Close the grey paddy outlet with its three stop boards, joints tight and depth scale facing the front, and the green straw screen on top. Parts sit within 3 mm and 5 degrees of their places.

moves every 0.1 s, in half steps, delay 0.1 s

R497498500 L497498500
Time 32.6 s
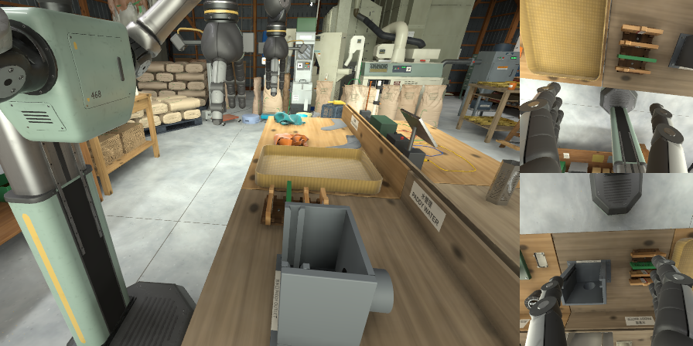C526 R484524378499600500507500600126t500425645i523574647m500574647r477574647e431441324 L513525466500600500493500400126t500576645i523426647m500426647r477426647e450445508

B500500496
B500500485
B500500471
B500500457
B500500445
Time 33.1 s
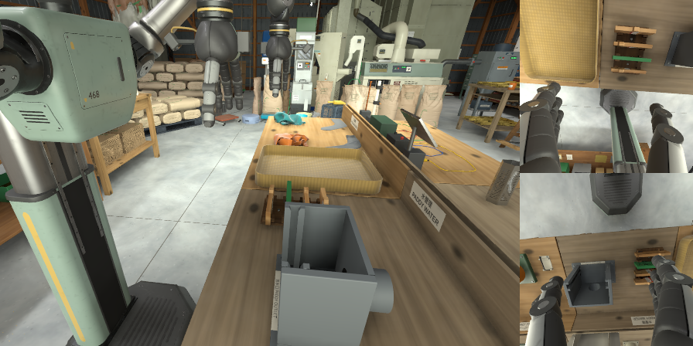C526 R480524370499600500515500599126t500425645i523574647m500574647r477574647e423441320 L516525455500600499485499401126t500576645i523426647m500426647r477426647e457445501

B500500436
B500500430
B500500428
B500500427
B500500431
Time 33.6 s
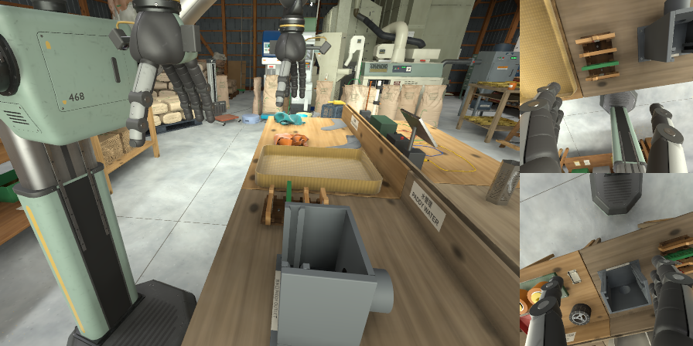C526 R463524343499600501540500591126t500425645i523574647m500574647r477574647e395441310 L520525416500600500460500408126t500576645i523426647m500426647r477426647e474445476

B500500438
B500500448
B500500460
B500500472
B500500487
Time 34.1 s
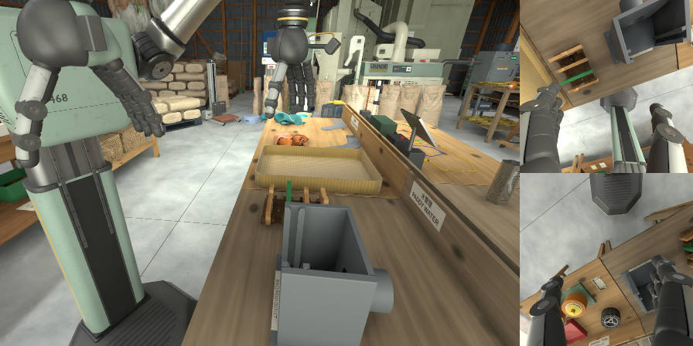C526 R447524328500600501556500583126t500425645i523574647m500574647r477574647e374441307 L516525389500600500444500417126t500576645i523426647m500426647r477426647e482445457

hold
hold
L505506510500494500500t500497500i500503500m500503500r500503500 B500500500
L509514517500486500500t500494500i500506500m500506500r500506500
L511520521500474500500t500491500i500509500m500509500r500509500
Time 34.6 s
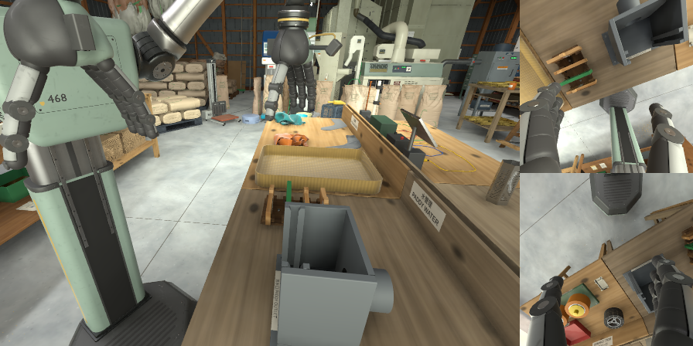C526 R446524328499600501557500582126t500425645i523574647m500574647r477574647e374441307 L518527390500600500448500415126t500573645i523429647m500429647r477429647e484446457

L512520522501462499500t500489500i500510500m500510500r500510500
L514520523501452499500t500490500i500511500m500511500r500511500
L514522523501448499500t500492500i500511500m500511500r500511500
L514522523500446500500t500494500i500511500m500511500r500511500
L515520522500444500500t500494500i500511500m500511500r500511500
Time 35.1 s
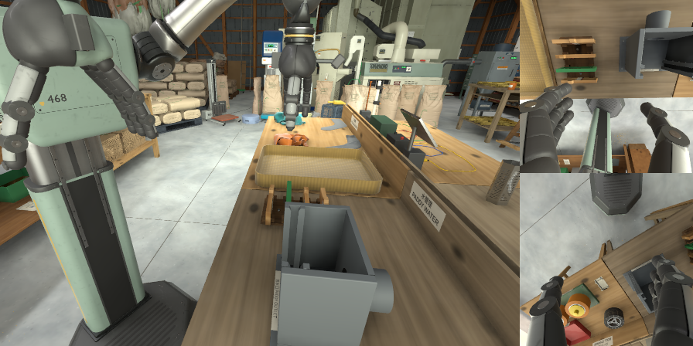C526 R446524328499600501557500582126t500425645i523574647m500574647r477574647e374441307 L522533396500600501489501401097t500560646i523445647m500445647r477445647e488451462

L514522523503444500500t500494500i500511500m500511500r500511500e504506504
L514522523503444500500t500493500i500511500m500511500r500511500e501502501
L512520522501446499500t500492499i500511500m500511500r500511500e507512507
L514520523500446500500t500491499i500512500m500512500r500512500e513520509
L515522525500446500500t500490500i500512500m500512500r500512500
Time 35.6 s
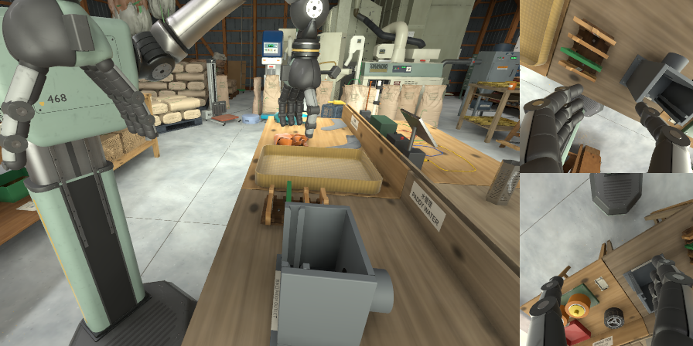C526 R446524327499600501557500582126t500425645i523574647m500574647r477574647e374441307 L526539402499600502541502409072t500551645i523461647m500461647r477461647e490454465

L517522523501446501500t500490500i500512500m500512500r500512500
L515522522501446501500t500490500i500512500m500512500r500512500
L512522522501446499500t500490500i500506500m500506500r500506500
L512522522501446499500t500489500i500506500m500506500r500506500
L512524522501444501500t500488500
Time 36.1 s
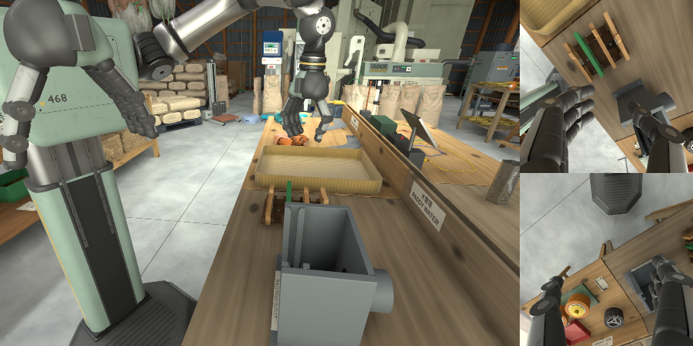C526 R447524328499600501557500582126t500425645i523574647m500574647r477574647e374441307 L531546408498600502581503441045t500538645i523475647m500475647r477475647e494461469

L512526522501444501500t500488500
L514526521500446500500t500497499i500503499m500503499r500503499
L514536523500452500500t500487496i500508498m500508498r500508498e510524512
L518546528500460500500t500497500i500501500m500501500r500501500
L520560532500476500500t500496500i500498500m500498500r500498500
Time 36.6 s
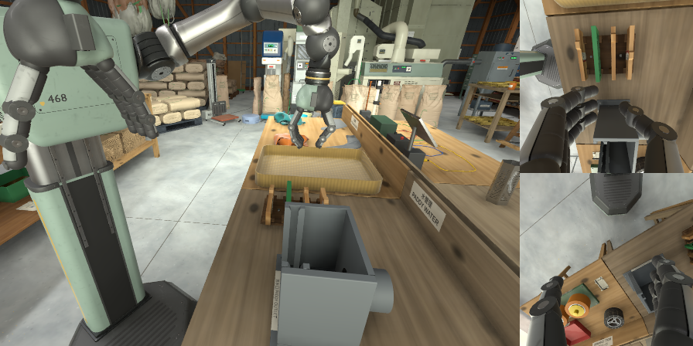C526 R447524328499600501557500582126t500425645i523574647m500574647r477574647e374441307 L536556415496600501599504484025t500524644i523482646m500482646r477482646e497468474

L520572532t500495500i500501500m500501500r500501500
L517580529500498500500t500499500i500498500m500498500r500498500
L515582522
L509578514t500501501
L503574508e514548497
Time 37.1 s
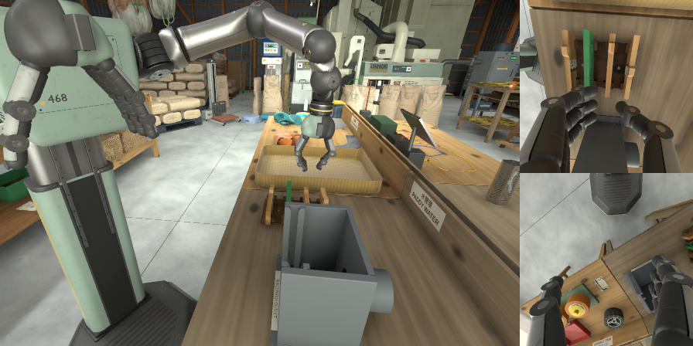C526 R447524328499600501557500582126t500425645i523574647m500574647r477574647e374441307 L541578422495600501599505488027t500523644i523479646m500479646r477479646e501479476

L500560506e513544495
L497548503e510538498
L497532500e507530498
L497520500e506526497
L497508500e503512497
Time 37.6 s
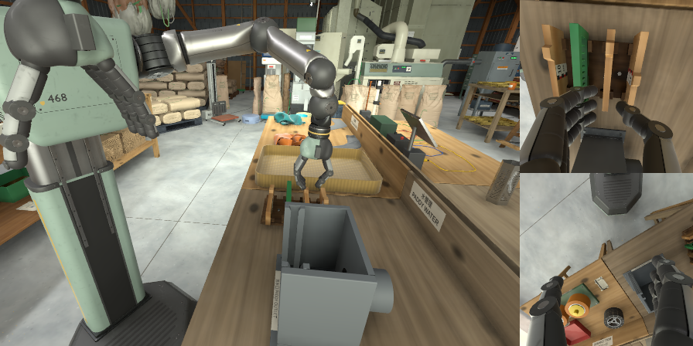C526 R447524328499600501557500582126t500425645i523574647m500574647r477574647e374441307 L541590422496600500599504488028t500524645i523478646m500478646r477478646e503488476

hold
hold
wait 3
L496496499
hold
L496496499
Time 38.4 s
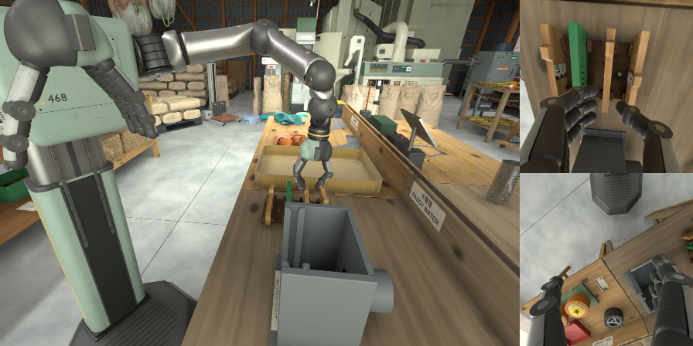C526 R447524328499600501557500582126t500425645i523574647m500574647r477574647e374441307 L541590422496600500599504488028t500524645i523478646m500478646r477478646e503489477

hold
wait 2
L497514503
L496534504
L497550506500498500500
L497554503e507542493
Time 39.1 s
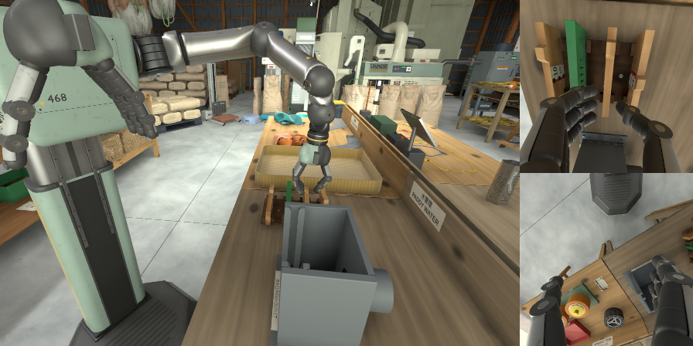C526 R446524328499600501557500582126t500425645i523574647m500574647r477574647e374441307 L541597423495600501599505489028t500524645i523478646m500478646r477478646e504492476

L496552502e506544497
L497548503e504534490
L497536500e504520484
L497520500
L497508500
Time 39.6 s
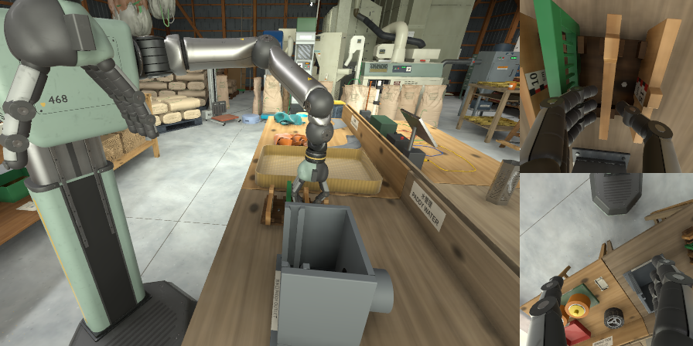C526 R447524328499600501557500582126t500425645i523574647m500574647r477574647e374441307 L541608423495600500599505489028t500524645i523478646m500478646r477478646e504499474

L497502500
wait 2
Lt500498500i500501500m500501500r500501500
Lt500495500i500504500m500504500r500504500
Lt500495500
Lt500495500i500504500m500504500r500504500
Lt500495500i500504500m500504500r500504500
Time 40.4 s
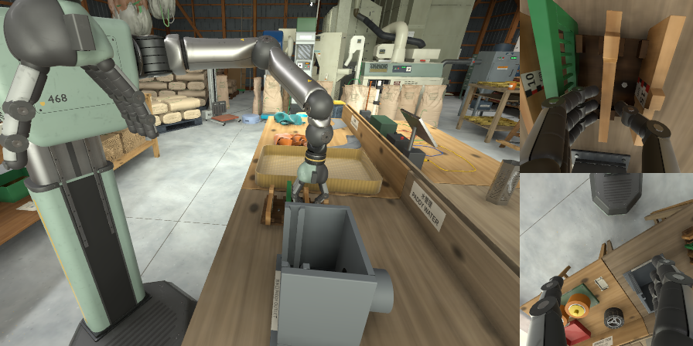C526 R447524328499600501557500582126t500425645i523574647m500574647r477574647e374441307 L541609423496600500599504489021t500520645i523481646m500481646r477481646e504500474

Lt500495500i500504500m500504500r500504500
Lt500495500i500504500m500504500r500504500
Lt500495500i500504500m500504500r500504500
Lt500500499i500501500m500501500r500501500
Lt500487494i500506498m500506498r500506498
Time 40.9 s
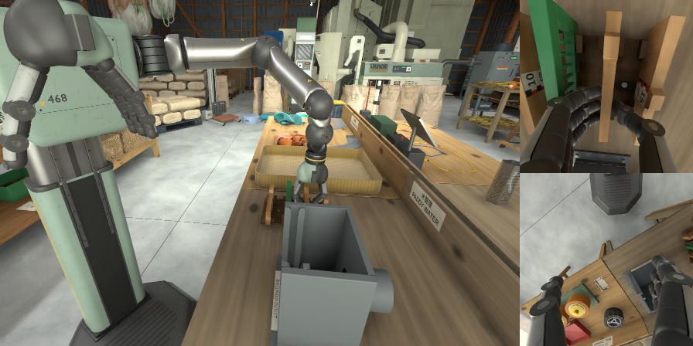C526 R447524328499600501557500582126t500425645i523574647m500574647r477574647e374441307 L541609423496600500599504489012t500515646i523485647m500485647r477485647e505500474

Lt500475487i500512495m500512495r500512495
Lt500467479i500518492m500518492r500518492
L497494500t500469480
L497478500t500469481i500518492m500518492r500519492
L497458500m500519492
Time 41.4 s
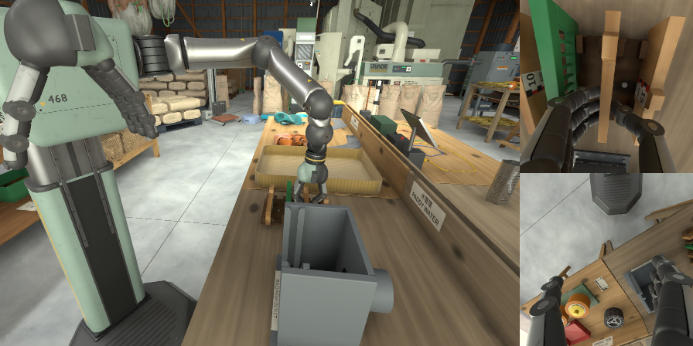C526 R447524328499600501557500582126t500425645i523574647m500574647r477574647e374441307 L541607423495600500599505489009t500512644i523486646m500486646r477486646e504499475

L497432497t500470482i500519492
L497410492
L492396482
L489396474
L487400461e496450472
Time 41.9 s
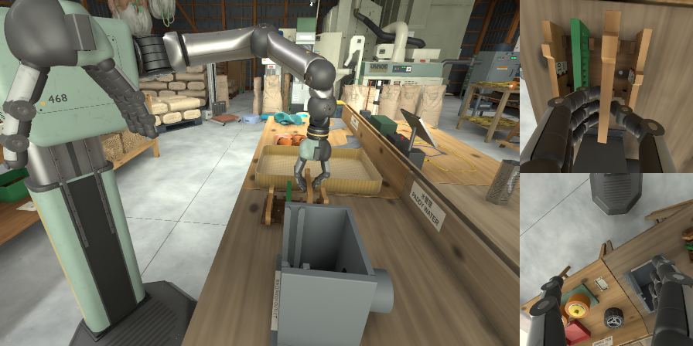C526 R447524328499600501557500582126t500425645i523574647m500574647r477574647e374441307 L540584420496600500599504489009t500512644i523486646m500486646r477486646e503489477

L484404447e494438454
L479416434501500501500e492434438
L476426426e490440428
L475436418e490454423
L475446409e485458413
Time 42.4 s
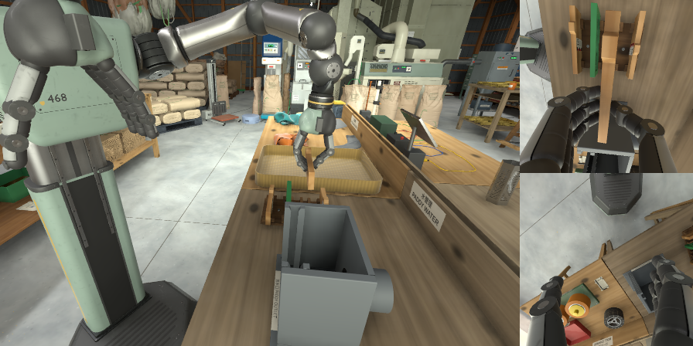C526 R447524328499600501557500582126t500425645i523574647m500574647r477574647e374441307 L535563402495600501599505489008t500512644i523486646m500486646r477486646e500473463

L472458404e483468406
L470468402500500503500e482484405
L470472399
L472476401e473492399
L470478399e463490395
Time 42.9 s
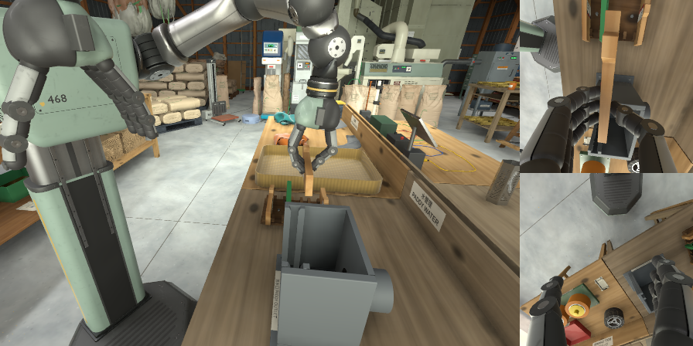C526 R447524327499600501557500582126t500425645i523574647m500574647r477574647e374441307 L528554375494600501599506489008t500512644i523486646m500486646r477486646e494467438

L470476402e457498393
L470476405
L474480411
L477486422
L480494436t500471483i500519491m500519491r500519491e447520416
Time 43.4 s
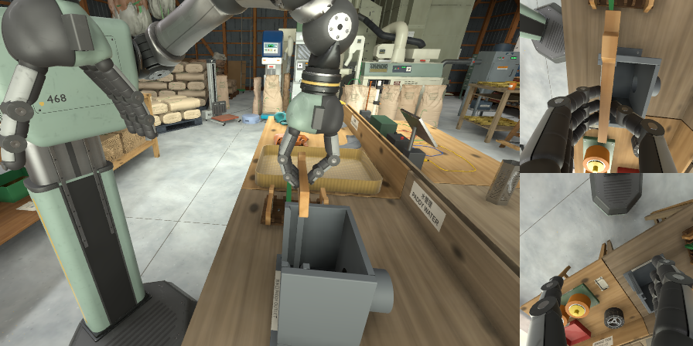C526 R446524327499600501557500582126t500425645i523574647m500574647r477574647e374441307 L521549349494600501599506489008t500512644i523486646m500486646r477486646e482469411

L484508453e461522439
L489520468e477530457
L494536483e492534473
L495542493
L497534500
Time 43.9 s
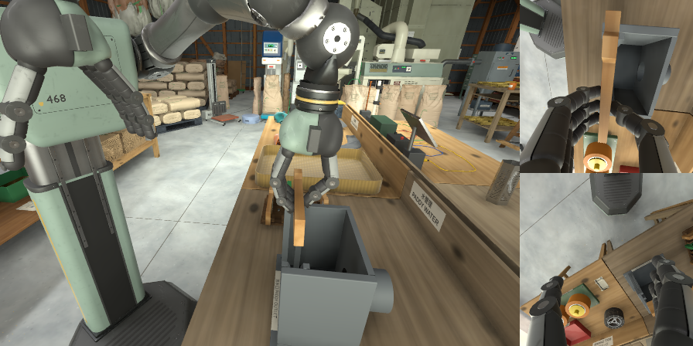C526 R446524327499600501557500582126t500425645i523574647m500574647r477574647e374441307 L519556340494600501599506489008t500512644i523486646m500486646r477486646e477475402

L499522504
L497508506
hold
hold
hold
hold
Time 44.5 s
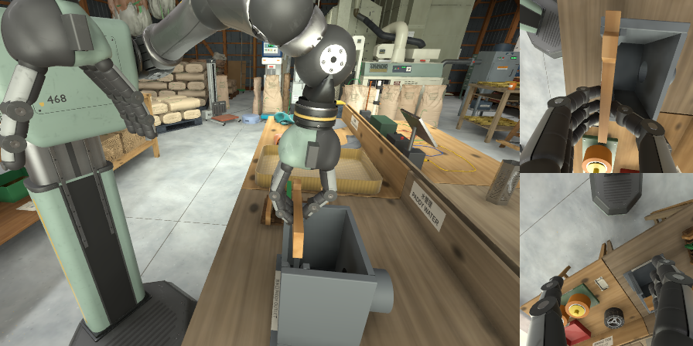C526 R446524327499600501557500582126t500425645i523574647m500574647r477574647e373441307 L519559340494600501599506489008t500512644i523486646m500486646r477486646e478476402

L499500504
hold
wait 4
L498498509
hold
hold
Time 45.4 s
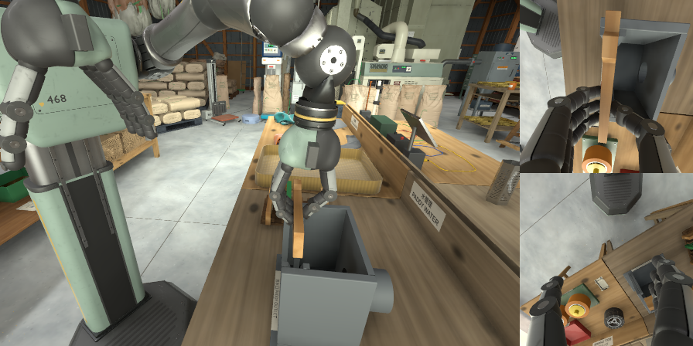C526 R446524327499600501557500582126t500425645i523574647m500574647r477574647e374441307 L519559340494600501599506489008t500512644i523486646m500486646r477486646e478476403

hold
L496500504
L496510504501502501500
L494518503
L496524502500500500500
L499526504
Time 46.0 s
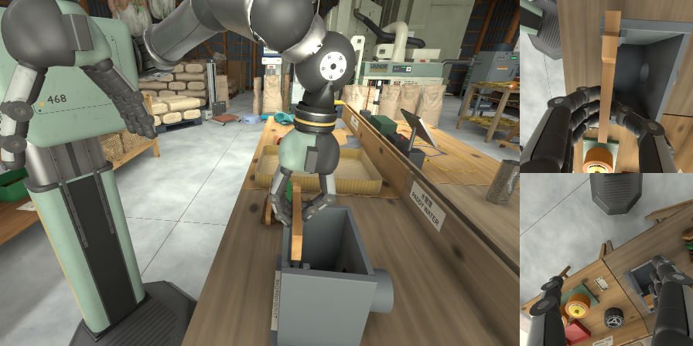C526 R446524327499600501557500582126t500425645i523574647m500574647r477574647e374441307 L518562340493600501599507488008t500512644i523486646m500486646r477486646e479478402

L499540504
L497556503t500472484m500519491
L497574503
L499584504
L497592503e507572487
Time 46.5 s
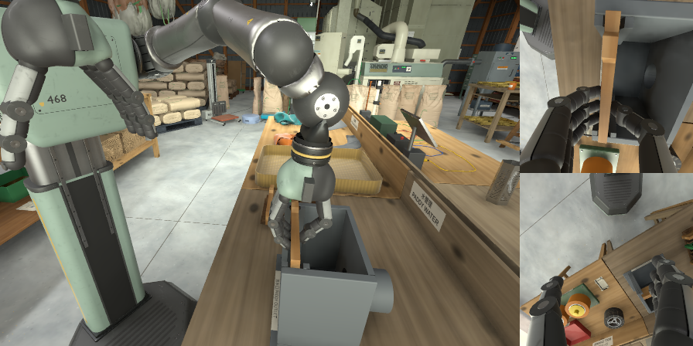C526 R446524327499600501557500582126t500425645i523574647m500574647r477574647e374441307 L519577340493600501599507489009t500513644i523486646m500486646r477486646e481488402

L496592504e499576486
L496588504
L497582503
L497564503
L497544503
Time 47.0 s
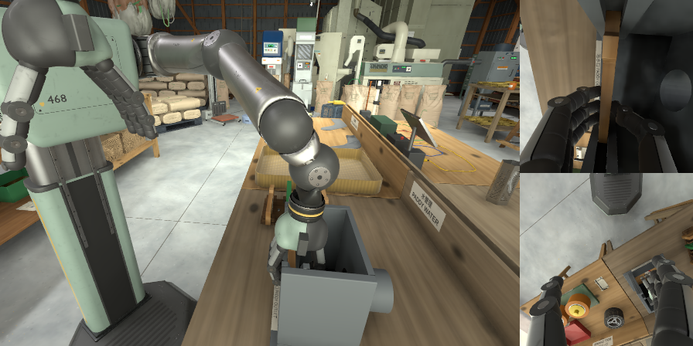C526 R446524327499600501557500582126t500425645i523574647m500574647r477574647e373441307 L519602340493600501599507489009t500513644i523486646m500487646r477487646e480505399

L496528504
L496520504
hold
L496502504
hold
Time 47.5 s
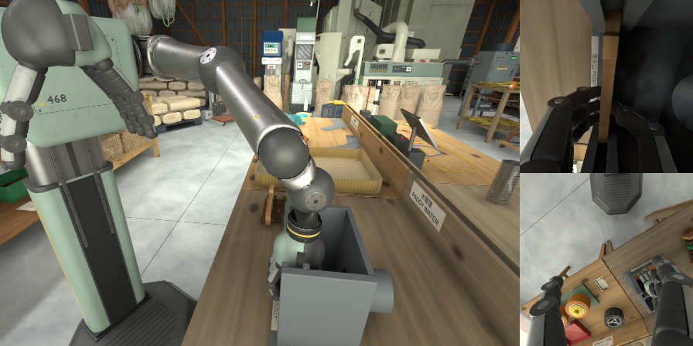C526 R446524327499600501557500582126t500425645i523574647m500574647r477574647e374441307 L519607340494600501599506489008t500513644i523487646m500487646r477487646e479509398

hold
Lt500485493i500510496m500510496r500510496
L496500504t500501500i500501500m500501500r500501500
Li500499500m500499500r500499500
hold
L499500504t500500499i500499500m500499500r500499500
Li500499500m500499500r500499500
Lt500504500i500495500m500495500r500495500
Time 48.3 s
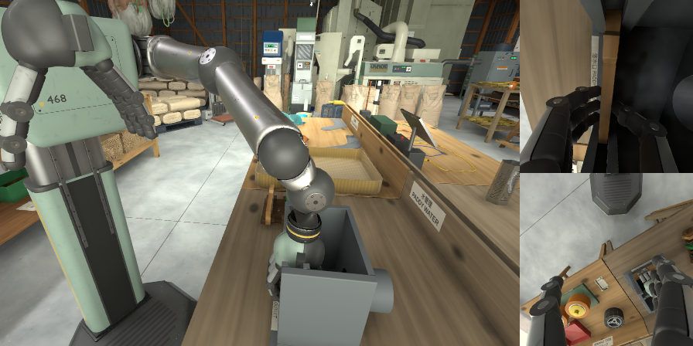C526 R446524327499600501557500582126t500425645i523574647m500574647r477574647e374441307 L519608340494600501599507489014t500516644i523484646m500485646r477485646e479509398

L497494506t500509500i500492500m500492500r500492500
L497478506i500494500m500494500r500494500
L497456506t500505500i500497500
L497428506
L498406509
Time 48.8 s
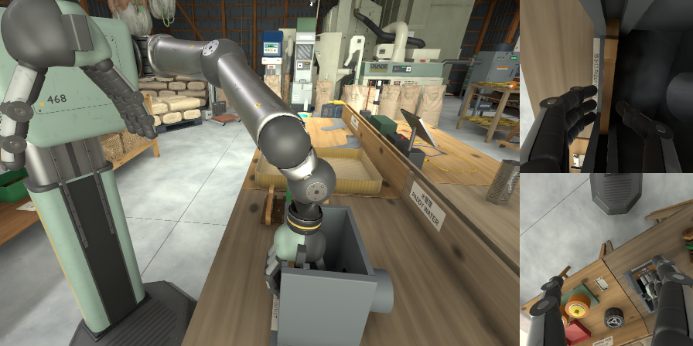C526 R446524327499600501557500582126t500425645i523574647m500574647r477574647e373441307 L519599340494600501599506489028t500523644i523478646m500478646r477478646e481502400

L496394516500496500500
L495394526499490501500
L496400540499470501500
L495410553501450501500
L496424561501438501500e530442574
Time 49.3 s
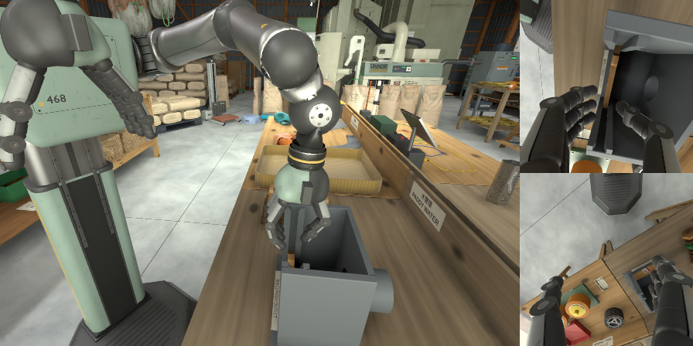C526 R446524327499600501557500582126t500425645i523574647m500574647r477574647e373441307 L518572348494600499599506510028t500523644i523478646m500478646r477478646e489483414

L494442568500434500500e529446581
L492456574500432500500e528458588
L492468580501430501500e525472588
L492480582501432501500e521480587
L492488585501430501500e521494590
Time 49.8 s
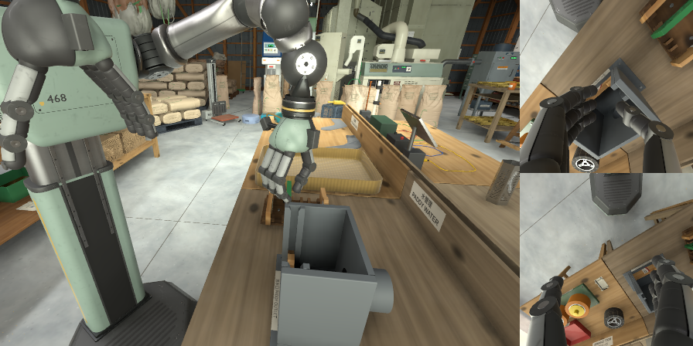C526 R446524327499600501557500582126t500425645i523574647m500574647r477574647e374441307 L517561367496600496574506567028t500523644i523478646m500478646r477478646e497472440

L492494585500430500500e515496587
L492500585500432500500e506492582
L492504585501432501500
L491504584501430501500
L491506584503430500500e502514578
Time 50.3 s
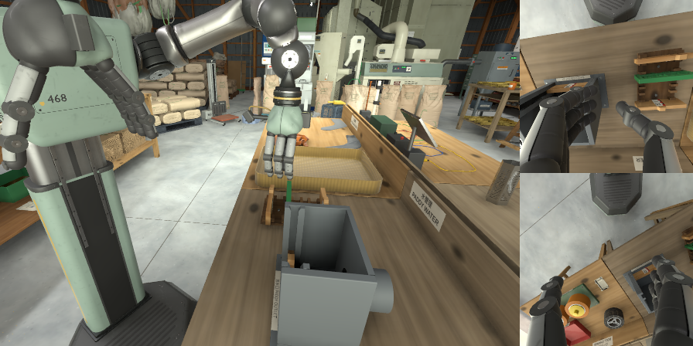C526 R446524328499600501557500582126t500425645i523574647m500574647r477574647e374441307 L515561390499600494517506598028t500523644i523478646m500478646r477478646e500472465

L492506585503432500500e490496573
L492504585500432500500e488502573
L491504584500432500500e488512573
L491508584501432501500
L491512581501432501500
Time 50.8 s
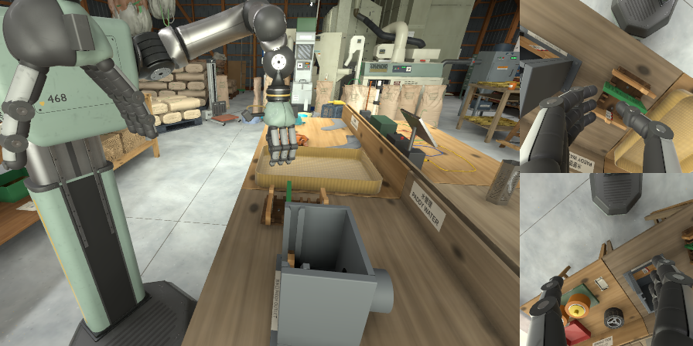C526 R446524328499600501557500582126t500425645i523574647m500574647r477574647e374441307 L513563413502600495455506589028t500523644i523478646m500478646r477478646e496475487

L492522580501430501500
L493530575501432501500
L493544570501430501500
L493556558503432500500e490534537
L493570546501434499500
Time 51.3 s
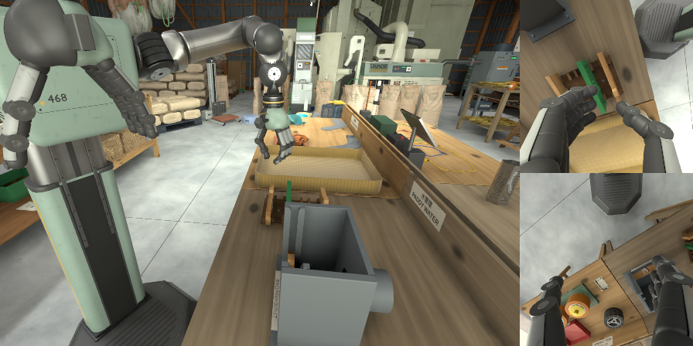C526 R447524328499600501557500582126t500425645i523574647m500574647r477574647e374441307 L512574433504600498410504543028t500523644i523478646m500478646r477478646e492485503

L494578533500440500500
L497578521500456500500
L498568511500476500500
L496550504500490500500
L494530500
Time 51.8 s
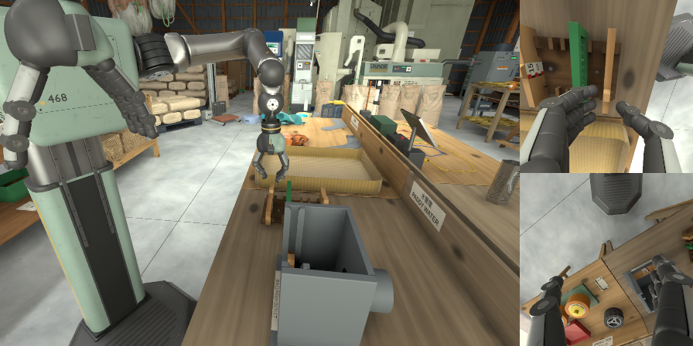C526 R447524328499600501557500582126t500425645i523574647m500574647r477574647e374441307 L511593439504600499401504510028t500523644i523478646m500478646r477478646e493493504

L496512499
L497502500
hold
hold
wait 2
L498496496
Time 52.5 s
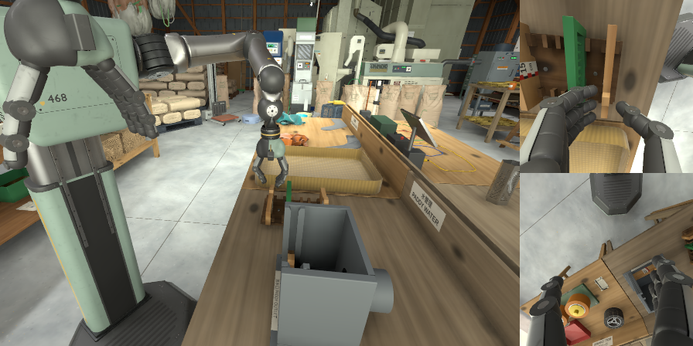C526 R447524328499600501557500582126t500425645i523574647m500574647r477574647e374441307 L511595439504600499401504510028t500523644i523478646m500478646r477478646e493494504

L498496493
hold
hold
hold
L497510500
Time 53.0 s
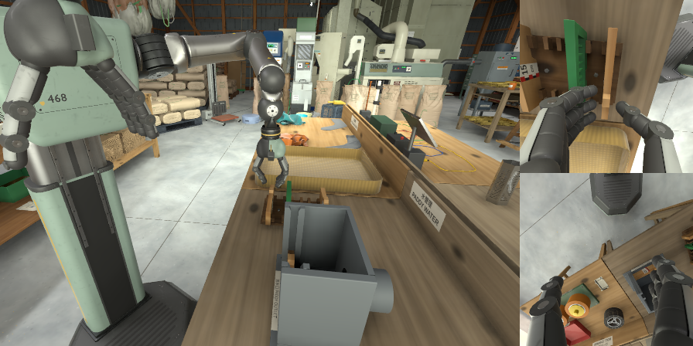C526 R447524328499600501557500582126t500425645i523574647m500574647r477574647e374441307 L512595438504600499401504510028t500523644i523478646m500478646r477478646e494494503

L497524497e507520493
L497536497e508524491
L499544499e508530488
L499540499e507530490
L497534500
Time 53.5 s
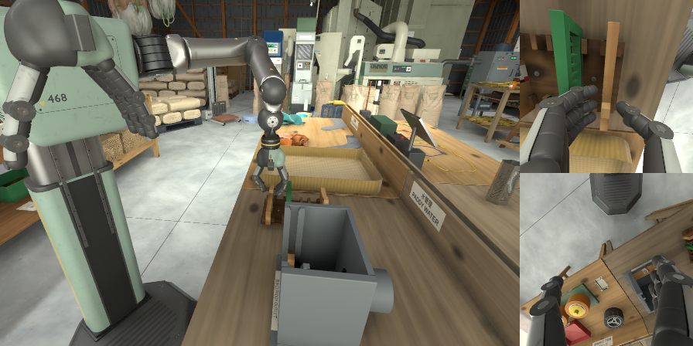C526 R447525328499600501557500582126t500425645i523574647m500574647r477574647e374441307 L512605437504600500401504510028t500523644i523478646m500478646r477478646e495500502

L499522499
L497514500
hold
L497500500
hold
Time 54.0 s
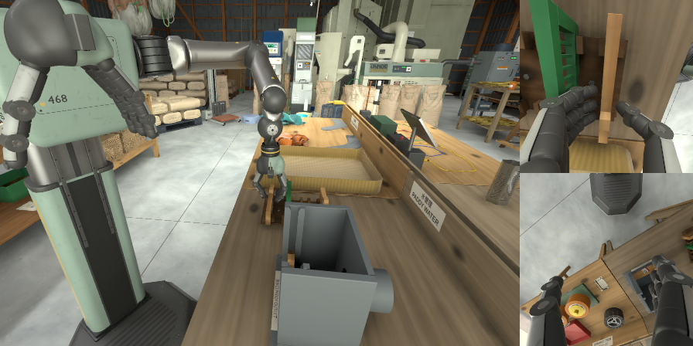C526 R447524328499600501557500582126t500425645i523574647m500574647r477574647e374441307 L512609437504600499401504510028t500523644i523478646m500478646r477478646e496502501

hold
Lt500498500i500503500m500503500r500503500
Lt500496500i500504500m500504500r500504500
Li500504500
Li500504500m500504500r500504500
Lt500497500i500504500m500504500r500504500
Lt500497500i500504500m500504500r500504500
Lt500497500i500504500m500504500r500504500
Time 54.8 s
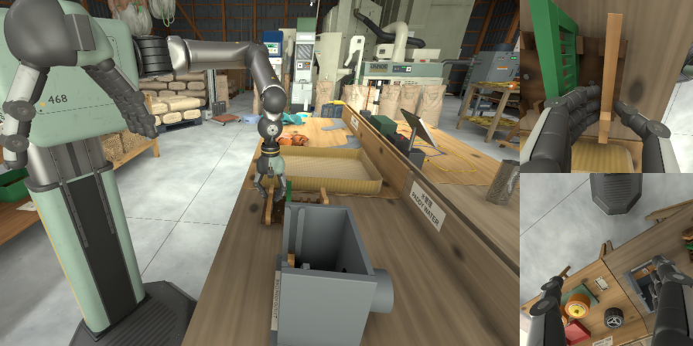C526 R447524328499600501557500582126t500425645i523574647m500574647r477574647e374441307 L512609437504600499401504510018t500519644i523484646m500484646r477484646e496502501

Lt500497500i500504500m500504500r500504500
Lt500497500i500504500m500504500r500504500
Lt500501500i500505500m500504500r500504500
Lt500495498i500502499m500502499r500502499
Lt500482492i500508496m500508496r500508496
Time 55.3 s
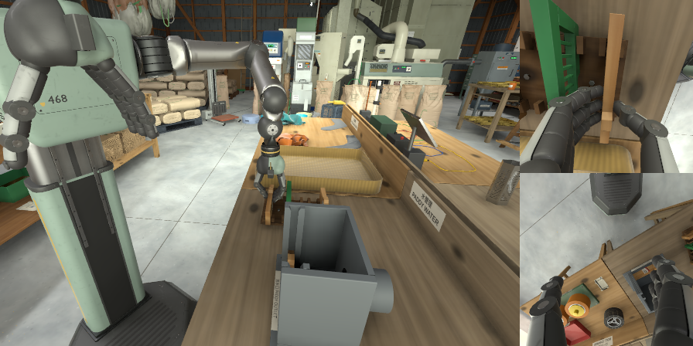C526 R447524328499600501557500582126t500425645i523574647m500574647r477574647e374441307 L512609437504600499401504510013t500518645i523488647m500488647r477488647e496502501

Lt500470483i500514493m500514493r500514493
Lt500468481i500516492m500516492r500516492
L497488500t500470482i500517492m500517493r500517493
L497470500
L497446497t500471483
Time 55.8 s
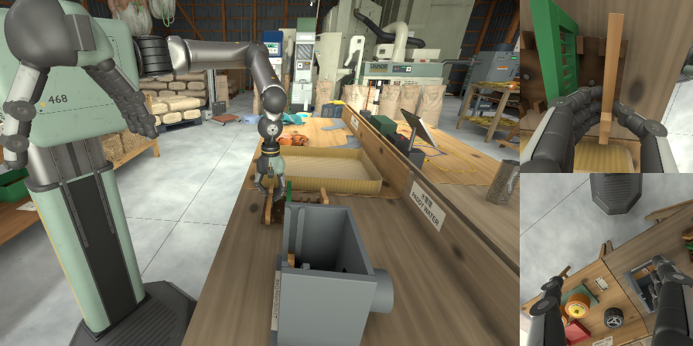C526 R447524328499600501557500582126t500425645i523574647m500574647r477574647e374441307 L512608437504600499401504510009t500514643i523488646m500488646r477488646e495501502

L497420494
L498402487500508500500
L499396477501522499500e501458493
L500402467501538499500e506446479
L500416462500554500500e506442473
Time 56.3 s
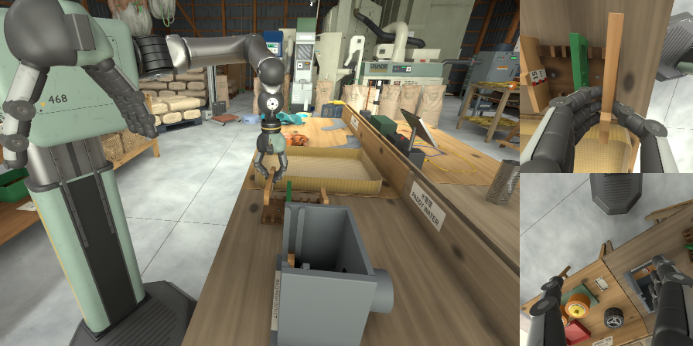C526 R447524328499600501557500582126t500425645i523574647m500574647r477574647e374441307 L512584434505600498402505522009t500514643i523488646m500488646r477488646e494492502

L501430457500564500500e506440464
L501438452500566500500e508444456
L501444446500566500500
L503450440500566500500
L503456435500568500500e506448437
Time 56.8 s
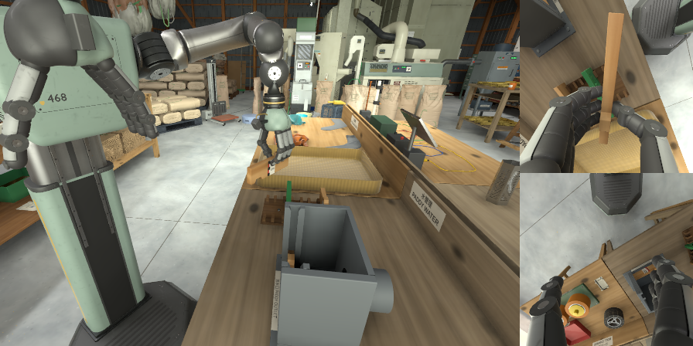C526 R447524328499600501557500582126t500425645i523574647m500574647r477574647e374441307 L513567421503600496432505573009t500514643i523488646m500488646r477488646e496479492

L501464433500566500500e503446432
L501468431499566499500e504460433
L501474428499566499500e505470429
L502478426497566500500
L504482425499568501500
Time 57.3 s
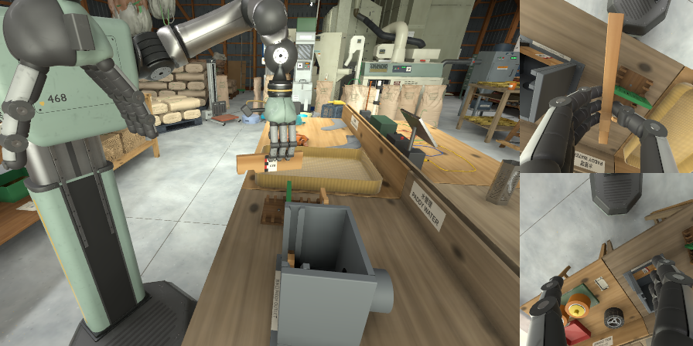C526 R446524328499600501557500582126t500425645i523574647m500574647r477574647e374441307 L514559402501600495488505599009t500514643i523488646m500488646r477488646e497468473

L504484425500566500500
L502484423499566499500
L501484425499568499500
L502484426499568499500
L504484425499566499500
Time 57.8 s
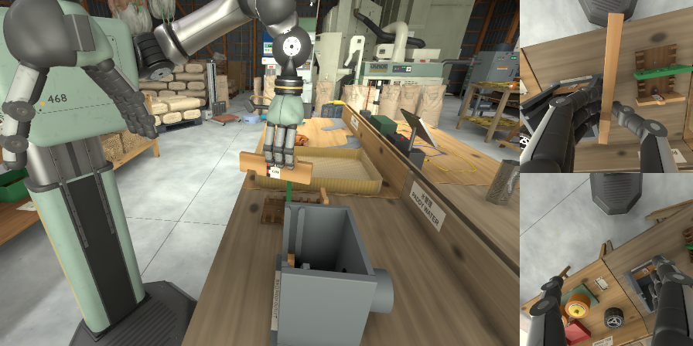C526 R447524328499600501557500582126t500425645i523574647m500574647r477574647e374441307 L515555381497600495549506587009t500514643i523488646m500488646r477488646e495464452

L504484425499566501500
L502484426500568500500t500472484m500518492r500518492
L502484426499566499500
L502484426499566499500
L501484431500564500500
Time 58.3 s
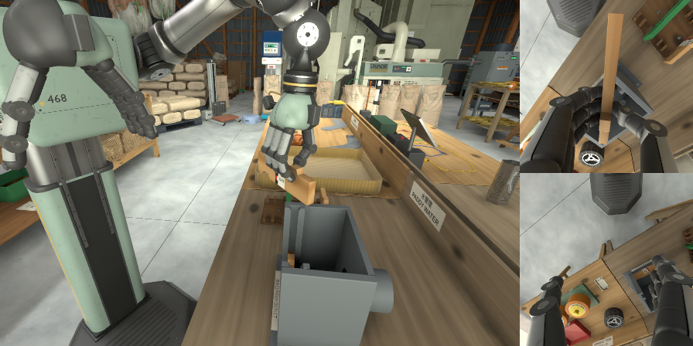C526 R446524327499600501557500582126t500425645i523574647m500574647r477574647e374441307 L517551360494600497591506542009t500514643i523488646m500488646r477488646e487462427

L502488436500558500500
L503494443500548500500
L502504453499538499500e468542422
L501516460499528499500
L500532473497520500500
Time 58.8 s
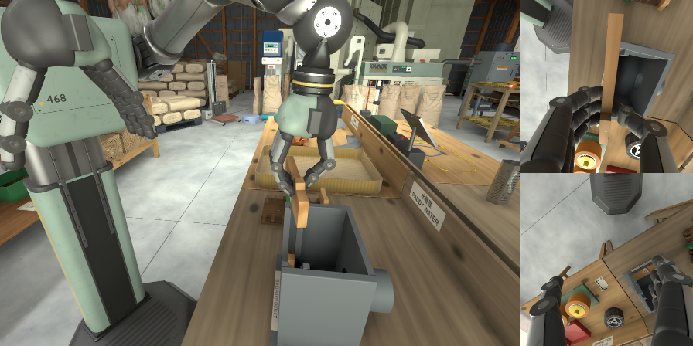C526 R446524327499600501557500582126t500425645i523574647m500574647r477574647e374441307 L518550344494600501600506497009t500514643i523488646m500488646r477488646e477469406

L501540484500512500500
L498538496500504500500
L497526500
L499516504499500499500
hold
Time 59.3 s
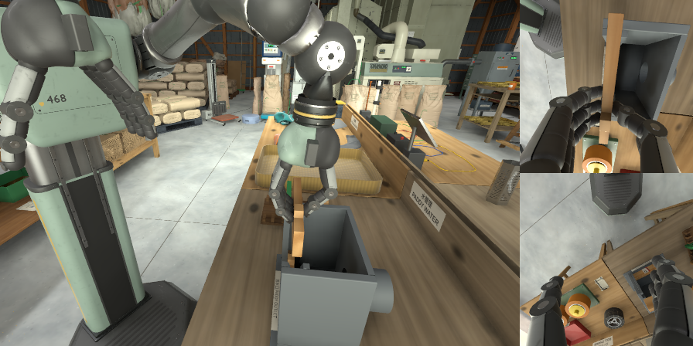C526 R446524327499600501557500582126t500425645i523574647m500574647r477574647e374441307 L518559340493600501599507490009t500514643i523488646m500488646r477488646e478474404

hold
hold
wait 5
L497498506
L498498509
L498500509
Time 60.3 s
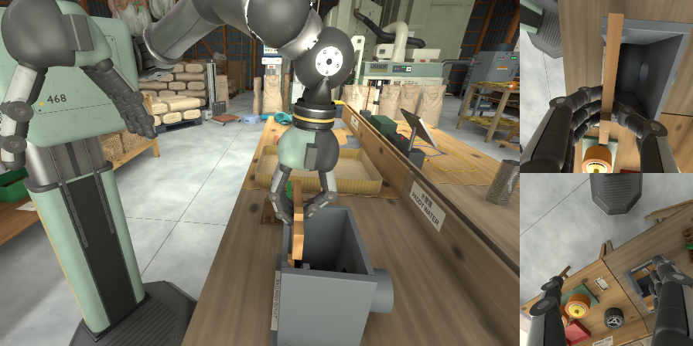C526 R446524327499600501557500582126t500425645i523574647m500574647r477574647e374441307 L518559340494600501599506489009t500514643i523488646m500488646r477488646e478474404

hold
hold
hold
L499506504
L499516504501500501500
L499524504e502530489
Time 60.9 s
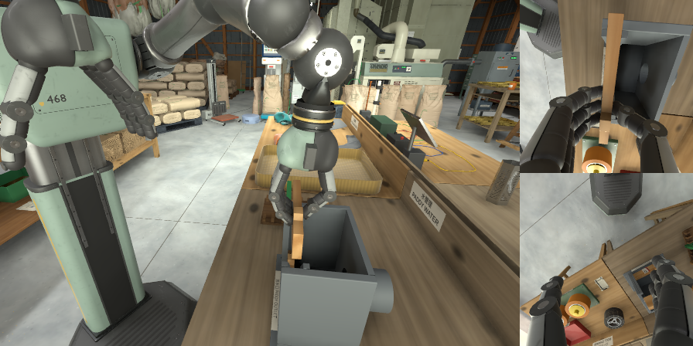C526 R446524327499600501557500582126t500425645i523574647m500574647r477574647e374441307 L518561341494600501599506489009t500514643i523488646m500488646r477488646e479475404

L499526504e507532493
L499536504t500472485i500518492m500518491r500518491
L497552503
L497570503
L497580503e512564492
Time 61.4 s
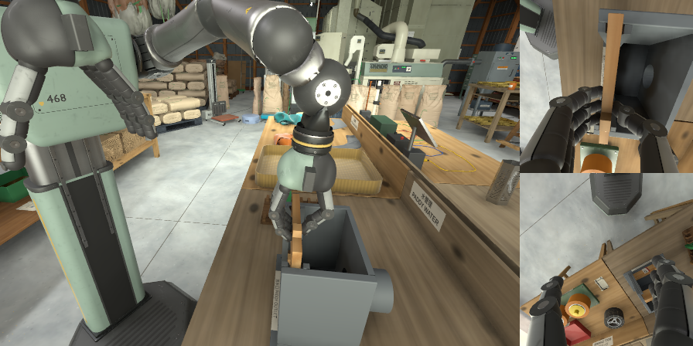C526 R446524327499600501557500582126t500425645i523574647m500574647r477574647e374441307 L518572341493600502599507490009t500515643i523488646m500488646r477488646e481484403

L499582504
L499576504
L497558503499500499500e498554490
L496540504
L497526506
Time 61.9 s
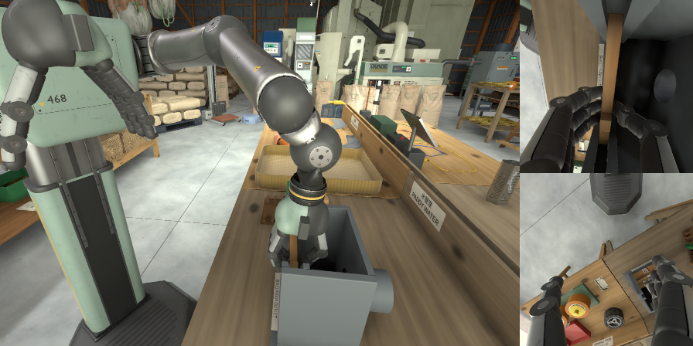C526 R446524327499600501557500582126t500425645i523574647m500574647r477574647e373441307 L518592341493600501599507489009t500515643i523489646m500488646r477488646e483498402

L499518504
L497510503
hold
hold
hold
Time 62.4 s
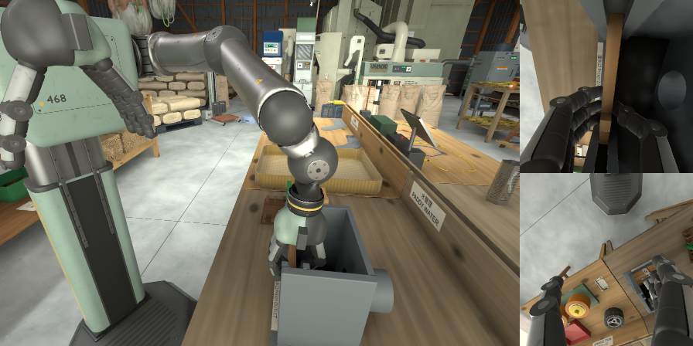C526 R446524327500600501557500582126t500425645i523574647m500574647r477574647e374441307 L518595341494600501599506490008t500515643i523489646m500488646r477488646e482499401

Lt500485494i500509496m500509496r500509496
L497502503t500501500i500501500m500501500r500501500
Li500499500m500499500r500499500
hold
Lt500500499i500499500m500499500r500499500
Lt500501500i500499500m500499500r500499500
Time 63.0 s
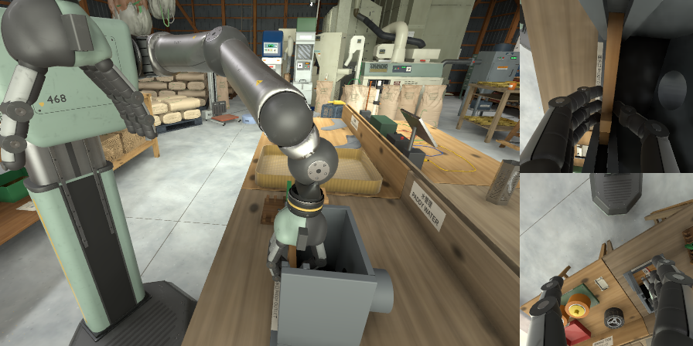C526 R446524327499600501557500582126t500425645i523574647m500574647r477574647e374441307 L518595341493600501599507490013t500517644i523487646m500487646r477487646e482500401

Lt500505500i500495500m500495500r500495500
L497492506t500508501i500491500m500492500r500492500
L499478504i500493500
L499458504t500504501
L499430507t500501501
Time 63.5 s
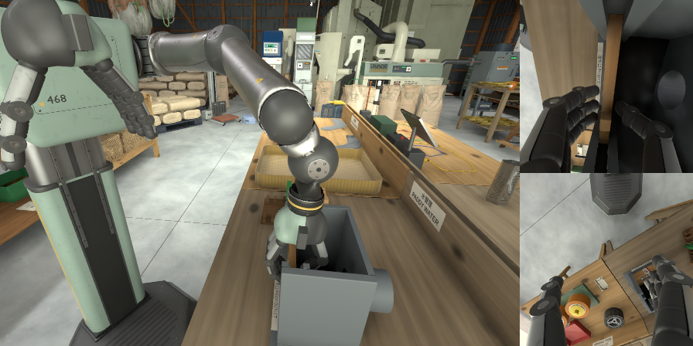C526 R446524327499600501557500582126t500425645i523574647m500574647r477574647e373441307 L519593341494600501599507489026t500523644i523479646m500479646r477479646e483497402

L501408514
L505398527
L513400542
L524418560
L532440578500500500500
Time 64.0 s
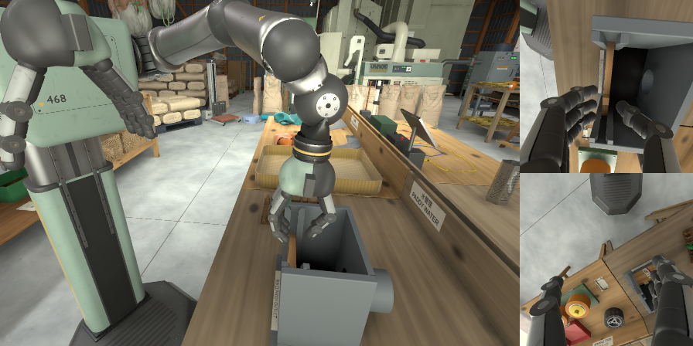C526 R446524327499600501557500582126t500425645i523574647m500574647r477574647e373441307 L521568347494600501599506489028t500524645i523479646m500478646r477478646e487479412

L539466593
L541490600
L544510603
L544522600
L541532597501500499500
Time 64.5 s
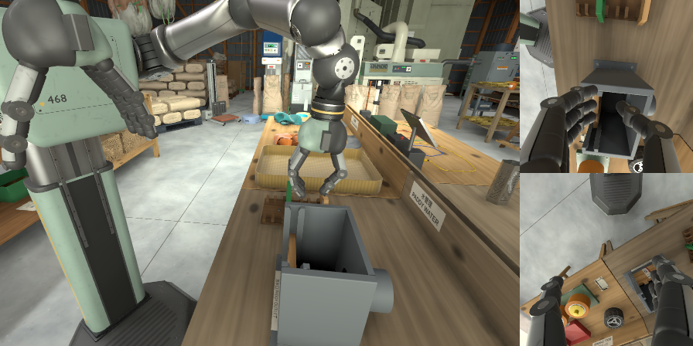C526 R446524328499600501557500582126t500425645i523574647m500574647r477574647e374441307 L532564372494600500599506489028t500524645i523478646m500478646r477478646e497475435

L540536596
L540536596e518514563
L541536595499500499500e515514560
L541534595
L540536596e514532556
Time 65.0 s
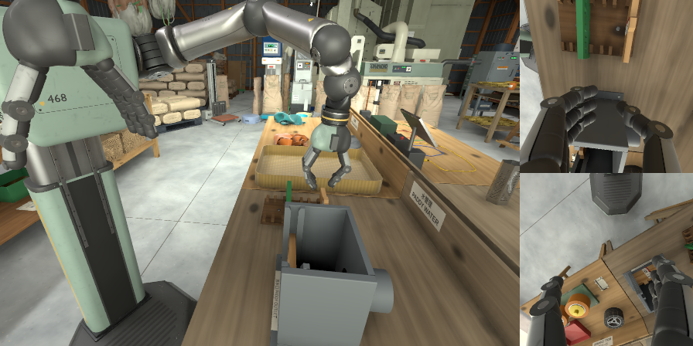C526 R446524328499600501557500582126t500425645i523574647m500574647r477574647e374441307 L544574398495600500599505489028t500524645i523478646m500478646r477478646e502478454

L538540589e512538546
L535550581e509538538
L527560565e510550528
L521570551500500497500e511558515
L511574529e509560505
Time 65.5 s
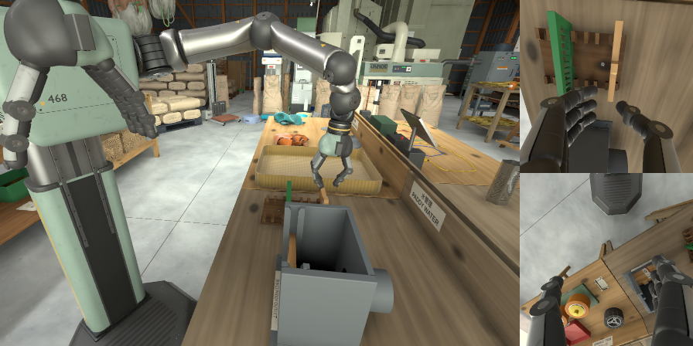C526 R447524328499600501557500582126t500425645i523574647m500574647r477574647e374441307 L554588419495600500599505489028t500524645i523478646m500478646r477478646e505490465

L505574515e507556495
L500568506
L497554500
L496536499e502534489
L497522500e501530493
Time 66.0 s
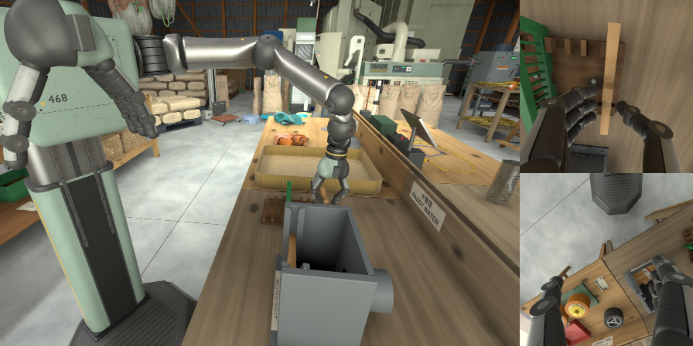C526 R447524328499600501557500582126t500425645i523574647m500574647r477574647e374440307 L555607423496600500599504489028t500524645i523478646m500478646r477478646e506502464

L497510500
hold
hold
hold
hold
hold
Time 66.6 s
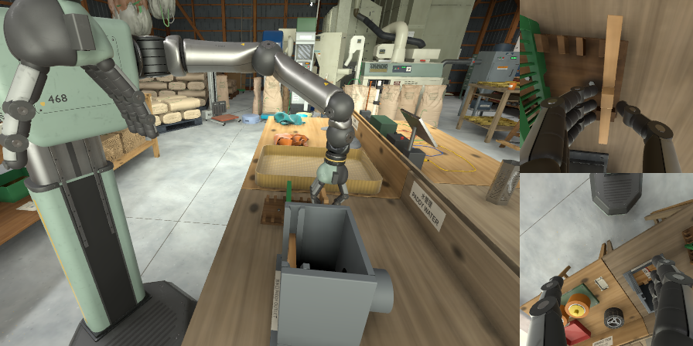C526 R447524328499600501557500582126t500425645i523574647m500574647r477574647e374441307 L555609423496600500599504489028t500524645i523478646m500478646r477478646e506504464

L496498499
L496498496
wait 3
Lt500497500i500502500m500502500r500502500
Lt500495500i500505500m500504500r500504500
Lt500495500
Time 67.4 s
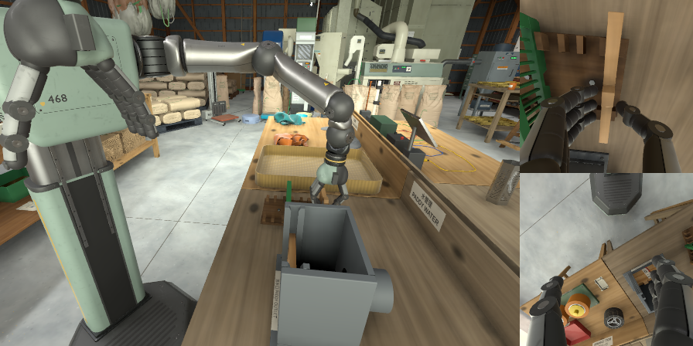C526 R447524328499600501557500582126t500425645i523574647m500574647r477574647e374441307 L555609422496600500599504489025t500522645i523480646m500480646r477480646e506504464

Lt500495500i500505500m500504500r500504500
Lt500495500i500505500m500504500r500504500
Lt500495500i500505500m500504500r500504500
Lt500495500i500505500m500504500r500504500
Lt500499500i500501500m500504500r500504500
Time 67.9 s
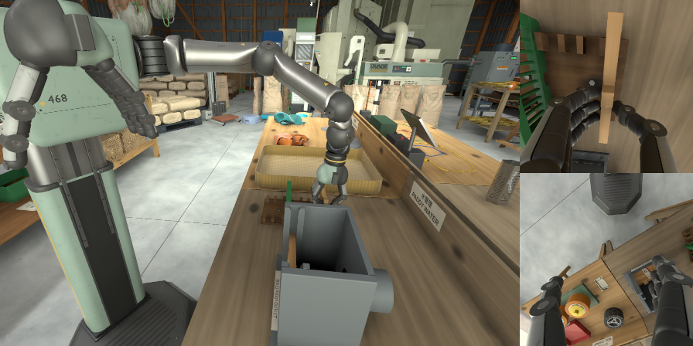C526 R447524328499600501557500582126t500425645i523574647m500574647r477574647e374441307 L555609422496600500599504489013t500516645i523486647m500485646r477485646e506504464

Lt500501500m500504500r500504500
Lt500495498i500503499m500501499r500501499
Lt500481491i500510496m500507497r500507497
Lt500469483i500516493m500513494r500513494
L497490500t500466479i500519491m500517492r500517492
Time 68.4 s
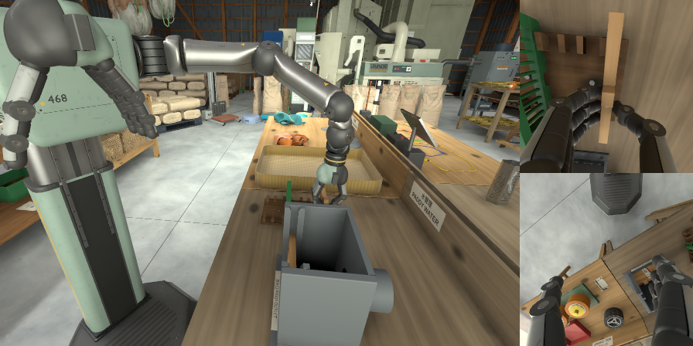C526 R447524328499600501557500582126t500425645i523574647m500574647r477574647e374441307 L555609422496600500599504489010t500514644i523487647m500487646r477486646e506504464

L497472500t500468480
L497448500t500469481
L496422496i500520491
L493404490
L488394481
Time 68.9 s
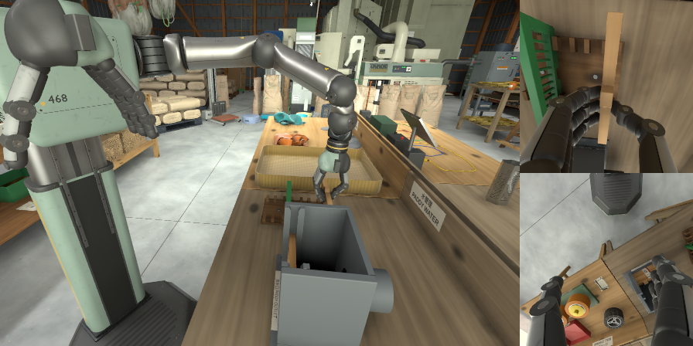C526 R447524328499600501557500582126t500425645i523574647m500574647r477574647e374441307 L555594421496600500599504489009t500513644i523487646m500487646r477487646e505496467

L482394470501500501500e493442480
L477400457e491436465
L472408445e490440455
L466418434e486444447
L461432424e483446438
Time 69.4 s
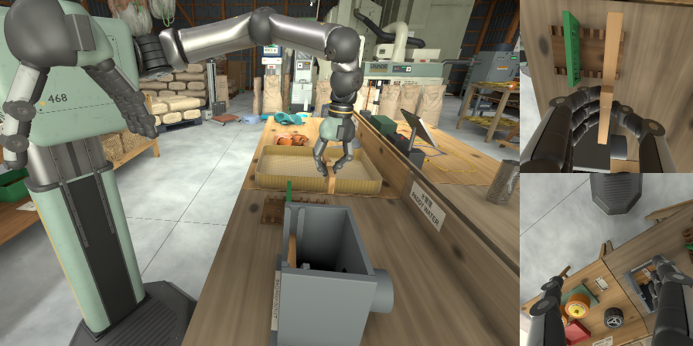C526 R447524328499600501557500582126t500425645i523574647m500574647r477574647e374441307 L549568408496600500599504490009t500513644i523487646m500487646r477487646e502479460

L460444417e483456430
L457454411500500503500e483472427
L454464409e480478422
L452470404e475480418
L453474403
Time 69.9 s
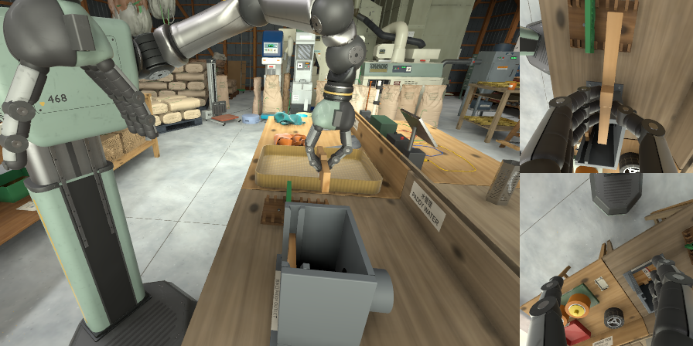C526 R447524328499600501557500582126t500425645i523574647m500574647r477574647e374441307 L538557384494600500599506489009t500513644i523487646m500487646r477487646e497470442

L452478404
L452480404e465494411
L453478406e456494406
L455476410e454504409
L457482417499500501500e452516410
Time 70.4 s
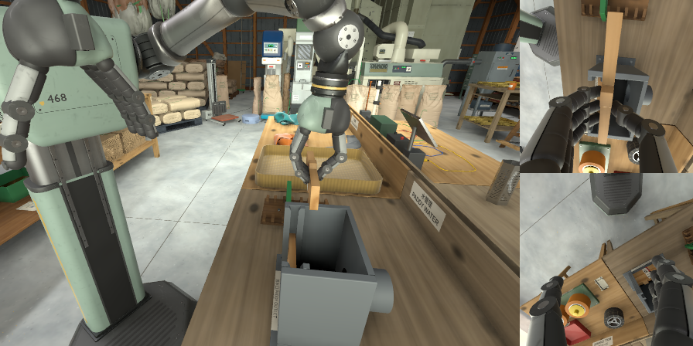C526 R446524327499600501557500582126t500425645i523574647m500574647r477574647e374441307 L526551357494600500599506489009t500513644i523487646m500487646r477487646e487468419

L464488429t500470482m500518492e453520419
L471498440e456518430
L477514457e470518450
L483526474
L491538486
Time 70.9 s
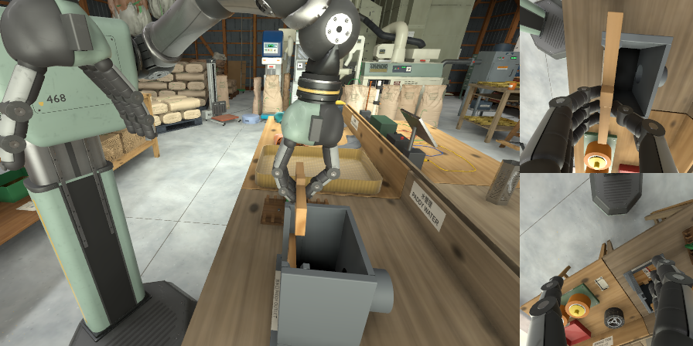C526 R446524327499600501557500582126t500425645i523574647m500574647r477574647e374441307 L519553342494600500599506489009t500513644i523487646m500487646r477487646e478472405

L494540495
L496532502
L499518504
L499506504
hold
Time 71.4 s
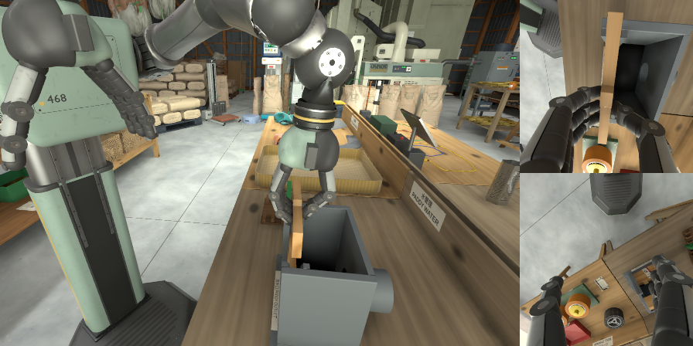C526 R446524327499600501557500582126t500425645i523574647m500574647r477574647e374441307 L519560341494600500599506489009t500513644i523487646m500487646r477487646e480476404

hold
hold
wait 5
L496498507
L498498509
hold
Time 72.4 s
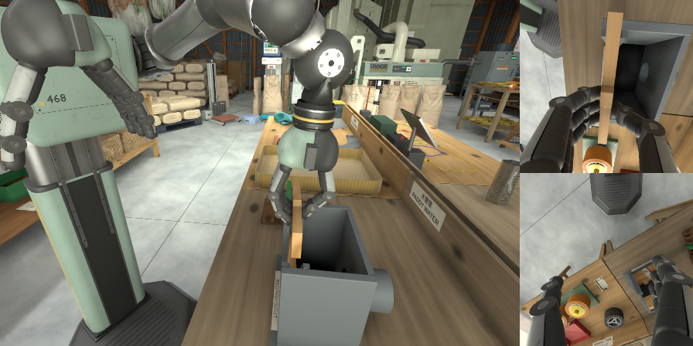C526 R446524327499600501557500582126t500425645i523574647m500574647r477574647e374441307 L519560341494600500599506489009t500513644i523487646m500487646r477487646e480476405

hold
L497500503
L499508501503500500500
L500516500
L497520500
L497522503
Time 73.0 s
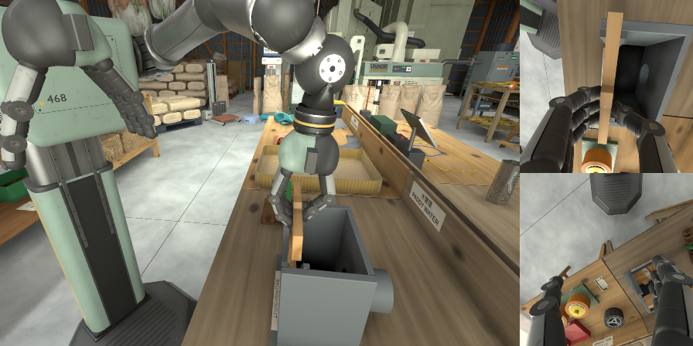C526 R446524327499600501557500582126t500425645i523574647m500574647r477574647e374441307 L519563341494600501599507489009t500513644i523487646m500487646r477487646e479479403

L499534504
L497546506t500471483i500521490r500518492
L499556504
L499560504
L499548504
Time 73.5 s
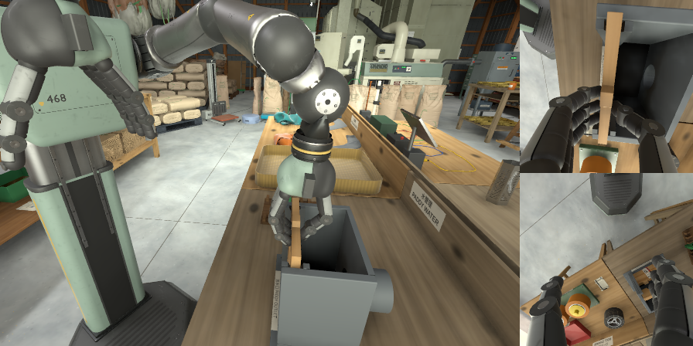C526 R446524327499600501557500582126t500425645i523574647m500574647r477574647e374441307 L519575341493600501599507490009t500513644i523487646m500487646r477487646e482486403

L499532504
L499522504
L499516504
L497510506
hold
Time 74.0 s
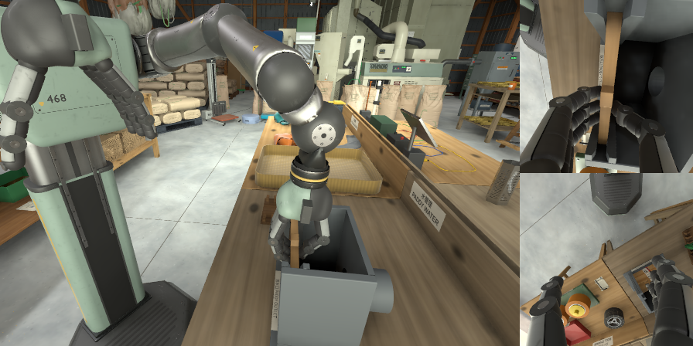C526 R446524327499600501557500582126t500425645i523574647m500574647r477574647e374441307 L519583341494600501599507490009t500513644i523487646m500487646r477487646e482490402

L499502504
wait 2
Lt500477489i500516493m500514494r500513495
L499500504t500492497i500506498m500505498r500505498
Lt500501500i500499500m500499500r500499500
hold
Lt500501500
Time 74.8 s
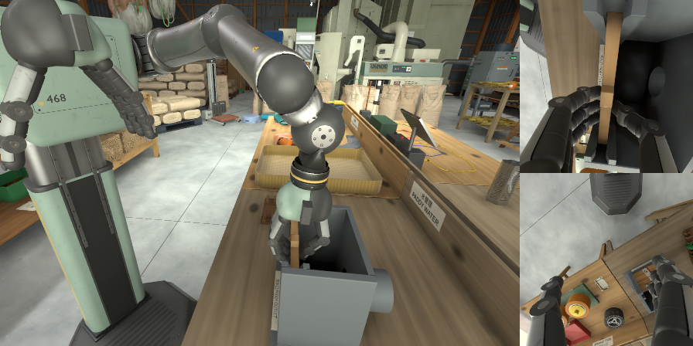C526 R446524327499600501557500582126t500425645i523574647m500574647r477574647e374441307 L519583341494600501599506490012t500515644i523485647m500485646r477485646e482490402

L496500504i500500499m500499500r500499500
Lt500503500i500498500m500497500r500498500
L499494504t500507500i500492500m500493500r500493500
L499480504t500509500i500492500
L497458506t500506500i500495500
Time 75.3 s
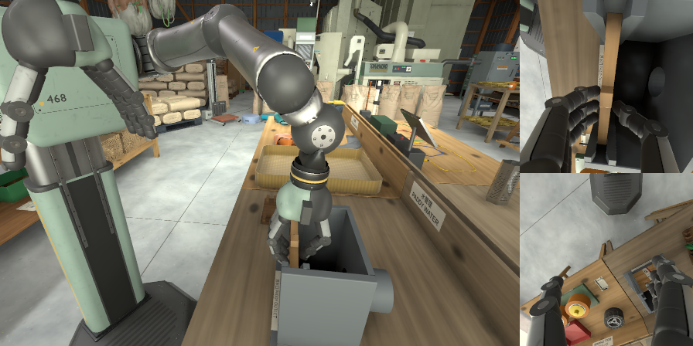C526 R446524327499600501557500582126t500425645i523574647m500574647r477574647e374441307 L519581341494600501599506489023t500520645i523480647m500480646r477480646e482489403

L498432511
L498412520
L500412541
L503426562
L505450586
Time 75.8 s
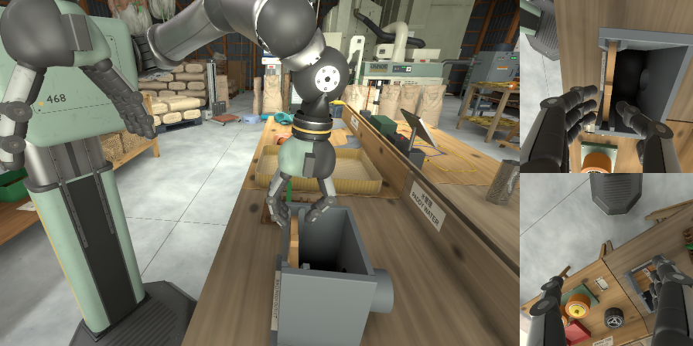C526 R446524327499600501557500582126t500425645i523574647m500574647r477574647e374441307 L519561348494600501599506489028t500524645i523478647m500478646r477478646e485474413

L506472603500500500500
L508494610e539472606
L508508610
L506514609500500500500
L506514609
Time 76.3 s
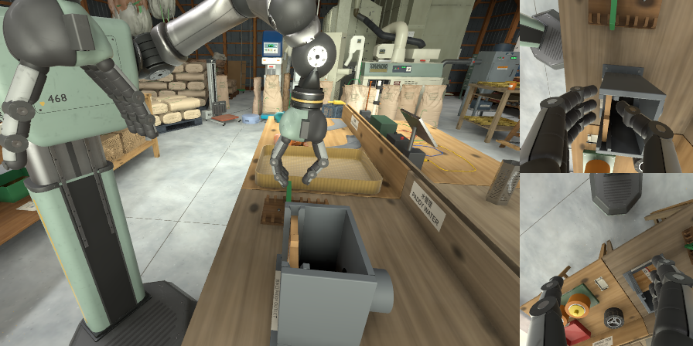C526 R446524328499600501557500582126t500425645i523574647m500574647r477574647e374441307 L522560377494600500599506489028t500524645i523478647m500478646r477478646e496467443

L506516609
L507516607501500499500
L507516607e502504586
L507518604e498508585
L506528597e498518579
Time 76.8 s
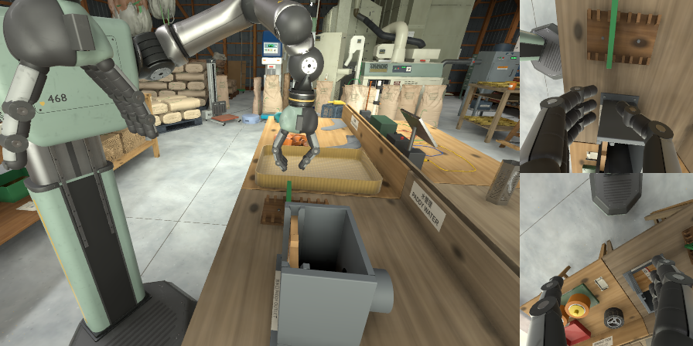C526 R446524328499600501557500582126t500425645i523574647m500574647r477574647e374441307 L524565406495600500599505489028t500524645i523478647m500478646r477478646e498468470

L505542592500500500500
L505552575e504546561
L503564562e508554548
L501572547e510560534
L500576533e509556519
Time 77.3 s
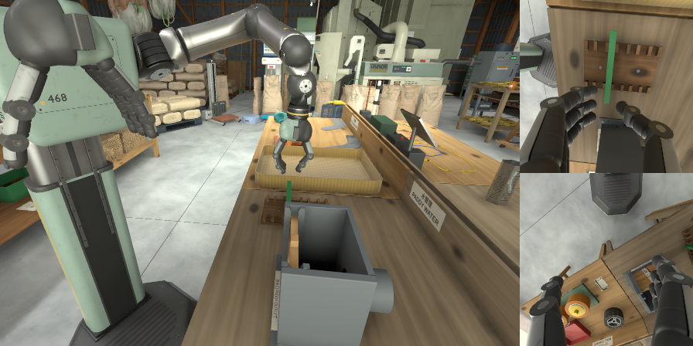C526 R447524328499600501557500582126t500425645i523574647m500574647r477574647e374441307 L525581426495600500599505489028t500524645i523478647m500478646r477478646e498481487

L499576518e510548504
L498572509500500497500e511550497
L497562503e510542495
L496554502e508538494
L497538500e507530493
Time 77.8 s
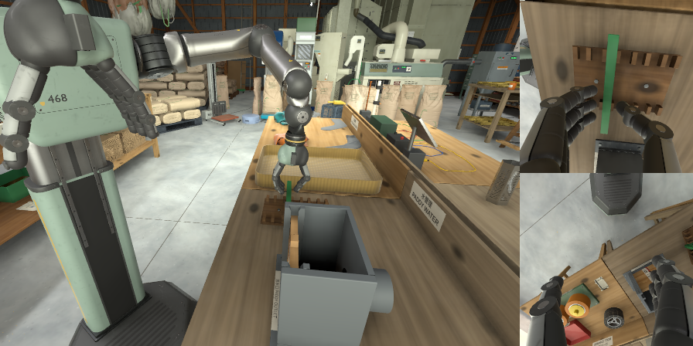C526 R447524328499600501557500582126t500425645i523574647m500574647r477574647e374441307 L526600428496600500599504489028t500524645i523478647m500478646r477478646e501493487

L499524499e504522496
L499510499e503514497
hold
hold
hold
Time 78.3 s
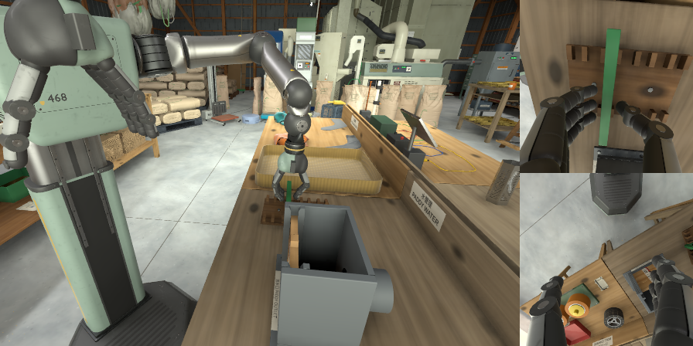C526 R447524328499600501557500582126t500425645i523574647m500574647r477574647e374441307 L526603428496600500599504489028t500524645i523478647m500478646r477478646e501496487

hold
hold
L497498497
L497498494
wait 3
Lt500498500i500502500m500502500r500501500
Lt500496500i500505500m500504500r500504500
hold
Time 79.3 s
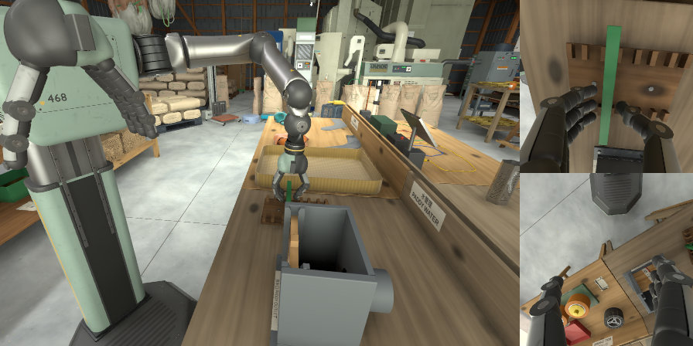C526 R447524328499600501557500582126t500425645i523574647m500574647r477574647e374441307 L526603428496600500599504489027t500523645i523479647m500479646r477478646e501496487

Lt500496500i500505500m500504500r500504500
Lt500496500i500505500m500504500r500504500
Lt500496500i500505500m500504500r500504500
Lt500496500i500505500m500504500r500504500
Lt500496500i500505500m500504500r500504500
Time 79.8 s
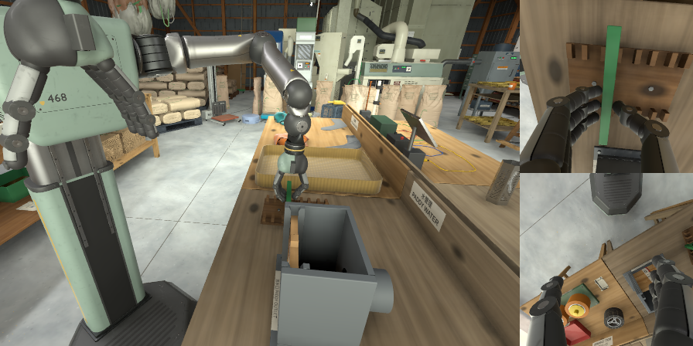C526 R447524328499600501557500582126t500425645i523574647m500574647r477574647e374441307 L526603428496600500599504489015t500517645i523486647m500485646r477484646e501496487

Lt500501500i500500499m500504500r500504500
Li500500499m500504500r500504500
Lt500491497i500506498m500503499r500503499
Lt500477490i500513496m500509496r500508496
Lt500467481i500518493m500515493r500514493
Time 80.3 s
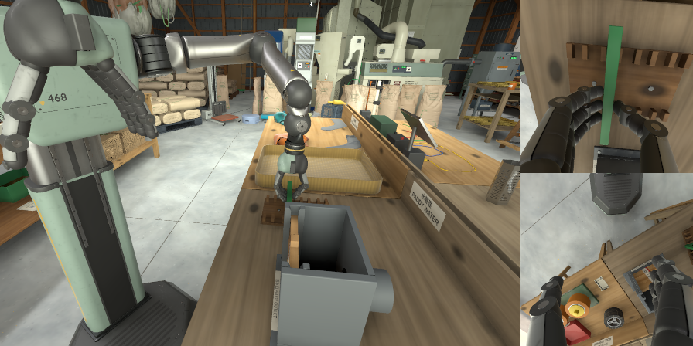C526 R447524328499600501557500582126t500425645i523574647m500574647r477574647e374441307 L526603428496600500599504489010t500516645i523488646m500488646r477488646e501496487

Lt500467480i500519491m500516492r500516492
L497492500i500520491m500517492r500517493
L497476500t500469481
L499454499
L498426496
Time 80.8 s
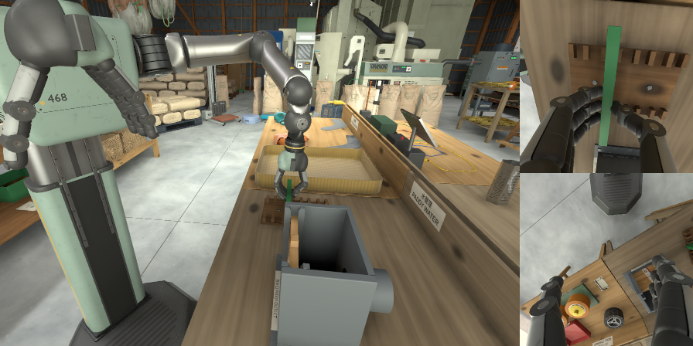C526 R447524328499600501557500582126t500425645i523574647m500574647r477574647e374441307 L526599428496600500599504489009t500514644i523488646m500488646r477487646e501494488

L498406490
L495398482e495456490
L494398471e496440475
L493402458501500501500e497434459
L492408447e496432445
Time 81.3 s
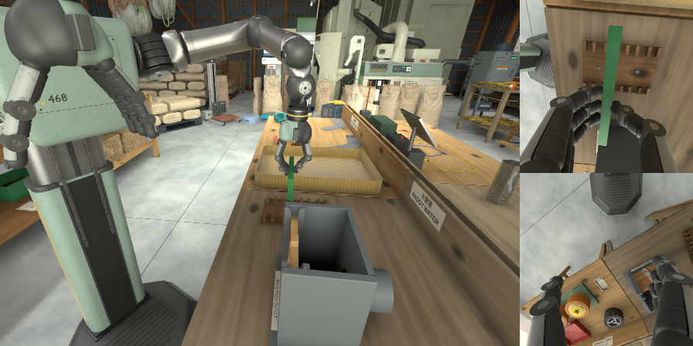C526 R447524328499600501557500582126t500425645i523574647m500574647r477574647e374441307 L525572421496600500599504489009t500514644i523488646m500488646r477487646e499481485

L491418432e496436434
L491428421e492436422
L489440414e492446414
L490450407e493462407
L489460400e491472400
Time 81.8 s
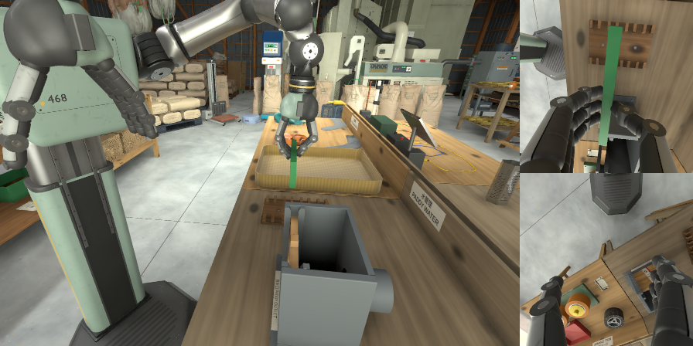C526 R447524328499600501557500582126t500425645i523574647m500574647r477574647e374441307 L524554400495600500599505489009t500514644i523488646m500488646r477487646e497466465

L487468399e483470395
L489474397e480480392
L489476397e478494393
L489478397499500501500e475504391
L489478400e468508390
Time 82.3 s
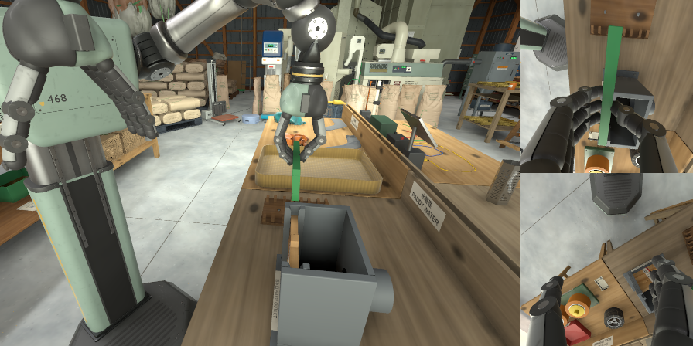C526 R446524327499600501557500582126t500425645i523574647m500574647r477574647e374441307 L521547371495600501599506489009t500514644i523488646m500488646r477487646e491461437

L489478406t500470482i500521490r500517492e460512390
L489482411e454518393
L490488425
L493496439
L495512455e466524439
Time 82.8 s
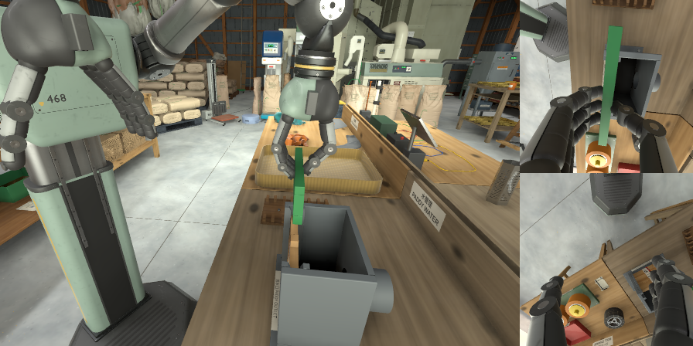C526 R446524327499600501557500582126t500425645i523574647m500574647r477574647e374441307 L519544348494600501599506489009t500514644i523488646m500488646r477487646e480465412

L496526469
L497538486
L500540494
L499530501
L497518503
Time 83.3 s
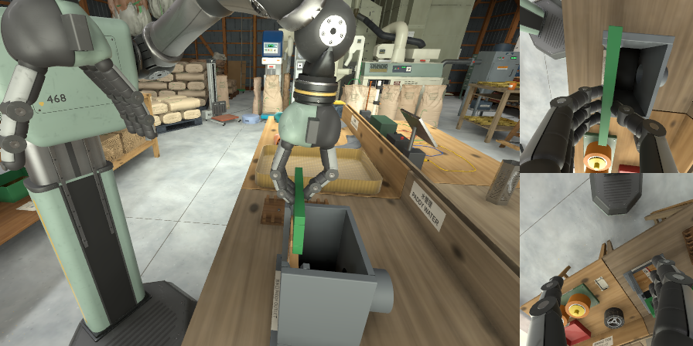C526 R446524327499600501557500582126t500425645i523574647m500574647r477574647e374441307 L519553343495600500599505489009t500514644i523488646m500488646r477487646e479471406

hold
hold
L499498504
hold
hold
hold
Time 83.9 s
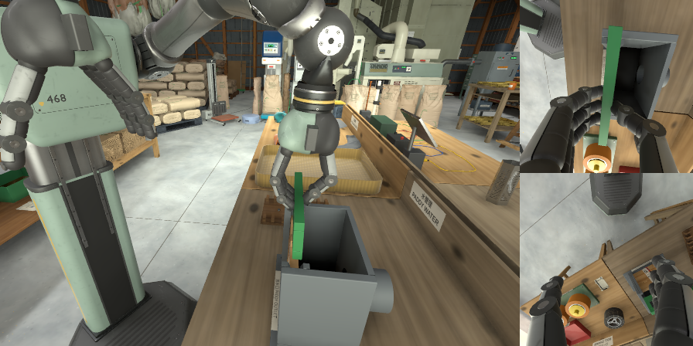C526 R446524327499600501557500582126t500425645i523574647m500574647r477574647e374441307 L519554343495600500599505489009t500514644i523488646m500488646r477487646e479471407

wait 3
L496498507
hold
L497498506
hold
hold
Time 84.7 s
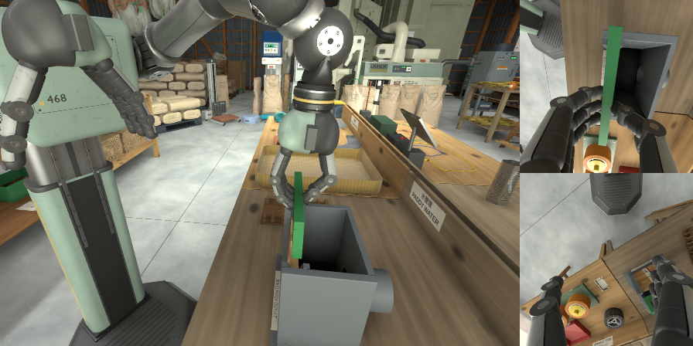C526 R446524327499600501557500582126t500425645i523574647m500574647r477574647e374441307 L519554343495600500599505489009t500514644i523488646m500488646r477487646e480471407

L497508503
L496518502500498500500
L496524502t500470483i500522489
L499524501
L499524504
L499522504
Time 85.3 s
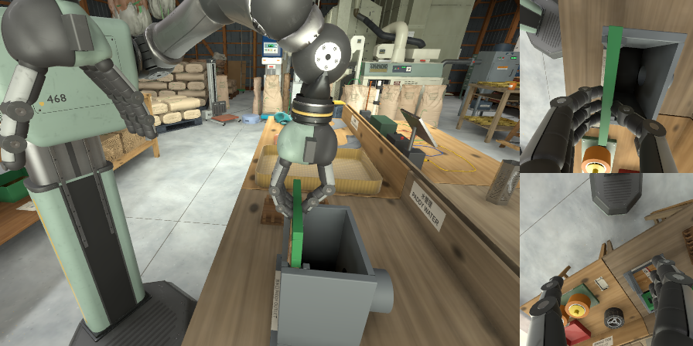C526 R446524327499600501557500582126t500425645i523574647m500574647r477574647e374441307 L519560343495600500599506490009t500514644i523488646m500488646r477488646e481475407

L497520503
L497518503
hold
L499502504
hold
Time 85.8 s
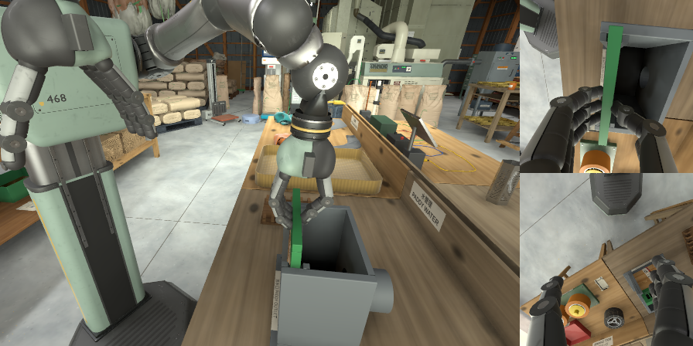C526 R446524327499600501557500582126t500425645i523574647m500574647r477574647e374441307 L519564343495600500599505490009t500514644i523489646m500488646r477488646e482476407

hold
Lt500484493i500511495m500509496r500509497
Lt500499500i500501500m500501500r500501500
Lt500501500i500499500m500499500r500499500
hold
L497502503t500500499i500499500m500499500r500499500
L497500503t500500499i500499500m500499500r500499500
Lt500504500i500495500m500495500r500495500
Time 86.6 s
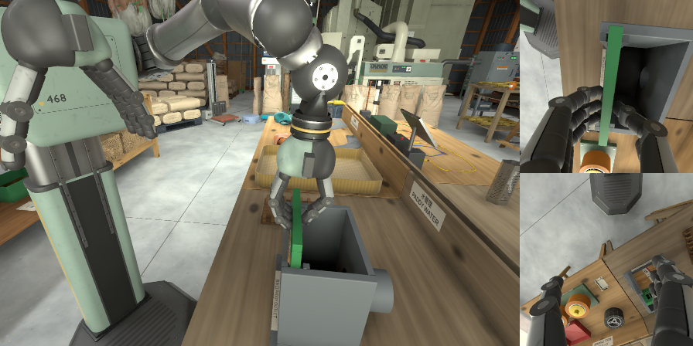C526 R446524327499600501557500582126t500425645i523574647m500574647r477574647e374441307 L519564343495600500599505490013t500517644i523486647m500486646r477486646e482477407

L499496504t500510500i500489500m500490500r500490500
L499484504t500514501i500487500m500488500r500488500
L497468503t500514500i500487500m500487500r500488500
L493450505t500508500
L487442505t500504500m500495500
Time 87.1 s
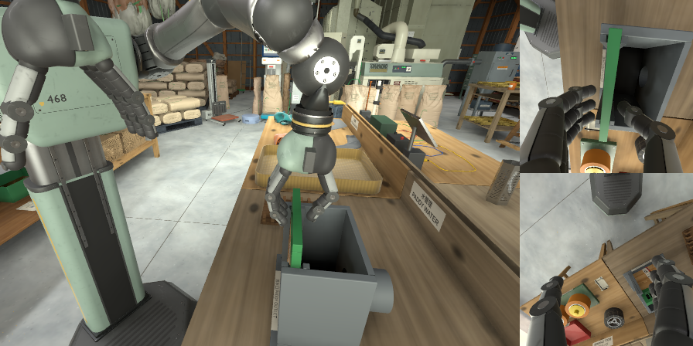C526 R446524327499600501557500582126t500425645i523574647m500574647r477574647e374441307 L519560343495600500599505490039t500530645i523473647m500473646r477473646e481473408

L472448507
L455460508
L440474512
L428482513
L431486513
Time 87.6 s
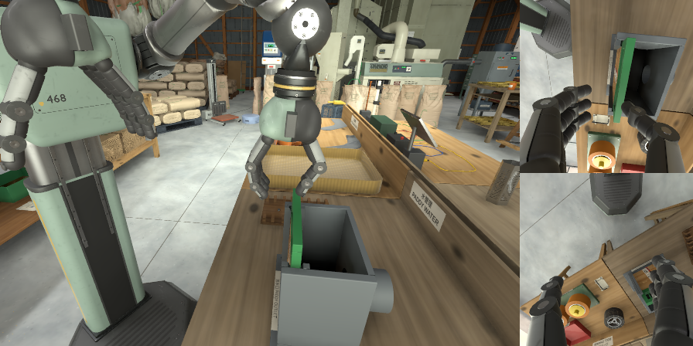C526 R446524327499600501557500582126t500425645i523574647m500574647r477574647e374441307 L508549344495600500599505490044t500532645i523470647m500470646r477470646e482464415

L444490511
L459492506501500501500e494488503
L475494504e489486498
hold
hold
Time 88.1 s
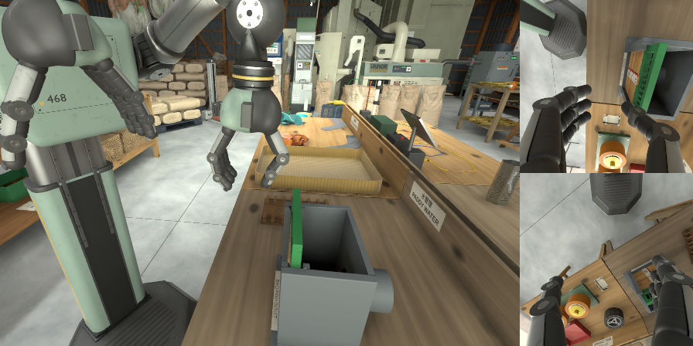C526 R446524327499600501557500582126t500425645i523574647m500574647r477574647e374441307 L496547346495600501599505490044t500532645i523470647m500470646r477470646e481461418

L499500504
hold
hold
hold
hold
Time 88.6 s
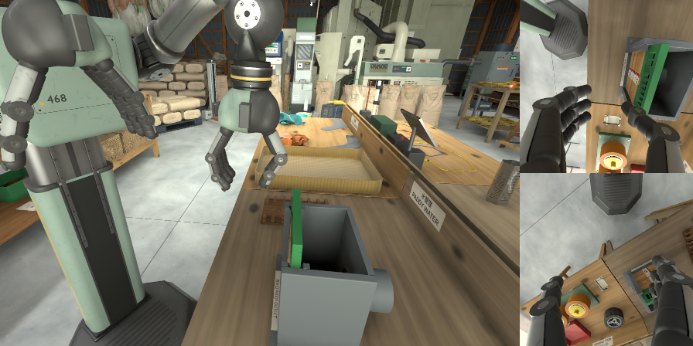C526 R446524327499600501557500582126t500425645i523574647m500574647r477574647e374441307 L496547346494600501599506490044t500532645i523470647m500470646r477470646e481461418

hold
hold
hold
hold
hold
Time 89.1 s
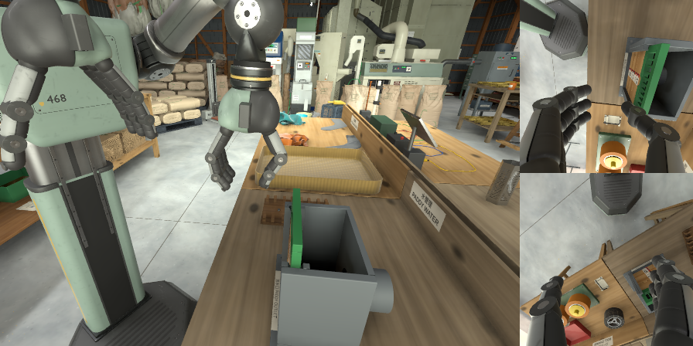C526 R446524327499600501557500582126t500425645i523574647m500574647r477574647e374441307 L496547346494600501599506490044t500532645i523470647m500470646r477470646e481461418

done
